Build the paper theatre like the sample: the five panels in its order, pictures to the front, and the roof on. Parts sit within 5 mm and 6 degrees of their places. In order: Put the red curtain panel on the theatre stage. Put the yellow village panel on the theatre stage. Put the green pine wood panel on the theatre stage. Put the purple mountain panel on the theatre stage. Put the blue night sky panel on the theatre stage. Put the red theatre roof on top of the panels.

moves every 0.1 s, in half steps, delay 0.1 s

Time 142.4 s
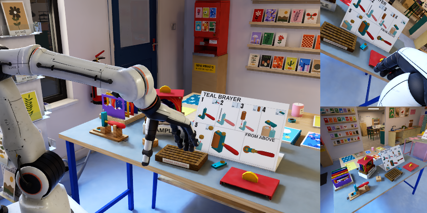C518 R501616478500600500574500568136t521485675i530648677m506649678r482650673l460647646e379541469

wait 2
Ri501500500m501500500r500485502l500497502
Ri503500500m502500500r501441491l502469509
Rm503500500r502417458l509424494
Ri502501500r503433425l510416454
Rr502472437l506449436
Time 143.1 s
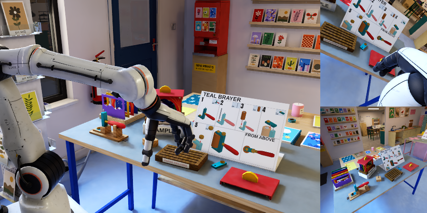C518 R501616478500600500574500568136t521485675i533649677m509649678r484561627l468567635e379541469

Rr501496469l501488453
Rr501500493l500502480
Ri501499500r500500497l501502492
R501502515t500506502i501494501m500494500r500500498
R501508537t500511501i500490500m500488500
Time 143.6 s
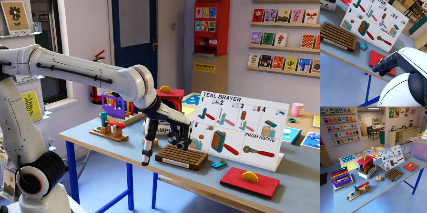C518 R501616479500600500574500568136t521485676i534641679m509647678r486557594l470556585e379541469

R501516566499498497500t500511501i500494499m500488500
R499522594499496497500t500511500i500496498m500488500
R496526612498496495500t500511500i500493499m500488500
R492528623498496493500t500512500i500489500m500488500
R484530628500496494500t500511500i500489500m500488500
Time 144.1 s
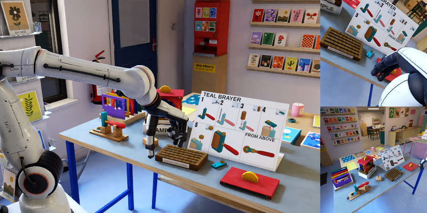C518 R501622501501600497572501569104t522504677i533630678m509628678r486557594l470556585e379541462

R478532631502494494500t500511500i500488500m500488500
R473532629502494494500t500510500i500489500m500488500
R466532628502496494500t500509500i500489500m500488500
R460532624502496494500t500509500i500488500m500488500
R454532622502494494500t500509500i500488500m500488500
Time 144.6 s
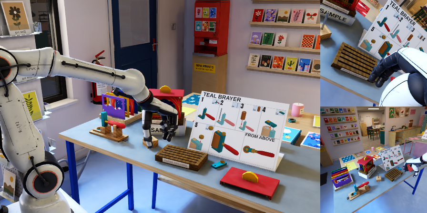C518 R494631539506600494569501573065t521521677i533609678m509606678r486557594l470556585e391539455

R448532620502494494500t500510500i500488500m500488500
R442532619504494495500t500510500i500487500m500488500
R435532616503496497500t500511500i500487500m500488500
R430532612501496496500t500511500i500487500m500489500
R427532609501494496500t500511500i500494500m500494500
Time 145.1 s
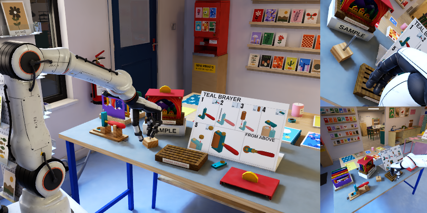C518 R479640570510599492566499575028t522538677i533588679m509587678r486557594l470556585e404538465

R422532605501494496500t500512500i500495500m500497500
R421530596501496496500t500505499i500495499m500497499r500500499
R423528586503496497500t501516495i499490497m500491496r500501497l500500497
R436522568503496499500t500504499i500499499m500499499r500501500l501500500
R449516549503496499500t499499501i500504501m500503501r500500501l500500501
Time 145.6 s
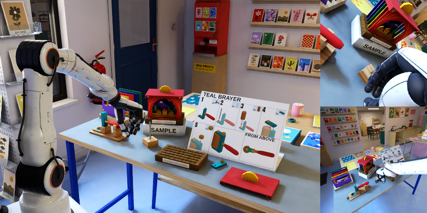C518 R459648595514599492563497578002t522555674i533578676m509578676r486557592l470556583e409539482

R470508527r500500502
hold
hold
R501498496
hold
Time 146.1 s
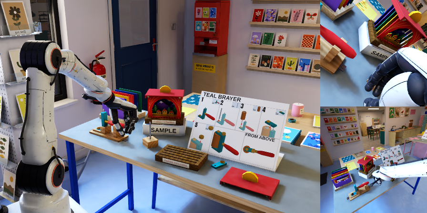C518 R455649599515599493562496578012t521550676i533584678m509583678r486557594l469556585e408540484

hold
R501498496
hold
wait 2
R500494496
R500484496e500488500
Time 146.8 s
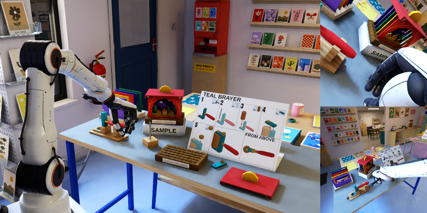C518 R455649599515599493562496578012t521550676i533584678m509583678r486557594l469556585e408540484

R501472498e501472503
R501460498e501460503
R501454498e500458500
R501444498e500458496
R501448498e499460497
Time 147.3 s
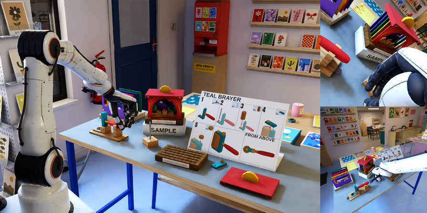C518 R455639599515599493562496578012t521550676i533584678m509583678r486557594l469556585e408532484

R501458498e500460500
R501460498e501460503
R499458497e500460500
R499456497e500460500
R501458496e500460500
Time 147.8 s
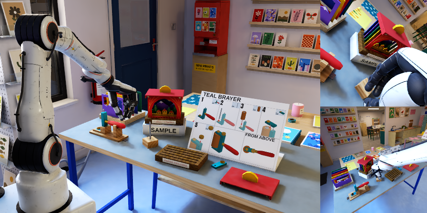C518 R455626599515599493562496578012t521550676i533584678m509583678r486557594l469556585e408519483

R501458496e499460502
R501460498e501460503
R501460498e501460503
R501458498e500460500
R501456496e500460500
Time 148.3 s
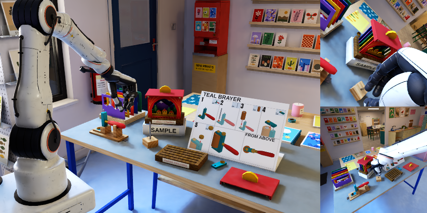C518 R455617599515599493562496578012t521550676i533584678m509583678r486557594l469556585e408510483

R500462496e501460503
R499472497e502460507
R501486498e502476507
hold
hold
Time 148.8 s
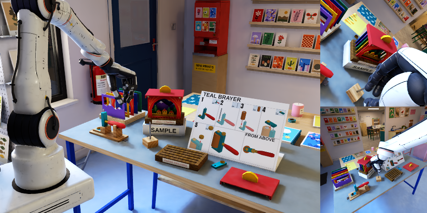C518 R455610599514599493562496578012t521550676i533584678m509583678r486557594l469556585e408500484

hold
hold
hold
B502503500
B509510500
B518519500
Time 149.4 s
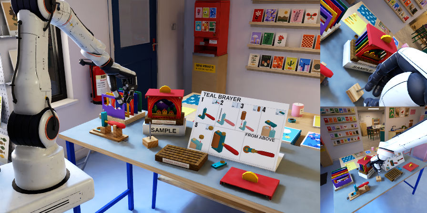C518 R455609599514599493562496578012t521550676i533584678m509583678r486557594l469556585e408500485

B526527500
B533535500
B538541500
B541544499
B542545499
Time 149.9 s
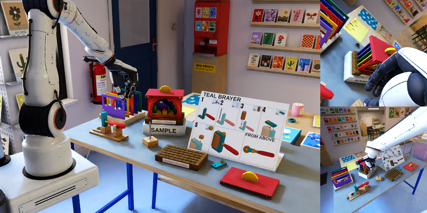C518 R455609621514599494562496578012t521550676i533584678m509583678r486557594l469556585e408500506

B543547500
B541544500
R499498497 B536538500
B530532500
B523525500
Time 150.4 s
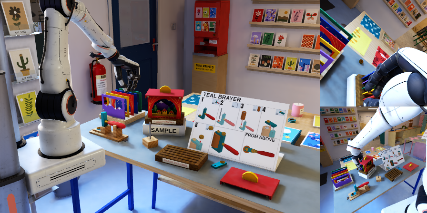C518 R455610654515599493562497578012t521550676i533584678m509583678r486557594l469556585e408500539

B514516500
B506506500
hold
hold
hold
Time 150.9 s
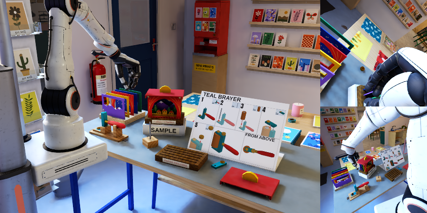C518 R455609664514599493562496578012t521550676i533584678m509583678r486557594l469556585e408500549

hold
R492502514
R485508535501498498500
R475516561499498497500
R468522580499498497500
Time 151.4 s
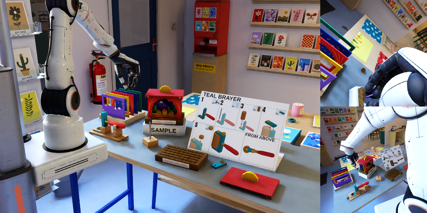C518 R453611669515599493561496579012t521550676i533584678m509583678r486557594l469556585e409502556

R461526597499496497500
R458528606500494496500
R457528608500494496500
R455528607501496496500
R459524598503496497500
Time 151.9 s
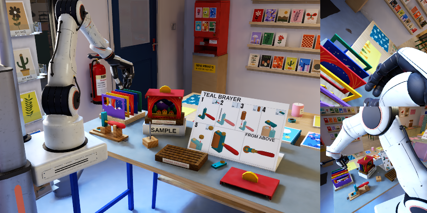C518 R444618694518598490559497581012t521550676i533584678m509583678r486557594l469556585e408512577

R463522587503496497500
R474514563503496497500
R484508543
R493500519
R499498504503500499500
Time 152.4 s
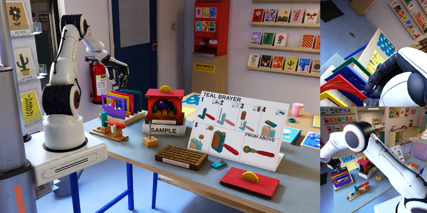C518 R435624716521597490557496582012t521550676i533584678m509583678r486557594l469556585e405526594

hold
hold
R501506498
R503514499
R505524498
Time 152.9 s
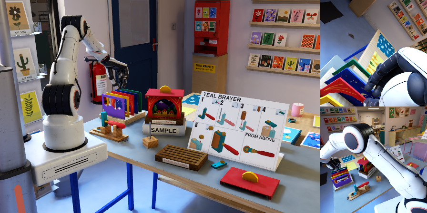C518 R435625717521597491557495582012t521550676i533584678m509583678r486557594l469556585e405526595

R507526498
R503526497
R500526496
R498518495
R498510495
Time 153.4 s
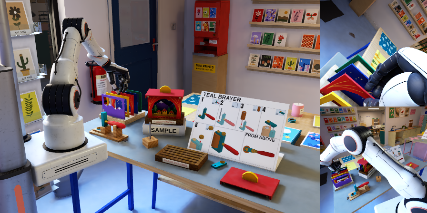C518 R436633717521597491557495582012t521550676i533584678m509583678r486557594l469556585e405529597

hold
hold
hold
Rt500502500i500497500m500498500
R501500498t500505500i500495500m500496500
Ri500495500m500496500
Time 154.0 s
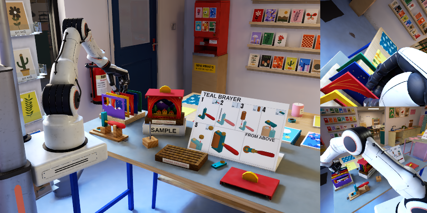C518 R436634717521597491557495582011t521550676i533583678m509583677r486557594l469556585e405529597

Rt500504501i500494500m500496501
Rt500504501i500494500m500496501
Rt500499500m500499501
Rt502515494i499494497m500495497r500500498l501500498
R501500496t504530487i497488494m499489493r500500496l501500496
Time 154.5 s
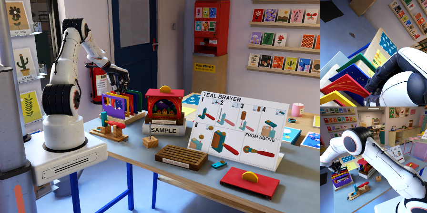C518 R436634717521597492557495582001t521553678i534575679m508576678r486557594l469556585e405529597

R501498496t505540481i496483491m499485490r500500496
R500494496t505537483m499484491r500500496l501501496
R500484496t504531487i496485494m499487493r500500496l501501496
R498468495t503526490i496487495m499489495r500501496
R498450495r500501496l500501497
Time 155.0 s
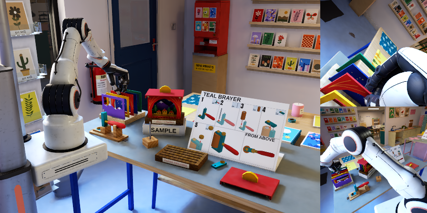C518 R436633717521597491557495582000t521557676i534576678m509576677r486557588l470557579e405529597

R498436495r500501496l500501497
R500420496
R500406496t503528488i497485494m499487493r499501497l500501497
R500402496t504531486i496483493m499486492r499501497
R501404498t505535484i496482492m499484491r499502498l500501498
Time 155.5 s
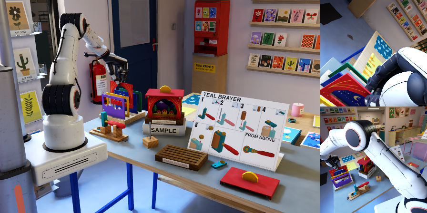C518 R436612716521597492557495582000t521557676i534576678m508576677r486558581l469558574e405522590

R501420498t505537483i495481492m499483491
R501434496t505536483r500502499
R500450496500498500500r500502499
R500466496t504530487i497484493m499486493r500502498l500501499
R499482497500500500500t503525490i498486494m499489494
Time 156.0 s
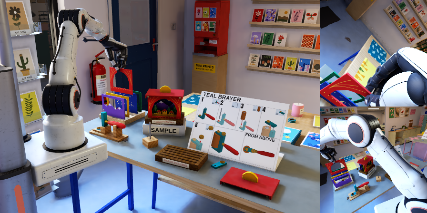C518 R436595716521597492556495583000t521557676i532576678m509576677r486561580l469559572e405520588

R501492498r500500499
hold
hold
R508484479
R519470460
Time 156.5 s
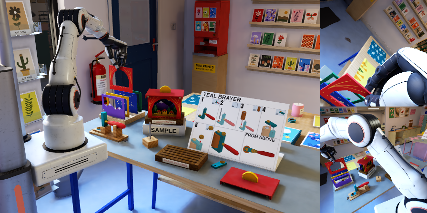C518 R436593716521597492556495583000t521557676i534576678m509577677r486561579l468560571e405518586

R532452437t503527489i496486494m499487494l501499501
R542446417500498500500m499488494
R547440402m499487494
R554438392498500499500t504531487i497483493m499485493
R557442389498498499500t505534484i497481492m499484491
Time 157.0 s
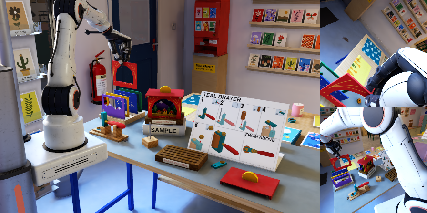C518 R446580696522597493555494583000t521557676i533576678m508576677r486561579l469559572e408505564

R557450389t505536483m499483491
R558454385496500499500r499500500
R558460387497500497500
R560468386496498499500
R561474384498498499500
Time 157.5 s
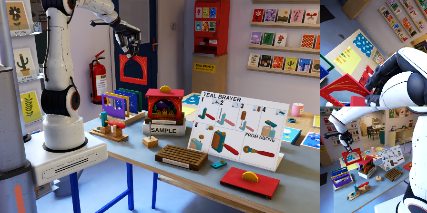C518 R461568665524597494553493584000t521557676i535575678m508576677r485561579l469559572e406498537

R563480378
R560488381496500499500
R562496382496498499500
R562500382
R565506379497498497500
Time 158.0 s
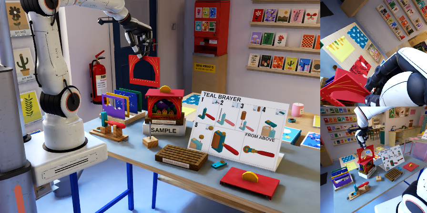C518 R478565633524597494551492586000t521557676i535575678m508576677r485561579l469559572e395500516

R562510382
R561518384
R561524384498500499500
R560534386498498499500i494481491
R561542390497498497500
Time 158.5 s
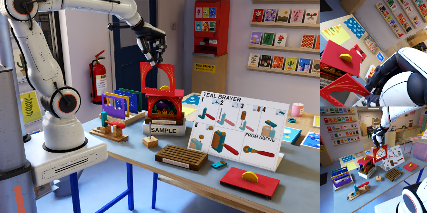C518 R492569604525597495550492586000t521557676i535575678m508576677r485561579l469559572e383502513

R560556392
R555566399
R550582408496500499500
R544596418
R533612435
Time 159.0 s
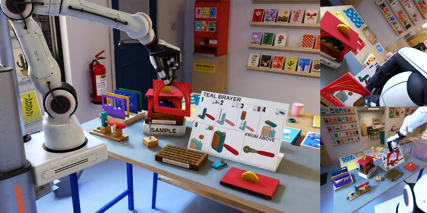C518 R507585577527596495548491587000t521557676i533576678m508576677r485561579l469559572e381501524

R523616455
R512616473
R506604489499500497500
R501580498
R498558499
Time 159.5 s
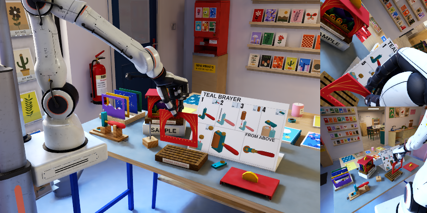C518 R513614565527596494548492587000t521557676i533576678m508576677r485561579l469559572e398498529

R497542501
R499534502
R499522502
hold
Rt505533485i496482492m500484491
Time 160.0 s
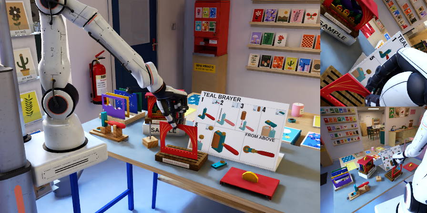C518 R513626565527596494548492587000t521557676i533576678m508576677r485561579l469559572e407498530

Rt504526489i497485494m500487493r500501499l500500499
Rt504525490i497486494m500488494
Rr500501500l501500500
R499498502
hold
hold
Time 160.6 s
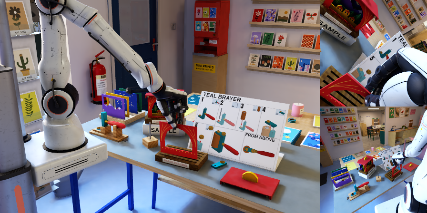C518 R513626566527596494548492587000t521557676i533576678m509576677r485562579l468559572e406498530

hold
R498502499
hold
R496504499498498499500
R496504499
R496504499
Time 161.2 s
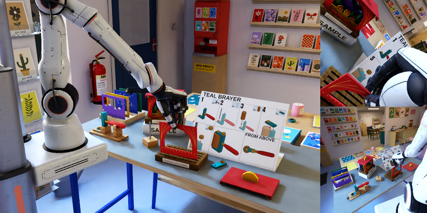C518 R512627566527596494548492588000t521557676i533576678m509576677r485562579l469559572e407498530

R498504499501500498500
R498504499
R498506499
R500508500
R500510500
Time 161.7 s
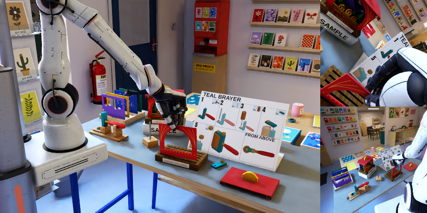C518 R512628566528596494547492588000t521557676i533576678m509576677r485562579l469559572e407498530

hold
hold
hold
R496500500
R493504502
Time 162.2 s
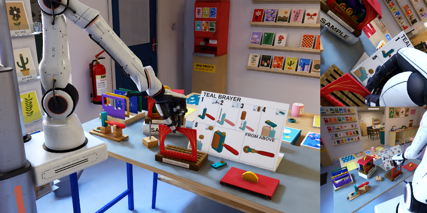C518 R512630566528596494547492588000t521557676i533576678m509576677r485562579l469559572e408498530

R495506502
R500506500502500501500
R505510498503500503500
R508514495502500505500
R508516495502500505500
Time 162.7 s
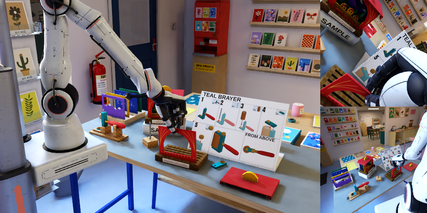C518 R512632566527596495547491588000t521557676i533576678m509576677r485562579l469559572e410498530

R508514495502500505500
R506508496
R503504499502500501500
Rt504529488i497484493m498486492
Rt504533486i496483493m498484491
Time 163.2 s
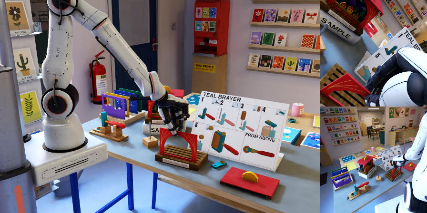C518 R513634565524597497548491588000t521557676i534576678m509576677r485562579l469559572e416499531

Rt505536483i495481491m499482490
Ri495481492
Rt504528489i497486494m498487493
Rt501510497i499495498m496494497
R500504500t500499500i500501500m497500500l500500501
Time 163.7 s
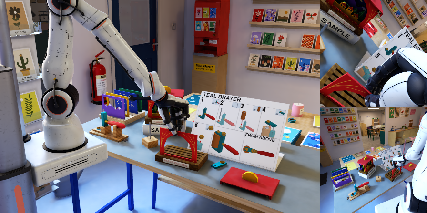C518 R513634565524597497548491588000t521557676i533576678m510577677r485562579l469559572e416499531

R502502501t500499500i500501500m499501500l500500501
Rt500499500i500502500m499502500l501500500
R499500502t500499500i500502500m499502500l500500499
R499494502t500496500i500506500m499505500r500499502l501499501
R499478502t500495500i500505500m500505500r500500505l500500504
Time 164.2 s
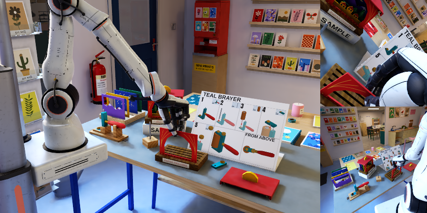C518 R513634565524597497548491588006t521553676i533580678m508580677r485561580l468559572e416499531

R499456502m500503500r500498506l501498505
R498430506r500497509l502497508
R496410518r500497507l501498505
R489410547r500500503l500501504
R484420577499502502500r500500503l501500502
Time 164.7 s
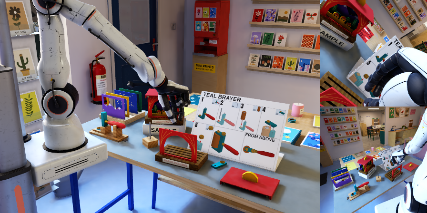C518 R513618568525597497548491587013t521549676i533583678m508583677r486558590l469556581e404498530

R481434602l501499503
R477450611499502502500
R471464611r500499502
R467468609502502501500
R464476600
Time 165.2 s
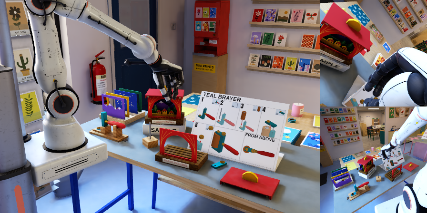C518 R507604597523597494549493587013t521549676i533583678m508583677r486557594l470555584e397498526

R460482596
R456486594502502501500
R453490596
R452494593504502501500
R446496597504502501500
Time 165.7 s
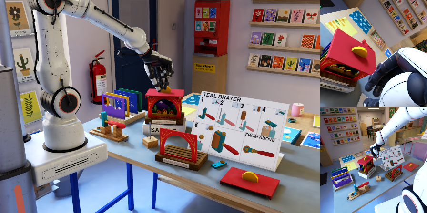C518 R495600626523597494551493586013t521549676i533583678m508583677r486557594l470555584e403498529

R440498603502502501500
R436502606
R434504606502502501500
R433506603
R432508601501502503500
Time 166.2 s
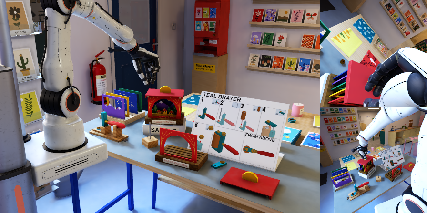C518 R478600655523597493553494585013t521549676i533583678m508583677r486557594l470555584e410499542

R428512599
R427516598502502501500
R426518594
R422522593
R421530586502500501500
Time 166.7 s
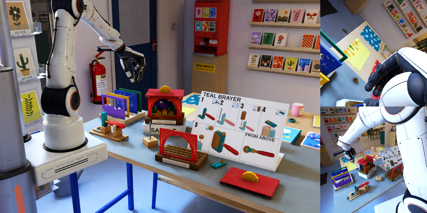C518 R458605682522597492555495584013t521549676i533583678m508583677r486557594l470555584e411505563

R419536578502502501500
R414542574
R412544569502500501500
R422546558502500501500
R435548548502502501500
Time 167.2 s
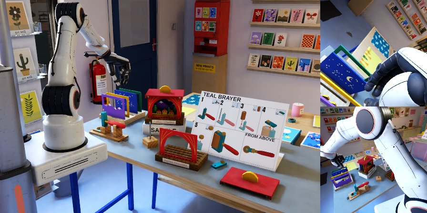C518 R436617703522597491556495583013t521549676i533583678m508583677r486557594l470555584e405515582

R458544531
R479534516
R495516502
R499504497
hold
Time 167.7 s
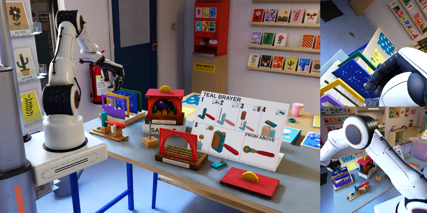C518 R430625708522597491557495582013t521549676i533583678m508583677r486557594l470555584e403521589

hold
hold
hold
R500496494
hold
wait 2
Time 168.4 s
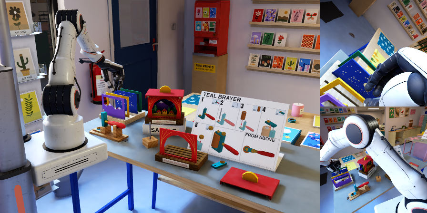C518 R430625708522597492557495582013t521549676i533583678m508583677r486557594l470555584e403520588

R500516496
R500534496
R499540497
R501528498
R501516496
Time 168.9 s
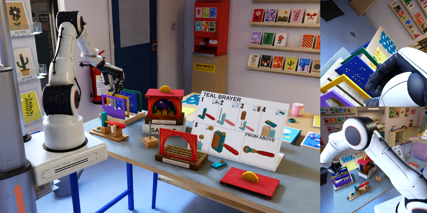C518 R430631707521597491557495582013t521549676i533583678m508583677r486557594l470555584e403522590

R501510496
hold
R499498497
hold
hold
R501498498t500502500i500498500m501498500
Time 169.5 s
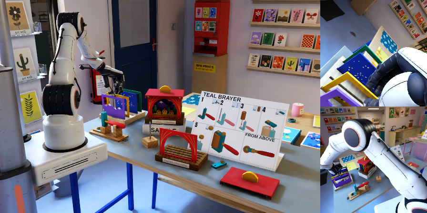C518 R430634707522597491557495582013t521549676i533583678m508583677r486557594l470555584e403523591

Rt500504500i500496500m501496500
Rt500504500i500495500
R501496498t500504500i500495500m500496500
Rt500504500i500495500m500496500
Rt500504500i500495500m500496500
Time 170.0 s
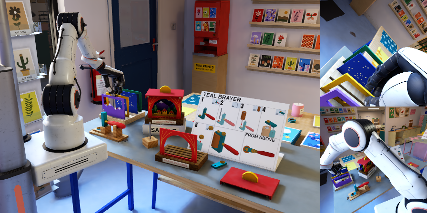C518 R430634708522597491557495582003t521554677i534578678m509578677r486557594l470555584e403523591

Rt500499500i500499500m500495500
Rt501514495i498493497m499495497r500500498l501500499
Rt503529488i497487494m498490494r500500496l501501496
R501494498t505540482i496482492m498485491r500500496
R501482498t505538483r500500496l501501496
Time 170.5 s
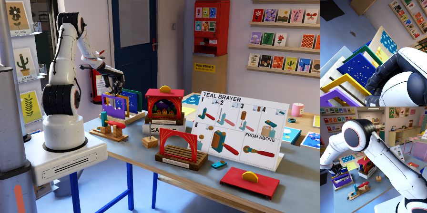C518 R430634708522597491557495582000t521556676i534575678m508576677r486557590l470556581e403523591

R501468498m499484491r500500496l501501497
R499452497i495482492r500501496l501501497
R499436497r500501496l500501497
R499418497
R500406496r500501496l500501497
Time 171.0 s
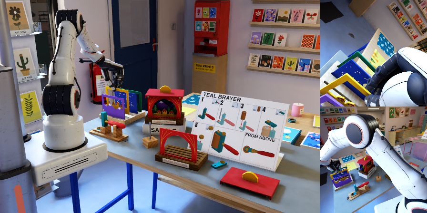C518 R430620708522597492557494582000t521557676i533575678m508576677r486558585l470558576e403519587

R501402498
R501406498r499501497l500501497
R501418498r499502498
R500434496
R500452496
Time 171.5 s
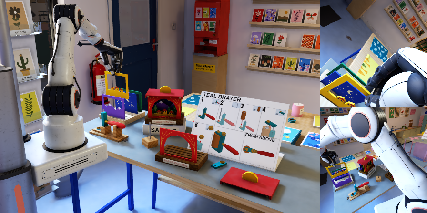C518 R430597708522597492557494582000t521557676i533575678m508576677r486560580l469559572e403514581

R499464497r500501499
R501482498
hold
R501498496
hold
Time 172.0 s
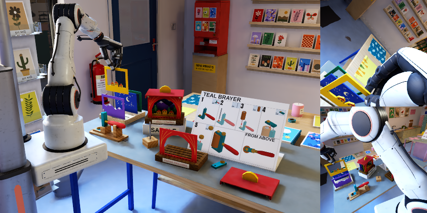C518 R430592708522597491557495582000t521557676i533575678m508576677r486561580l469559572e403514581

R501496492
R507490477
R512480457500498500500
R522466431
R529460411
R537456396497498501500
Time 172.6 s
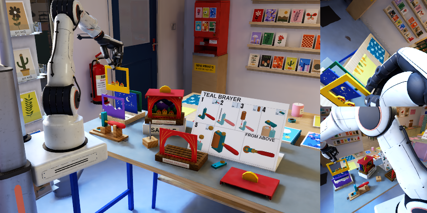C518 R433588697522597492556494583000t521557676i533575678m508576677r486561580l469559572e404506567

R541458391
R547460387496498500500
R549462386
R554466386496500500500
R555472388496498500500
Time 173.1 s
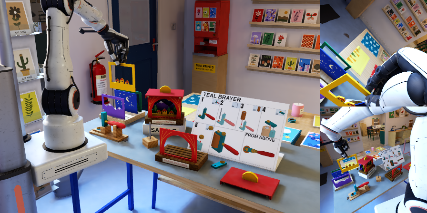C518 R445577667522597492554495584000t521557676i533575678m508576677r486561580l469559572e405498538

R559478390
R563480389494498500500
R567484391
R571490392
R572494395496498499500
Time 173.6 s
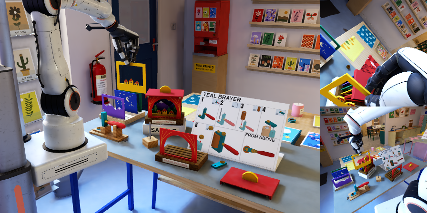C518 R460573640522597490552497585000t521557676i533575678m508576677r486561580l469559572e400499518

R573496397
R576500396496498500500
R577506397496498500500
R582510401496498499500
R583514405
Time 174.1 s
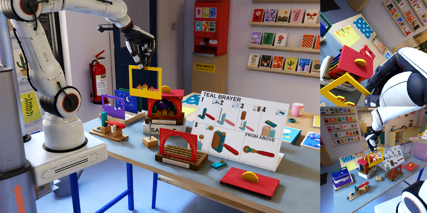C518 R481573610521597490549498587000t521557676i533575678m508576677r486561580l469559572e384503510

R587522407494500498500
R589530412494498498500
R591540419
R587552428496500499500
R576574435
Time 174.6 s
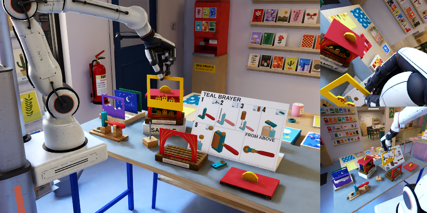C518 R502580588522597489548499588000t521557676i533575678m508576677r486561580l469559572e384501520

R562590444497500497500
R542606458
R522612470
R507608481t504536483i496481491
R498594489
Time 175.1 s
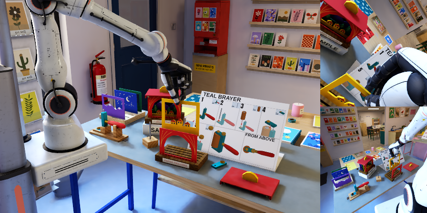C518 R517608573522597487548501588000t521557676i533575678m508576677r486561580l469559572e403498529

R496570494499498497500
R494550498
R494538498
R496532499
R498518499
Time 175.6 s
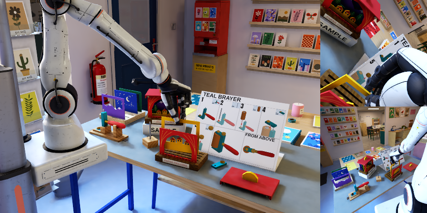C518 R516624572523596487547501588000t521557676i535574677m508576677r486561580l469559572e410498531

R498506499
hold
hold
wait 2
R499500502
R499500504
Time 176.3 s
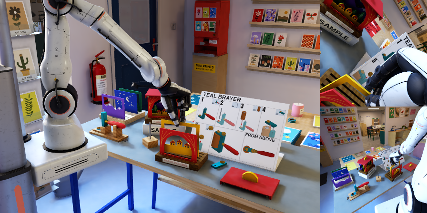C518 R516626572523596487547501588000t521557676i535574677m508576677r486561580l469559572e411498531

hold
hold
hold
R498500499501502498500
R499500497501504498500
R499498497501504496500
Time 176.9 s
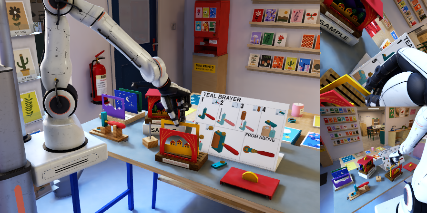C518 R516627572524596487548500588000t521557676i535574677m508576677r486561580l469559572e411498531

R500498500501506496500
R498500499500504496500
R498500499499502497500
R498500499501502498500
hold
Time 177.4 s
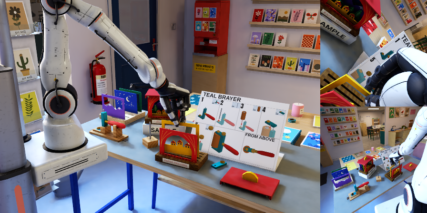C518 R516626572526596486551499586000t521557676i535574677m508576677r486561580l469559572e410498531

hold
R500498500
hold
R500500500t505536483i494481491m499483490
R500502500
R500504500
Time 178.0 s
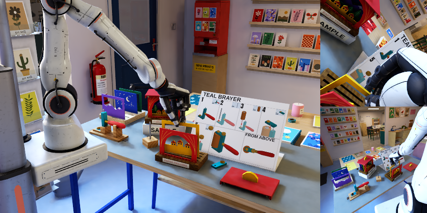C518 R516627572526596487551498586000t521557676i534574677m509576677r486561580l469559572e410498531

R500504500
R498504499
R498506499
R499508497
R501508498
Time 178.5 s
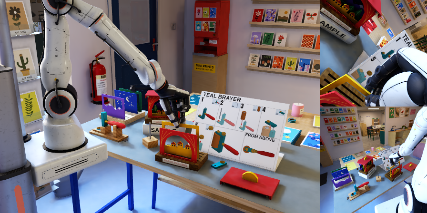C518 R516628572526596487551498586000t521557676i534574677m509576677r486561580l469559572e411498531

hold
hold
hold
R495500502
R490502503
R493506502
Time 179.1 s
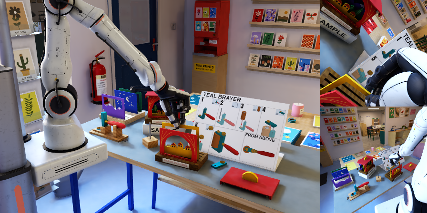C518 R515630573526596487551498586000t521557676i534574677m509576677r486561580l469559572e411498532

R500508500501500503500
R506512496503500503500
R508514490505500504500
R508514490507500505500
R508512490507500505500
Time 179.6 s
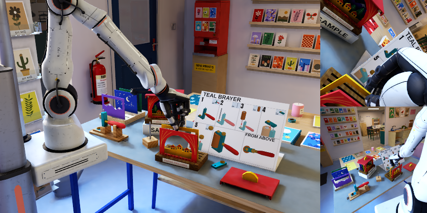C518 R516633572524597489551497586000t521557676i534575677m509576677r486561580l469559572e416499532

R503510493504500501500
R500504496
hold
hold
Rt504528489i495485494m498487494
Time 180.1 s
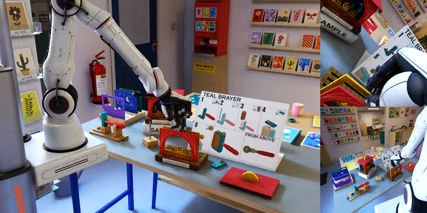C518 R517634571522597492551496586000t521557676i533575678m508577677r486561580l469559572e418499532

R500502500t501510497i498495498m499495498
R499502502t500499500i501500500m501500500
R501502503i501501500m501501500
Rt500499500i501502500m500502500
R500496500t501499499i500502499m500502499
R500478500t501496500i500506500m500505500r500499502l500499502
R499456502t501495500r500498506
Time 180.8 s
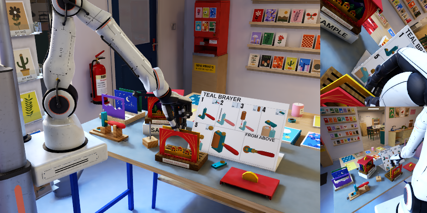C518 R517634571522597491551496586003t521553676i535577677m509579677r486561580l469559572e418499532

R496428505r500499505l501497507
R492410514t500499500i499502500r500498509l501498504
R481402538l502497505
R470408563r500499506l501498504
R462416584499502502500
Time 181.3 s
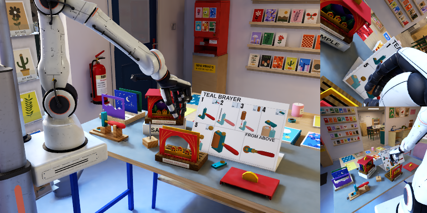C518 R515615575523597492551495586013t521549676i534583678m509583678r486557590l470556579e403498529

R458430595r500500502l500500502
R455440603l500501502
R452446606
R452456606504502501500l500501502
R451466608
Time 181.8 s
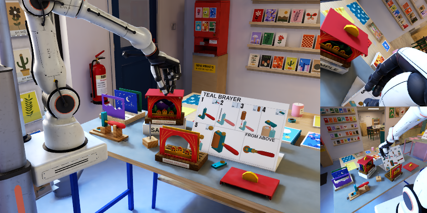C518 R503595604523597490552496585013t521549676i533583678m509583678r486557594l470555584e396499523

R447474612
R448480611
R449488611
R449494611502502501500
R448498611
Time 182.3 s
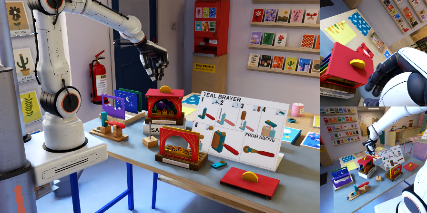C518 R491590632522597491553496585013t521549676i533583678m509583678r486557594l469555585e403498528

R447500612504500501500
R449504611504500501500
R449508611
R449512613
R450514609504500501500
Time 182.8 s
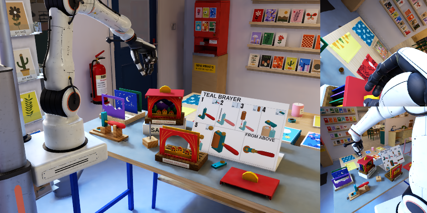C518 R477590663522597490555496584013t521549676i533583678m509583678r486557594l469555585e411500547

R451518608
R451524608
R452532604503502499500
R452538604
R454546600
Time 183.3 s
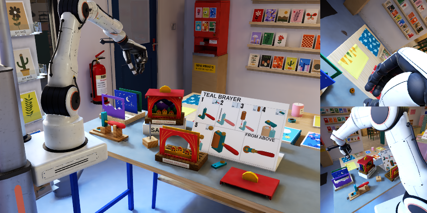C518 R463596694521597490556496583013t521549676i533583678m509583678r486557594l469555585e413509572

R458554595
R459562591
R460566588504500501500
R463566580
R473562565504500500500
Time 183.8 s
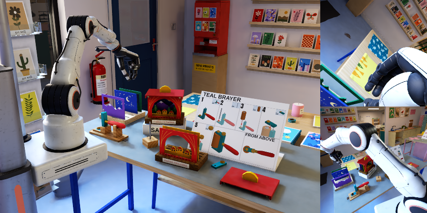C518 R450614724521597490557497582013t521549676i533583678m509583678r486557594l469555585e411534601

R483552540
R494538517
R500518504
hold
hold
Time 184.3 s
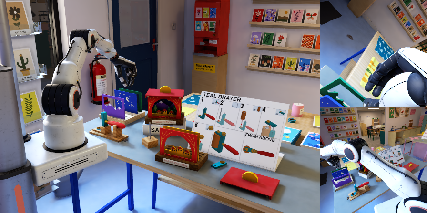C518 R446625732521597491556495582013t521549676i533583678m509583678r486557594l469555585e410542606

hold
hold
hold
R502496494
hold
hold
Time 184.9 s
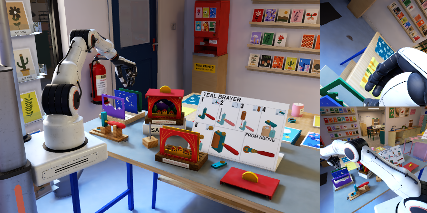C518 R447625732521597491556495582013t521549676i533583678m509583678r486557594l469555585e410542606

R500498496
hold
hold
R501516496
R501534496
R501540496
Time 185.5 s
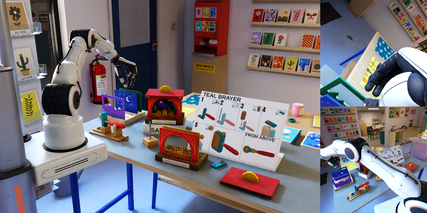C518 R447627732521597491556495582013t521549676i533583678m509583678r486557594l469555585e410542606

R501528498
R501516498
R501508498
R501502498
hold
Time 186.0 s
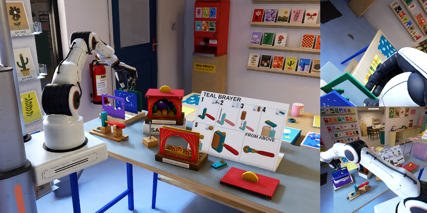C518 R447634732521597491556495582013t521549676i533583678m509583678r486557594l469555585e410544608

R500498496
hold
Rt500501500i500498500m500498500
R501498498t500504500i500496500m500495500
hold
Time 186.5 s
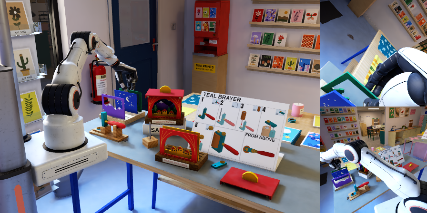C518 R447634732521597491556495582011t521550676i533582678m509582678r486557594l469555585e410544607

R501498498t500503500i500496500m500495500
Rt500503500i500496500m500495500
Rt500503500i500496500m500495500
Rt500499500i500496500m499500500
Rt501507498i499498499m499496498r500500499l501500499
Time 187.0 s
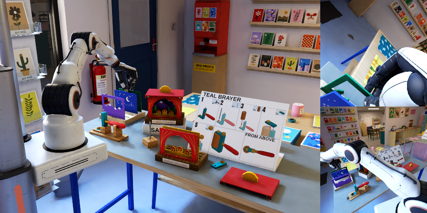C518 R447634732521597491556495582001t521553677i534576678m510576678r486557594l469555585e410545608

Rt502522492i498492496m499490494r500501496l501501497
R499496497t504535485i497486493m499484491r500500496l501501496
R499490497t504537483i496484492m498482490r500500496l501501496
R499480497i496484493r500500496l501501497
R501468496r500500496l500501497
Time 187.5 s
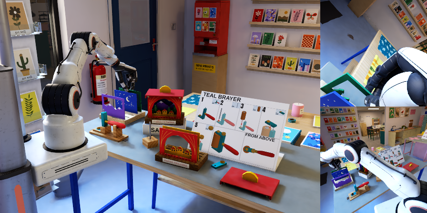C518 R447633732521597492556495582000t520556675i532575677m506575677r486557588l470557579e410544607

R501452496m501482490r500501496l500501497
R501436496r500501496l500501497
R499416497
R500408496t505535484i496483492r499501496l500501497
R499404497
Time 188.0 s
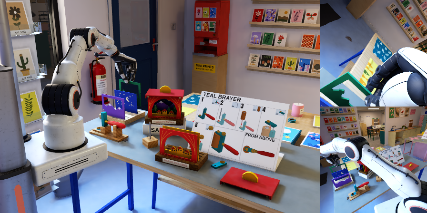C518 R447614732521597492556495582000t521556675i532576677m506575677r486559582l470559575e410539605

R501406498
R500418496t504535484r500502498l500500499
R500432496
R500452496
R500468496
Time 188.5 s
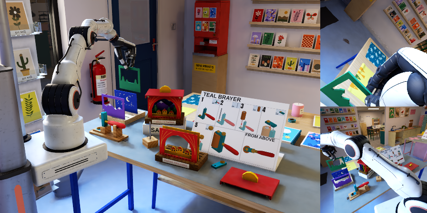C518 R447595732521597492556495582000t521556675i532576677m506574677r486560579l469559573e410539604

R501482496
hold
hold
hold
R504490478500510500500
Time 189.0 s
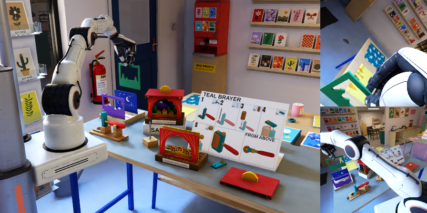C518 R448593732521597491556495582000t521556675i531576677m506574677r486560579l469559573e410539604

R509480454500522500500
R517468427498534499500t503535484
R522462408496542500500
R528462393495550502500
R533460384495556502500
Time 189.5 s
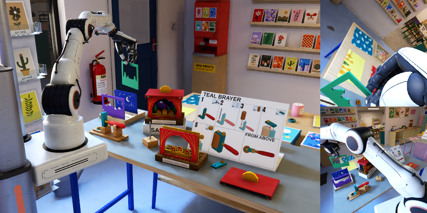C518 R451586716517598486577496564000t520556675i531576677m506574677r486560579l469559573e409530598

R537462384493558502500
R540466383493560502500
R545472380493560502500
R547474381493560502500
R549478382492560503500t502534484m501482490
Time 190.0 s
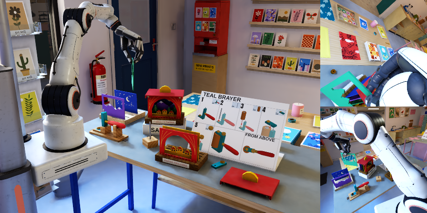C518 R462577681503598479600499508000t520556675i531576677m506574677r486560579l469559573e412517584

R551482382492560503500
R555486384492560503500
R557488383494560504500
R560492381494562504500
R561496384494560504500
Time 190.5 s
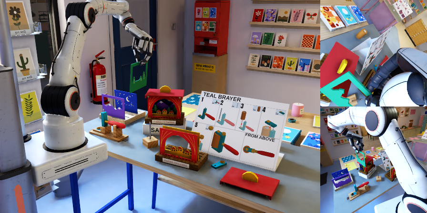C518 R474574653488597480591503459000t520556675i532576677m508574677r486560579l469559573e418513577

R563500383494560504500
R563502385496560505500
R565506384497562503500
R566508386497560503500
R568512387499558504500
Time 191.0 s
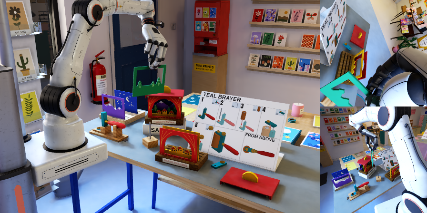C518 R492575621475597493549506413000t521556675i532576677m508574677r486560579l469559573e429510567

R571516386499560504500
R571522390499558504500
R574528393499558502500
R577538397499558502500t501534485
R577546405499554502500
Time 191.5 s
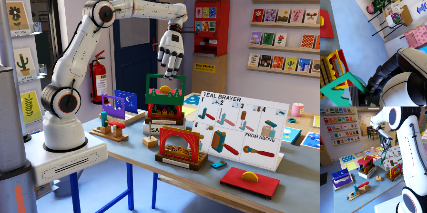C518 R512582593473596509496508400000t520556675i532576677m508575677r486560579l469559573e443512559

R569562415496548500500
R559578424493542502500
R543594442489532502500
R527606457486522503500
R512604475486510503500
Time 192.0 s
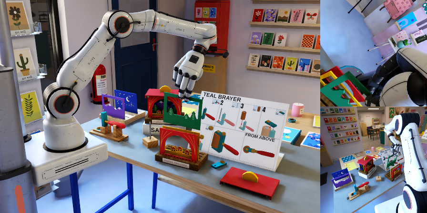C518 R526605575473596512461500408000t520556675i532576677m508574677r486560579l469559573e459523557

R500590487486504503500
R496566494489500502500
R494548498493498502500
R496536499494500500500
R496530499496500500500
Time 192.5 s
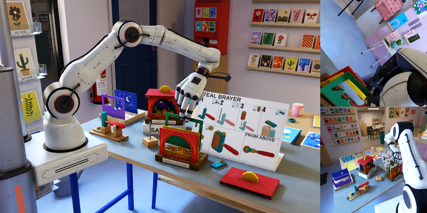C518 R526623573470595503459490409000t520556675i532576677m508574677r486560579l469559573e466530561

R498518499
Rt500534485i498483493
hold
hold
hold
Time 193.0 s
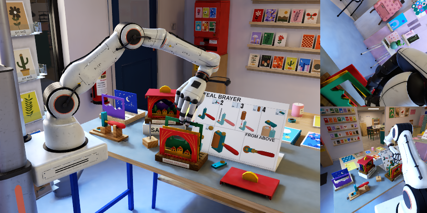C518 R526626573470595502460489409000t520556676i533575677m508575677r486560579l469559573e466532561

hold
hold
R496498500
hold
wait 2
R499502497498502499500
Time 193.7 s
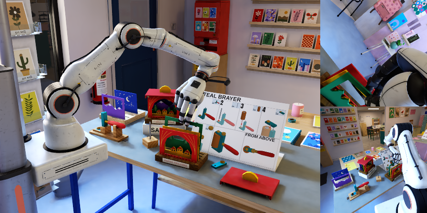C518 R525626573470595502460489409000t520556676i533575677m508575677r486560579l469559573e466531561

R499504497
R498506499497504501500
R498506499
R500506500499504502500
hold
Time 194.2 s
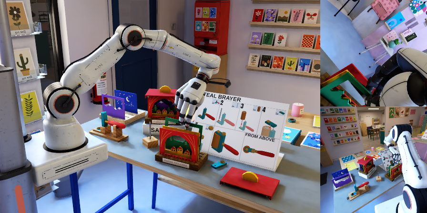C518 R525627573470595501458487410000t520556676i533575677m508575677r486560579l469559573e467533562

R499504497
R496506499
R498506499
R498506499
hold
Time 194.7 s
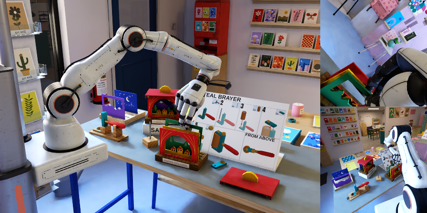C518 R526629573469595501457487411000t520556676i533575677m508575677r486560579l469559573e468534562

hold
R498498499
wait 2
R501498496
R504500495
R504500495
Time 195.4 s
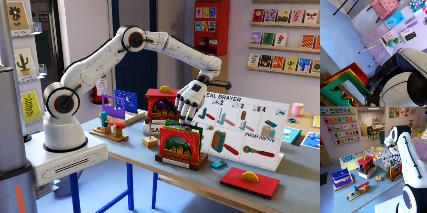C518 R526629573469595501457487411000t520556676i533575677m508575677r486560579l469559573e468534562

R503502497
R498504499
R496508500499500497500
R491510501498500495500
R487512501498500493500
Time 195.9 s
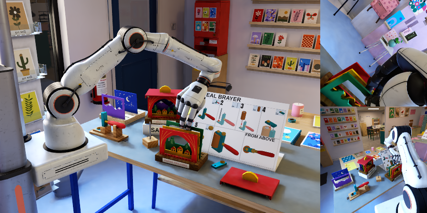C518 R526632572471596500457487411000t520556676i533575677m508575677r486560579l469559573e469535562

R485512501500500494500
R487510500500500494500
R492506499
R494504498501500498500
hold
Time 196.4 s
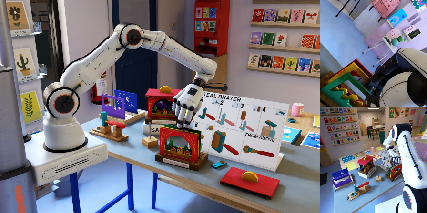C518 R524634573475597500456489411000t520556676i533575677m508575677r486560579l469559573e466532562

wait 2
R498504499t499518493i498491496m500491495
R497504501t500499500i500499500m500499500
R499504502i500501500m500501500
Rt500499500i500502500m500502500
R498502499t500499500i500502500m500502500
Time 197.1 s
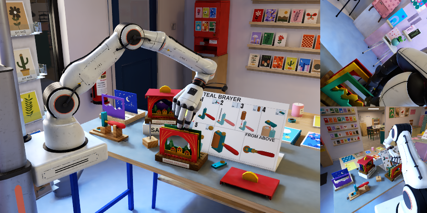C518 R524634573475597500456489411001t521553676i533577677m508576678r486560579l469559573e466532562

R497498501t500498500i500503500m500503500
R493480502503498499500t500496500i500505500m500507500r500500504l501498503
R483460504503492499500m501508500r500498505l501497505
R454446515501478498500m501504500r500496506l501498507
R421446528500464500500i500501501r500498507
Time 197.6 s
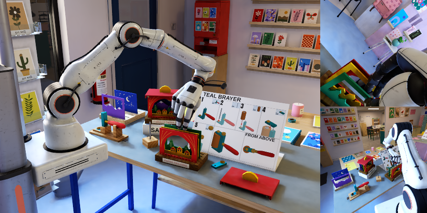C518 R523630574475597501458490410011t521550676i533582677m508583677r486560583l469557576e464529562

R395458540500452500500r500499506l500500503
R381472545500444500500i500501500r500500506l500500502
R380484551498440499500r500500503l500500502
R382490558499438502500r500500503l501500502
R389492567499438502500l501500502
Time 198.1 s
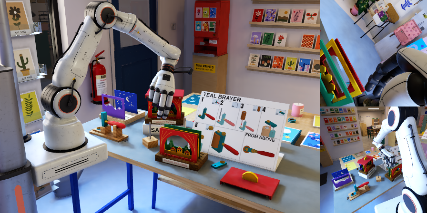C518 R493621586479597489509491401013t521549676i533584678m509584677r486557593l469556582e433509562

R397492570501438503500
R403494575501438503500l500499502
R409496577501440503500
R416498582503442503500
R417498584503440503500
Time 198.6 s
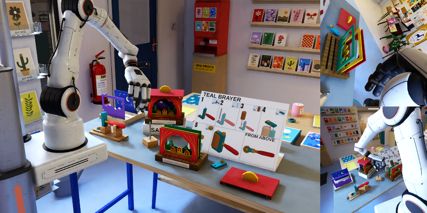C518 R467620606489597479563490423013t521549676i533584678m509584677r486557594l469555585e415505562

R421496586503438503500
R424498589503438503500
R425500591503438503500
R429500591503440503500
R433498592503440503500
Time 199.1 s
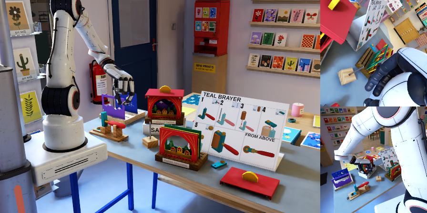C518 R447620631501597475595491471013t521549676i533584678m509584677r486557594l469555585e405505564

R439496594503440503500
R441498600504438506500
R445498605504436506500
R454498611503438503500
R461498616503438503500
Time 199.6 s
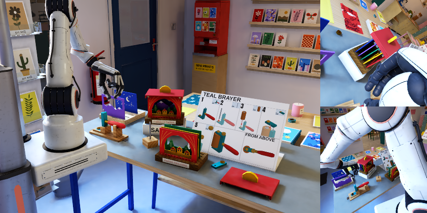C518 R431620659513597478596494529013t521549676i533584678m509584677r486557594l469555585e400508570

R472498620505440504500
R480500621505440504500
R487506615506446502500
R492512600506454502500
R497518571506466502500
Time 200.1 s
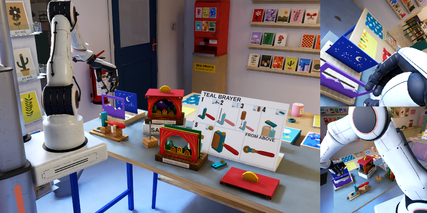C518 R424621691521597486567496574013t521549676i533584678m509584677r486557594l469555585e400514580

R500520540506480502500
R502512518
R505502504
hold
R505498498
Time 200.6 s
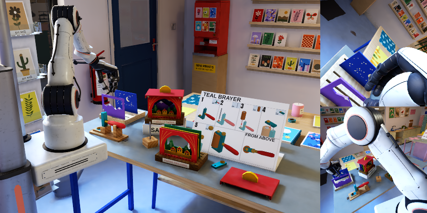C518 R423625699522597490557496582013t521549676i533584678m509584677r486557594l469555585e400516583

R503498497502500501500
hold
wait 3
R501498498
hold
hold
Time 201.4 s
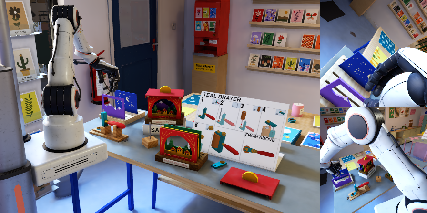C518 R423625700521597491557495582013t521549676i533584678m509584677r486557594l469555585e401516583

hold
hold
R501498496
hold
R501496496
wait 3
R501516496
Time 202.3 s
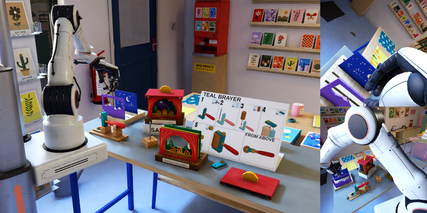C518 R424625699521597491557495582013t521549676i533584678m509584677r486557594l469555585e401516583

R501534496
R501538496
R501528498
R501518498
R501510498
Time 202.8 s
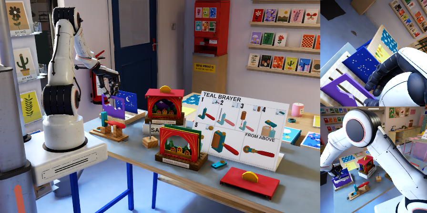C518 R424633699521597491557495582013t521549676i533584678m509584677r486557594l469555585e401518586

hold
hold
hold
Rt501503500i500496500m500496500
R501498498
Ri500496500m500496500
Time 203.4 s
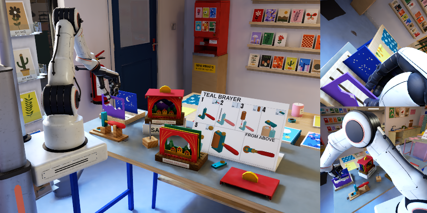C518 R424634699521597491557495582008t521551676i533581678m509581678r486557594l469555585e401518586

Rt500503500i500496500m500496500
Ri500496500m500496500
Rt500503500i500495500m500496500
Rt500499500i500499500m500501500
Rt501513496i499495497m500495497r500501498l501501498
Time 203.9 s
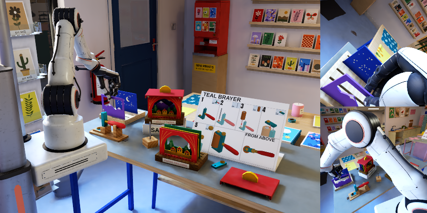C518 R424634699521597491557495582002t521553676i534576678m509577678r486557594l469555585e401518586

R501496498t503527489i497488494m499488493r500500496l501501496
R501492498t504536483i496483492m499483491r500500496
R501482498t504534485r500500496l501501496
R501470498t504533485i496483493r500500496l501501496
R501452498r500500496
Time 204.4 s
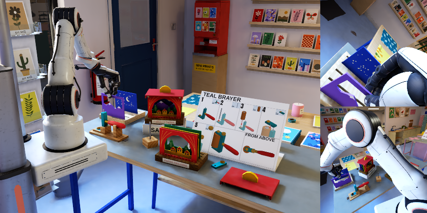C518 R424632700521597491557495582000t522557675i534576677m511576677r486557589l470557580e401518586

R501436498r499501496l500501497
R499420497r499501496l500501497
R499408497
R499400497r500501496l500501497
R501404496
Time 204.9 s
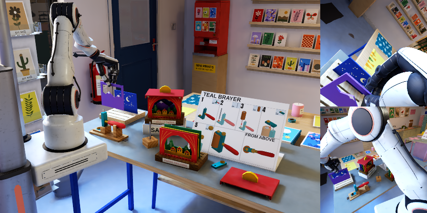C518 R424609700521597492557495582000t522557675i534575677m511576677r486558582l469559574e401512577

R501418498
R501436498r500502499l500500499
R499452497
R499466497
R501480496t504533485m496483491r499502499
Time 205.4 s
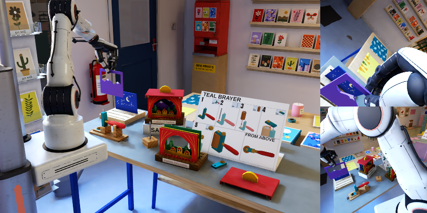C518 R424594700521597491557495582000t522557675i534575677m511576677r486560580l469559573e401510574

hold
hold
hold
R508494479500498500500
R519488456
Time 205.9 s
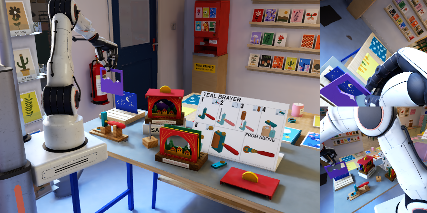C518 R425592698521597491556495582000t521557675i534576677m508576677r485561579l469559572e402509572

R531480430500498500500
R540478412
R548478401498498499500
R555478393
R560480392497498501500
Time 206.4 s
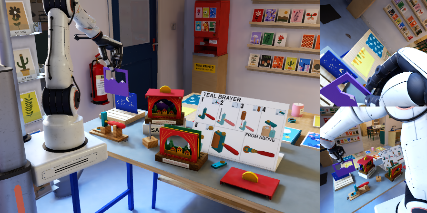C518 R436587675522597492555495584000t521557675i534576677m508575677r485561579l469559572e405500549

R564482392496498500500
R568484393496498499500
R571486396496498499500
R575488398496498499500
R576490400496498499500
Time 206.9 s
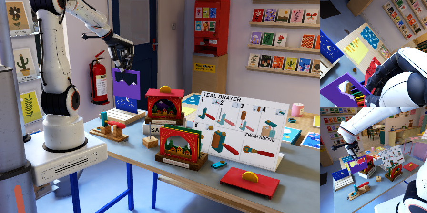C518 R453584649522597491552496585000t521557675i534576677m508575677r485561579l469559572e404498528

R577494403496498500500
R581496404496498499500
R585498406496498499500
R587500407496498499500
R590502410496498499500
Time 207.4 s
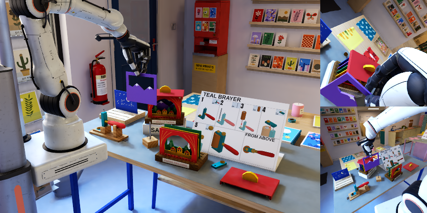C518 R474583623522597490550497587000t521557675i534576677m508575677r485561579l469559572e394500513

R591506412497498497500
R593508418497498497500
R594512420496498499500
R601518425496498499500
R603526430497498497500
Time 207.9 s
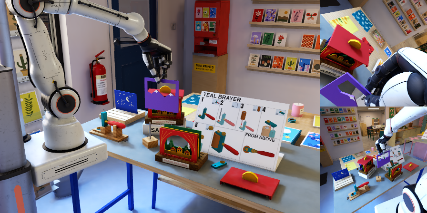C518 R502586598522597490547498588000t521557675i534576677m508575677r485561579l469559572e390500521

R594544437497498497500
R583564444497498497500
R562588455497498497500
R541606464t504533485i495482492m500484492
R517604477
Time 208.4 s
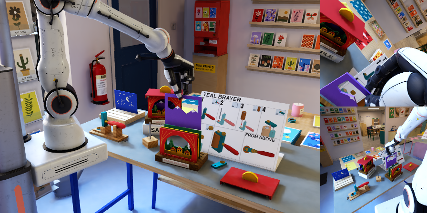C518 R522606584523597489546499589000t521557675i533576677m508576677r485561579l469559572e408498531

R500590487
R493568495
R493550497
R494538498
R496532499
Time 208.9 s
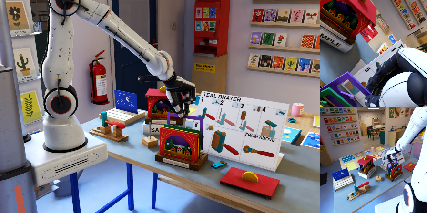C518 R522624582524597489546499589000t522557675i532576677m510575677r485561579l469559572e417499533

R496518499
R496506499
hold
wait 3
R499498502
hold
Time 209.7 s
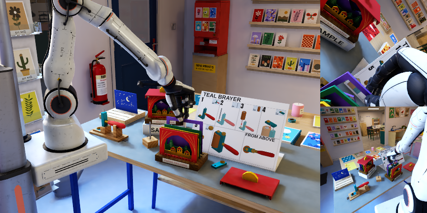C518 R521626581524596489546499589000t522557675i532576677m510575677r485561579l469559572e418499534

hold
R498500499
hold
hold
R498500499500498500500
R498504499501496498500
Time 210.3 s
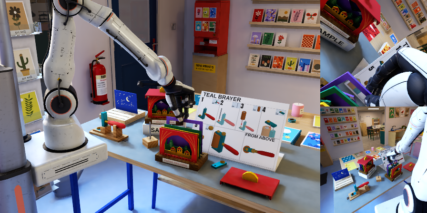C518 R521626582524596489546499589000t522557675i532576677m510575677r485561579l469559572e418499534

hold
R499504497501498498500
R499504497
R498508499
R500508500
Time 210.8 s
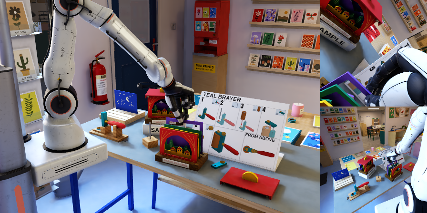C518 R521628582525596490543498590000t522557675i532576677m510575677r485561579l469559572e419499534

R500508500
hold
hold
Ri498483492m498483490
hold
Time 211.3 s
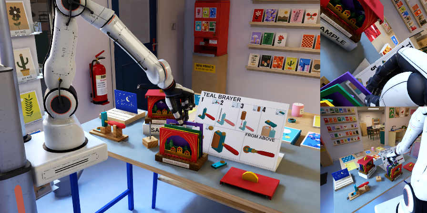C518 R521629582525596490543498590000t522557675i532576677m510575677r485561579l469559572e420500534

R498500499
R496502500t502533485i496485493
R493504502
R494504500
R498506499
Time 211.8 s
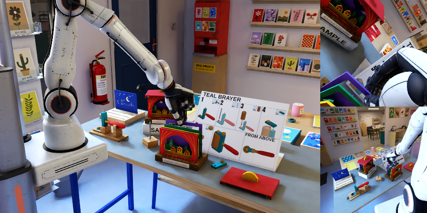C518 R521630582525596489544498590000t523556675i535575677m513575677r485561579l469559572e420500535

R503510497504500501500
R507514494505500504500
R508514490507500505500
R506512489507500505500
R503510493
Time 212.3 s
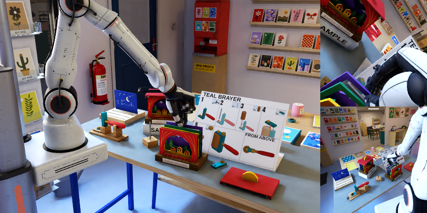C518 R522633581523597492544497590000t523556675i535576677m513575677r485561579l469559572e424500535

R500504496t503533485i495485494m494482490
hold
Rm498483491
Ri497484493m505486493
hold
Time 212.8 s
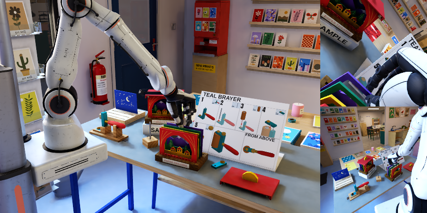C518 R522634580522597494544496590000t522557675i533576677m505575677r485561579l469559572e425501535

Rt502525490i498487495m501488494
Rt500508497i499496498m499496498
R499504502t500499500i499501500m498500500
R499502502t500499500i499501500m499501500
Rt500499500i499502500m499502500
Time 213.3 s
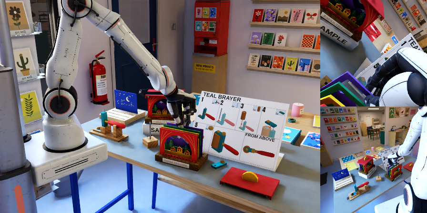C518 R522635580522597494544496590001t522555675i533578678m506577677r485561579l469559572e426501535

R501498503t500499500i500502500m499502500
R501494503t500498500i500503500m499503500
R500478500t500498500
R498456499i500501500
R496428505
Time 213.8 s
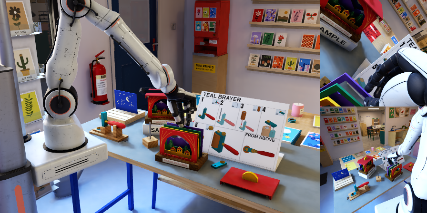C518 R522630581522597494544496590007t522552676i533581678m505580677r485561579l469559572e422500534

R490406515t500499500i500502500m501501500r500500504l500499502
R476398536500502500500t500498501i501502500m503502500r500499506l501497507
R462404561m503502500r501498505l500498505
R453418579499502502500r500497508l502497505
R447428589499502502500t500499500i500501500m501501500l502498504
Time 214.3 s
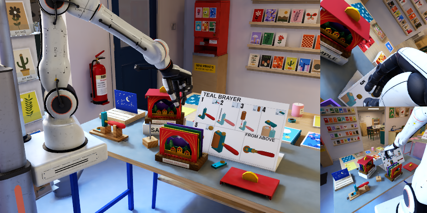C518 R515605593523597494545495589011t522550676i534583678m508583677r486559587l469556579e405498530

R443438594500502500500r500498506l501499504
R439446599502504501500r500500503
R438458603r500500502l500500502
R437466605502502501500l500501502
R436476606502504501500r500500501
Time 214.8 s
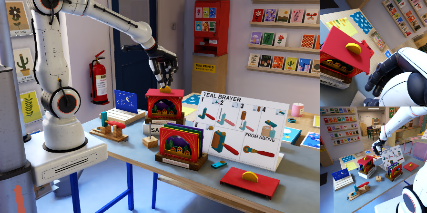C518 R501593618523597493547496588013t522549676i533584678m509583677r486557593l470555583e401498527

R433482609
R433490609503502503500
R436496606504502501500
R437502605502504501500
R434504606
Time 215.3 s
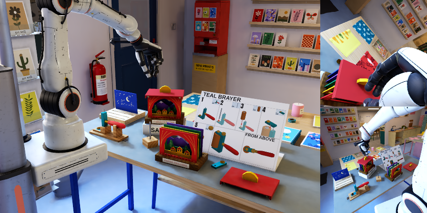C518 R484590648522597492550496586013t522549676i533584678m509583677r486557594l469556584e407498534

R436508608502502501500
R436512606504502501500
R436518606504502501500
R435522604502502501500
R438530601502502501500
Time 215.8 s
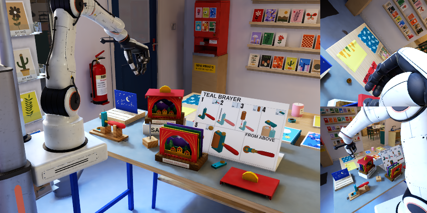C518 R466593678522597491553496585013t522549676i533584678m509583677r486557594l469556584e412502555

R442536598504502500500
R442548598504502500500
R443556594503502499500
R446564586502502501500
R449568583504502501500
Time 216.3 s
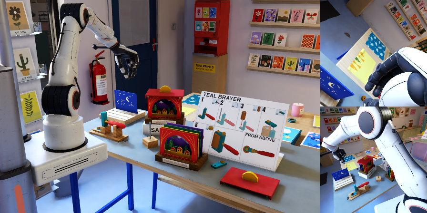C518 R450606706522597490555496583013t522549676i533584678m509583677r486557594l469556584e410514580

R457570574
R464566561503500499500
R477554538
R489540517504500500500
R499518504
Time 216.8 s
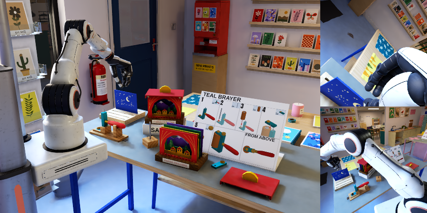C518 R440624723522597490557496582013t522549676i533584678m509583677r486557594l469556584e407532599

hold
R501498496
hold
hold
hold
R502496494
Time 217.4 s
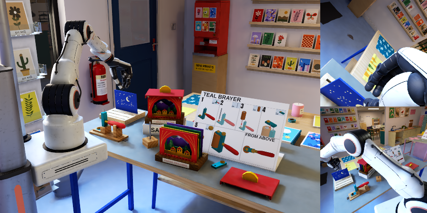C518 R440625723521597492556495582013t522549676i533584678m509583677r486557594l469556584e407532599

hold
hold
R500496496
hold
hold
R501516498
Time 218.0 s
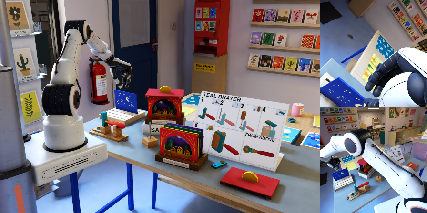C518 R440625723521597492556495582013t522549676i533584678m509583677r486557594l469556584e407531599

R501534498
R503538497
R503528499500500500500
R503518499
R502510501
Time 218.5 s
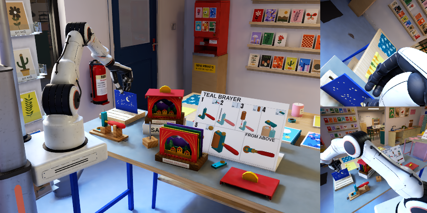C518 R441633723521597491557495582013t522549676i533584678m509583677r486557594l469556584e407534601

hold
hold
hold
Rt500504500i500496500m500496500
R501498498
Rt500504500i500496500m500496500
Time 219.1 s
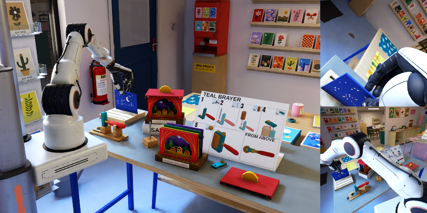C518 R441634723521597491557495582007t522552676i534581678m509580678r486557594l469556584e407535602

Rt500503500i500496500m500496500
Rt500503500i500496500m500496500
Rt499504500i500496500m500496500
Rt500501500i499500500m500500499
Rt501514495i498494498m500494497r500500498l501500498
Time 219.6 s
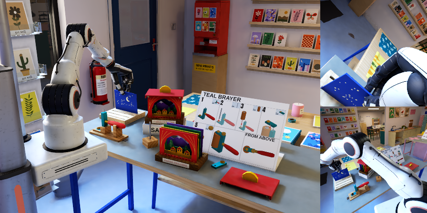C518 R441634723521597491557495582001t522554677i533577678m509577678r486557594l469556584e407535602

Rt503528488i497487494m499487493r500500496l501501496
R501492498t504537483i496482492m498482491r500500496
R501480498r500500496l501501496
R502468501i497482492r500500496l501501497
R502452501r500501496l501501497
R503436499r500501496l500501497
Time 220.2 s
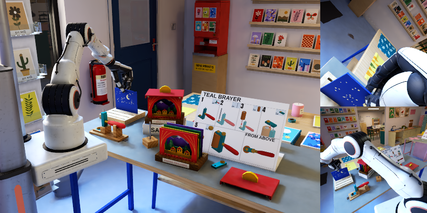C518 R442628724521597491556495582000t521557676i534576677m506576677r486558586l470557578e407534601

R501418498
R501406498r499501496l500501497
R499402497
R499404497m501483490r500501497l500501497
R500418496r500502498
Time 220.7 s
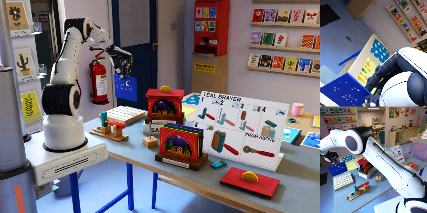C518 R442607724521597492557495582000t521557676i534575677m506576677r486559582l469559574e407529597

R500434496
R501452496
R501466498
R499482497
hold
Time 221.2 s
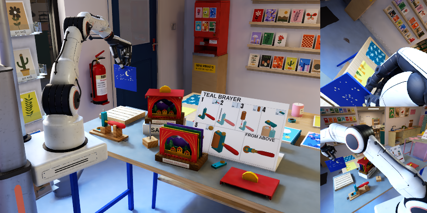C518 R442593724521597491557495582000t521557676i534575677m506575677r486560580l469559572e407528596

hold
R501496496
R502494494
R512484481
R522470464
R535454442500498500500
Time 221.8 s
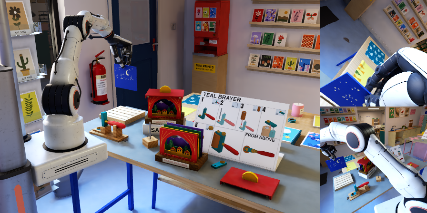C518 R443591722522597491557495582000t521557676i534575677m506575677r486560580l469559572e408526595

R545444425
R555438412497498501500i495481492r499501499
R559438405496498500500
R562442399496498500500
R562448397
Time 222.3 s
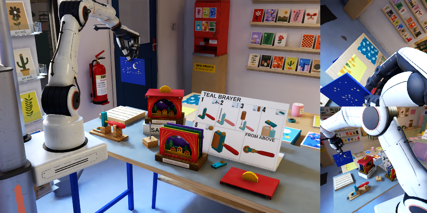C518 R457576700522597491555496584000t522557676i535575678m506575677r485561580l469559572e411511576

R565454396496498500500
R566460394
R568468393496498500500
R569474391496498500500
R569482391496498500500t503536483i494481491m502483491
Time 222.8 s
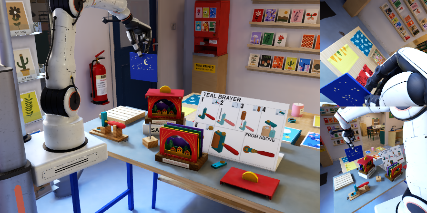C518 R476566669522597490552497585000t522557676i535575678m506575677r485561580l469559572e411500548

R566488392496498499500
R567496391496498499500
R570500389496498500500m497485492
R569506391496498500500
R569512391496498499500
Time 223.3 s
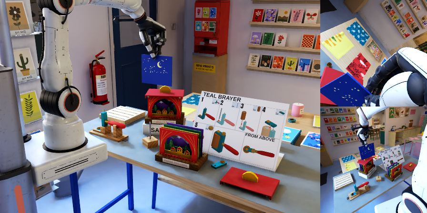C518 R493565643522597489550499587000t521557676i533575678m510576677r485561580l469559572e408498535

R568518393496498499500
R567526395496498499500
R564536398496498499500
R561548401496498499500
R558558409496498499500
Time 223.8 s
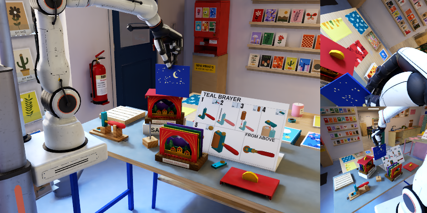C518 R511573614523597488548500588000t521557676i533575678m509576677r485561580l469559572e403498529

R555570412496498499500
R548584418
R540596428496500499500
R528608444
R516612459
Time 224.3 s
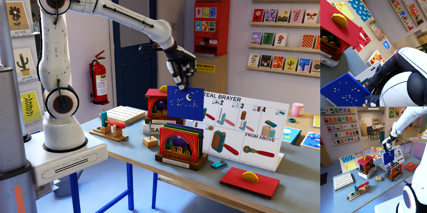C518 R524599591523596486546502589000t521557676i533575678m509576677r485561580l469559572e409498532

R506606472
R499594485499498497500
R494572493
R493554495
R497536497
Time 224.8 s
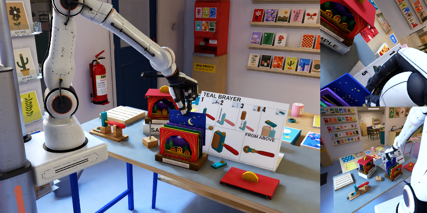C518 R525622586523596485546502589000t521557676i533575678m509576677r485561580l469559572e419499535

R497530497
R496518499
hold
hold
Rt505536483m499484491
hold
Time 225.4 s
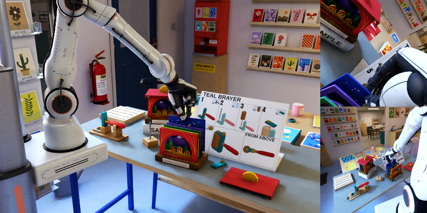C518 R524626586524596485546502589000t521557676i533575678m509576677r485561580l469559572e421500536

hold
R499498502
R497500501
R497500501
hold
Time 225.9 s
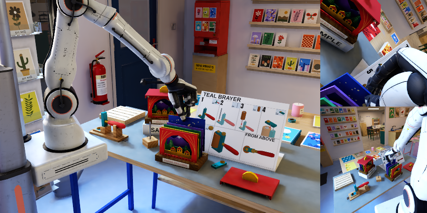C518 R524626586524596485546502589000t521557676i533575678m511576677r485561580l469559572e421500536

hold
hold
R499500497
R499502497503502499500
R498504499t505536484i496482492
R498502499501502498500
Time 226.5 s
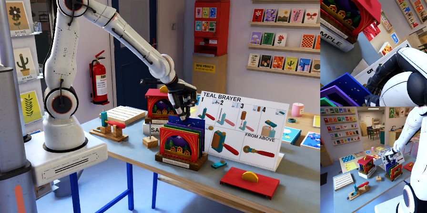C518 R524627586524596486546501589000t521557676i533575678m511576677r485561580l469559572e421500536

R498502499501500498500
R498502499501500498500
R498504499
R498506499
R500508500
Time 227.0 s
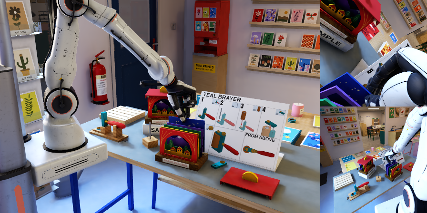C518 R524628587525596486547500588000t521557676i532576678m511575677r485561580l469559572e422500536

R501506498
R499502497
R498500499
hold
Rt506536483m496483491
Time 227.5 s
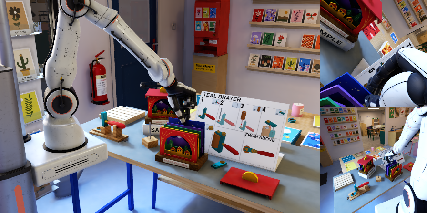C518 R524630587525596486547500588000t521557676i532575678m511576677r485561580l469559572e423500537

R498498499
R496500500
R490502503501498498500
R493504502502498501500
R498506499
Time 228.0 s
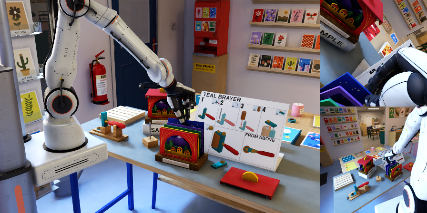C518 R523630587525596487546500589000t521557676i531576678m510576677r485561580l469559572e422500537

R504512495503500503500
R507514492505502504500
R509514488505502504500
R506512489505500504500
R504508491506500502500
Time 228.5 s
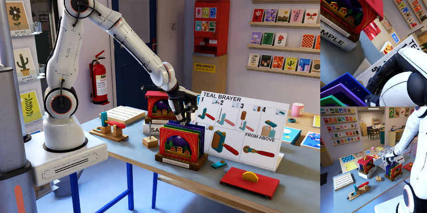C518 R525634585521597490546498589000t521557676i531576678m510576677r485561580l469559572e427501537

hold
R499502497
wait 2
Rt503519493i499491496m498491495
R500502500t500501500i500499500m500499500
Rt500499500i500501500m500501500
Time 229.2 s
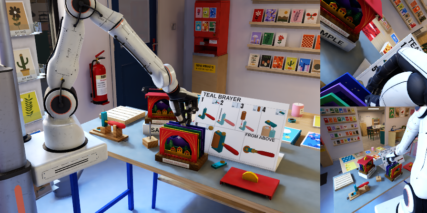C518 R525634585521597492546497589000t521557676i532576678m509576677r485561580l469559572e428502537

R499502502t500499500i499501500m501501500
Rt500499499i499502499m500502499
R500496500t500498500i500503500m500503500
R500478500t500492500i501509500m500509500r500497504l501498504
R501456498t501488500i502510500m500510500r501496505l500498504
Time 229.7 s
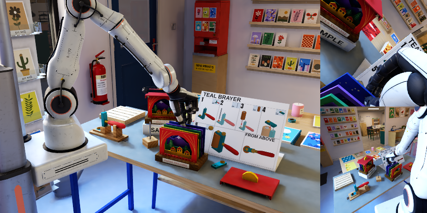C518 R525633586521597492547497588009t521551676i531581678m510582677r485560581l469559573e427501537

R505430493t501492500i502507500m499507500r500498508l501497508
R515418482t500497501m499503501r500499505l500499505
R543446454500502500500r500500503l500500504
R570488428500504500500t500501500r500500503l501500502
R586520413r500500503l501500502
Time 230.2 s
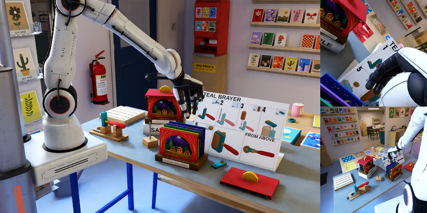C518 R531619579522597492547497588024t521543677i533588678m509589678r486557589l469556581e421500534

R584532414500504500500r500500503l501500502
R581536415501504498500r500500503l500500502
R581536415501504498500
R581538415499504497500l501499501
R581538415499504497500r500500501
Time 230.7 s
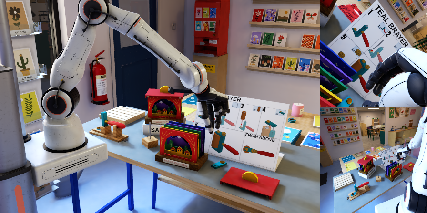C518 R554628556521597492550496587023t522544676i533588678m509589678r486557593l469556584e442506530

R580536417501504496500
R581536415500504496500
R581538415500504496500
R576540422501504496500
R563550434500504496500
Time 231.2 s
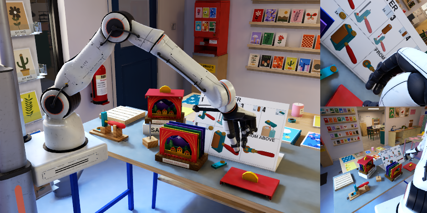C518 R577639532521597493552495585023t522544676i533588678m509589678r486557594l470555584e462520521

R548560452
R527554474
R508538490499502497500
R500518500
R497504501
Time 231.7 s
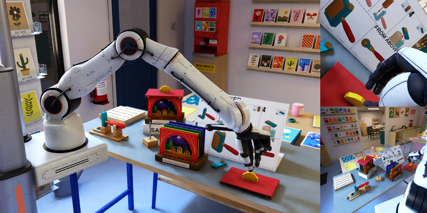C518 R586653523522597492554495584023t522544676i533588678m509589678r486557594l470555584e474534515

R497498501
hold
hold
hold
R497496501
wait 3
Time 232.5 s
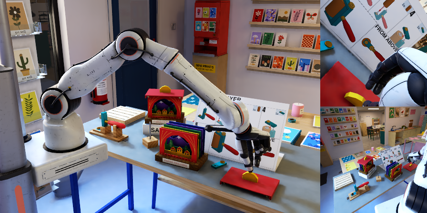C518 R586653523522597492554495584023t522544676i533588678m509589678r486557594l470555584e474534516

R491510501
R487522500
R490532498502500501500
R494536500
R496536500
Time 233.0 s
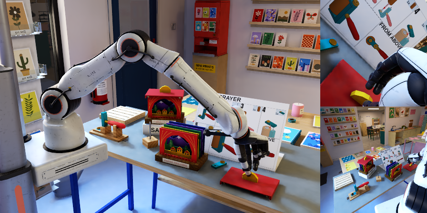C518 R585660523522597493554494584023t522544676i533588678m509589678r486557594l470555584e476537515

R497526501
R498514499
hold
hold
hold
Rt500504500i500497501m500495500
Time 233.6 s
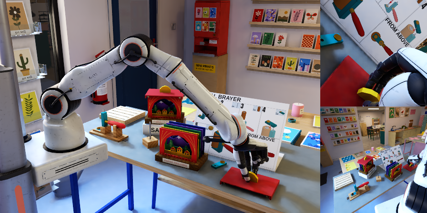C518 R585664523522597493554494584023t522544676i533588678m509589678r486557594l470555584e477539515

hold
R497498501t500504500i500495500m500494500
Rt500504500i500494499m500494499
Rt500504500i500494500m500494500
Rt500504500i500495500m500495500
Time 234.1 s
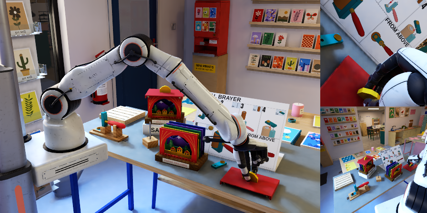C518 R585664523522597493554494584010t522549677i534581678m509581678r486557594l470555584e477539515

Rt500499500i500495500m500500499
Rt500505498i499498499m500497498r500500499
Rt501512496i499496498m499495497r500500496l500501497
Rt501517495i499495497m499493497l501500496
Rr500500496l501501496
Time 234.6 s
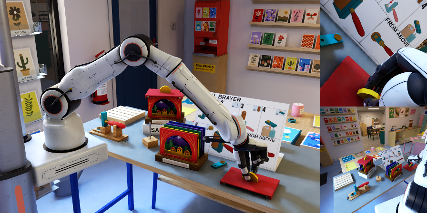C518 R585664523522597493554494584007t521551676i534579678m509579678r486557591l470556582e477539515

R498492499i499494498m500493497r500500496l501501496
R497474501t501514496r500500496
R495452502i498493498r500501496l500501497
R488422508r500501496l500501497
R477400515
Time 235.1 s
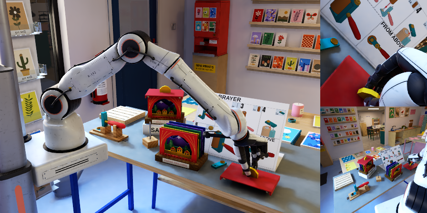C518 R584657523522597493554494584007t522551676i533580678m509580678r486557585l470557577e475536515

R465386525r500501496l500501497
R452386537
R437396549499498502500
R426408555499496502500r499502499l500501499
R416418564
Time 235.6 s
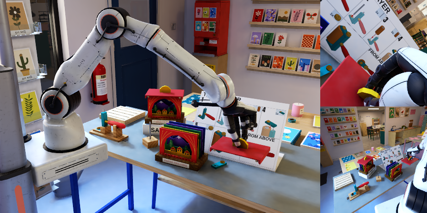C518 R572629533523597492553494584007t522551676i533580678m509580678r486558581l469559573e458517521

R409432570501496503500
R403444575500496504500r500502499
R402454574500496504500
R398464577
R395476580501496503500
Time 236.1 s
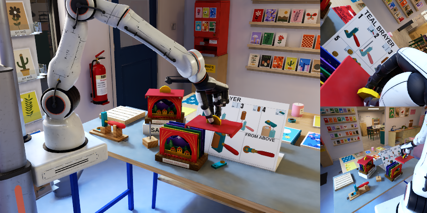C518 R548613552523597493551494586007t522551676i533580678m509580678r486561580l469560572e433503528

R401498576501496503500
R407520572500496504500
R424532559500496504500
R443536545
R465532525
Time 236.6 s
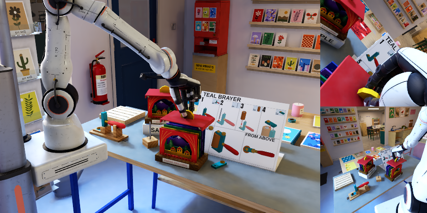C518 R523617572522597493549495587007t522551676i533580678m509580678r486561580l469560572e412498531

R480524514502498501500
R492512505
hold
hold
hold
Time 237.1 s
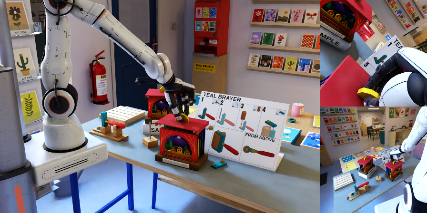C518 R520621574522597494548495588007t522551676i533580678m509580678r486561580l469560572e412498531

hold
hold
R501500498
hold
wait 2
R500502504497498503500
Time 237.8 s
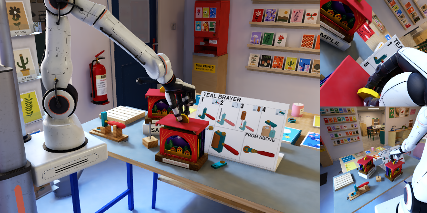C518 R520621574522597494548495588007t522551676i533580678m509580678r486561580l469560572e412498531

R502506507492498503500
R503506508490498505500
R504504506492498503500
R501504503
R500506500
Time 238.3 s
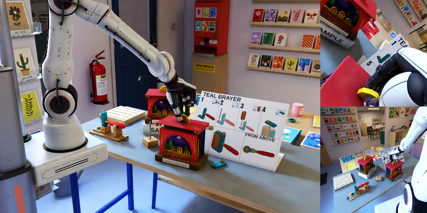C518 R521622575519597488547502589007t522551676i533580678m509580678r486561580l469560572e416499532

R498506499
R498506499
R497502497
R498500495
R496500494
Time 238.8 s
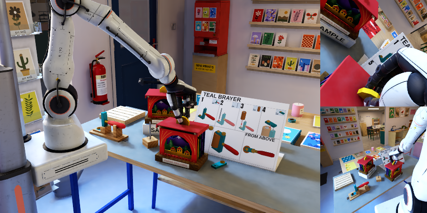C518 R521624575519597488546502589007t522551676i533580678m509580678r486561580l469560572e417499533

R496500494
R496502494503498499500
R496504494505498498500
R497506497506500496500
R499506497507502494500
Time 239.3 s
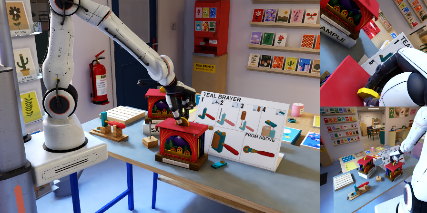C518 R520625574520598491546499589007t522551676i533580678m509580678r486561580l469560572e416499532

R499508497506502496500
R501508498505500498500
R500506500
R498504499
hold
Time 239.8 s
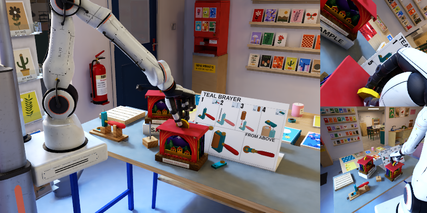C518 R520627574523597495546494588007t522551676i533580678m509580678r486561580l469560572e417499532

hold
Rt501507498i500496499m500497499
Rt501500500i500499500m500499500
Rt500499500i500501500m500501500
Rt500499500i499502500m500502500
R500500500t500499500i500503500m500503500
R500496500t500498500i500503500m500503500
R498480499t500492500i500509500m500509500r500497504l501497503
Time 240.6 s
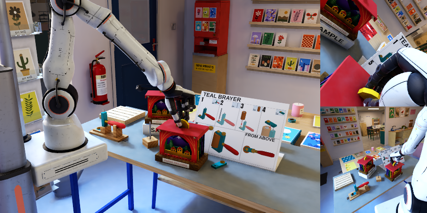C518 R520628574523597495546494588012t522549677i533582678m509582678r486561580l469560572e417499532

R497462497t500488500i500512500m500512500r500496505l500498504
R494440487t500491500r500498509l501498508
R486428475t500496500l500499505
R478434455r500500503
R473448443r500500503l500500502
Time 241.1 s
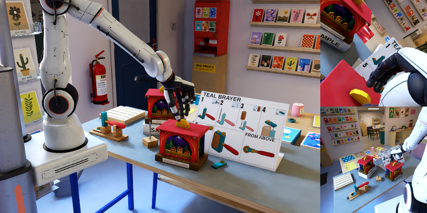C518 R519616571523597495546494589036t521538677i533595678m509595678r486558589l469556580e408498530

R474468450l501500502
R481482465r500500503l501500502
R492492482r500500503l501500502
Rr500499502
Rl500499502
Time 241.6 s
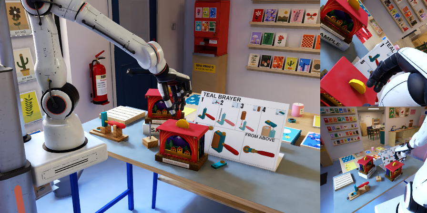C518 R513607560523597495546493588036t521537677i533595678m509595678r486558593l470556583e396498529

Rl500499501
hold
hold
hold
hold
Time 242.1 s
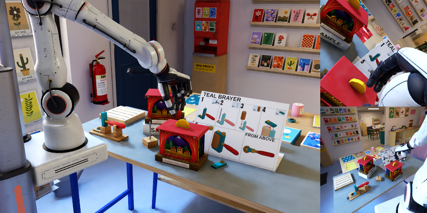C518 R513607560523597495546494588036t521537677i533595678m509595678r486557594l470555585e396498529

hold
hold
hold
hold
hold
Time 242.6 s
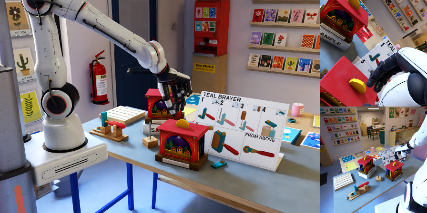C518 R513607560523597495546494588036t521537677i533595678m509595678r486557594l470555585e396498529

done
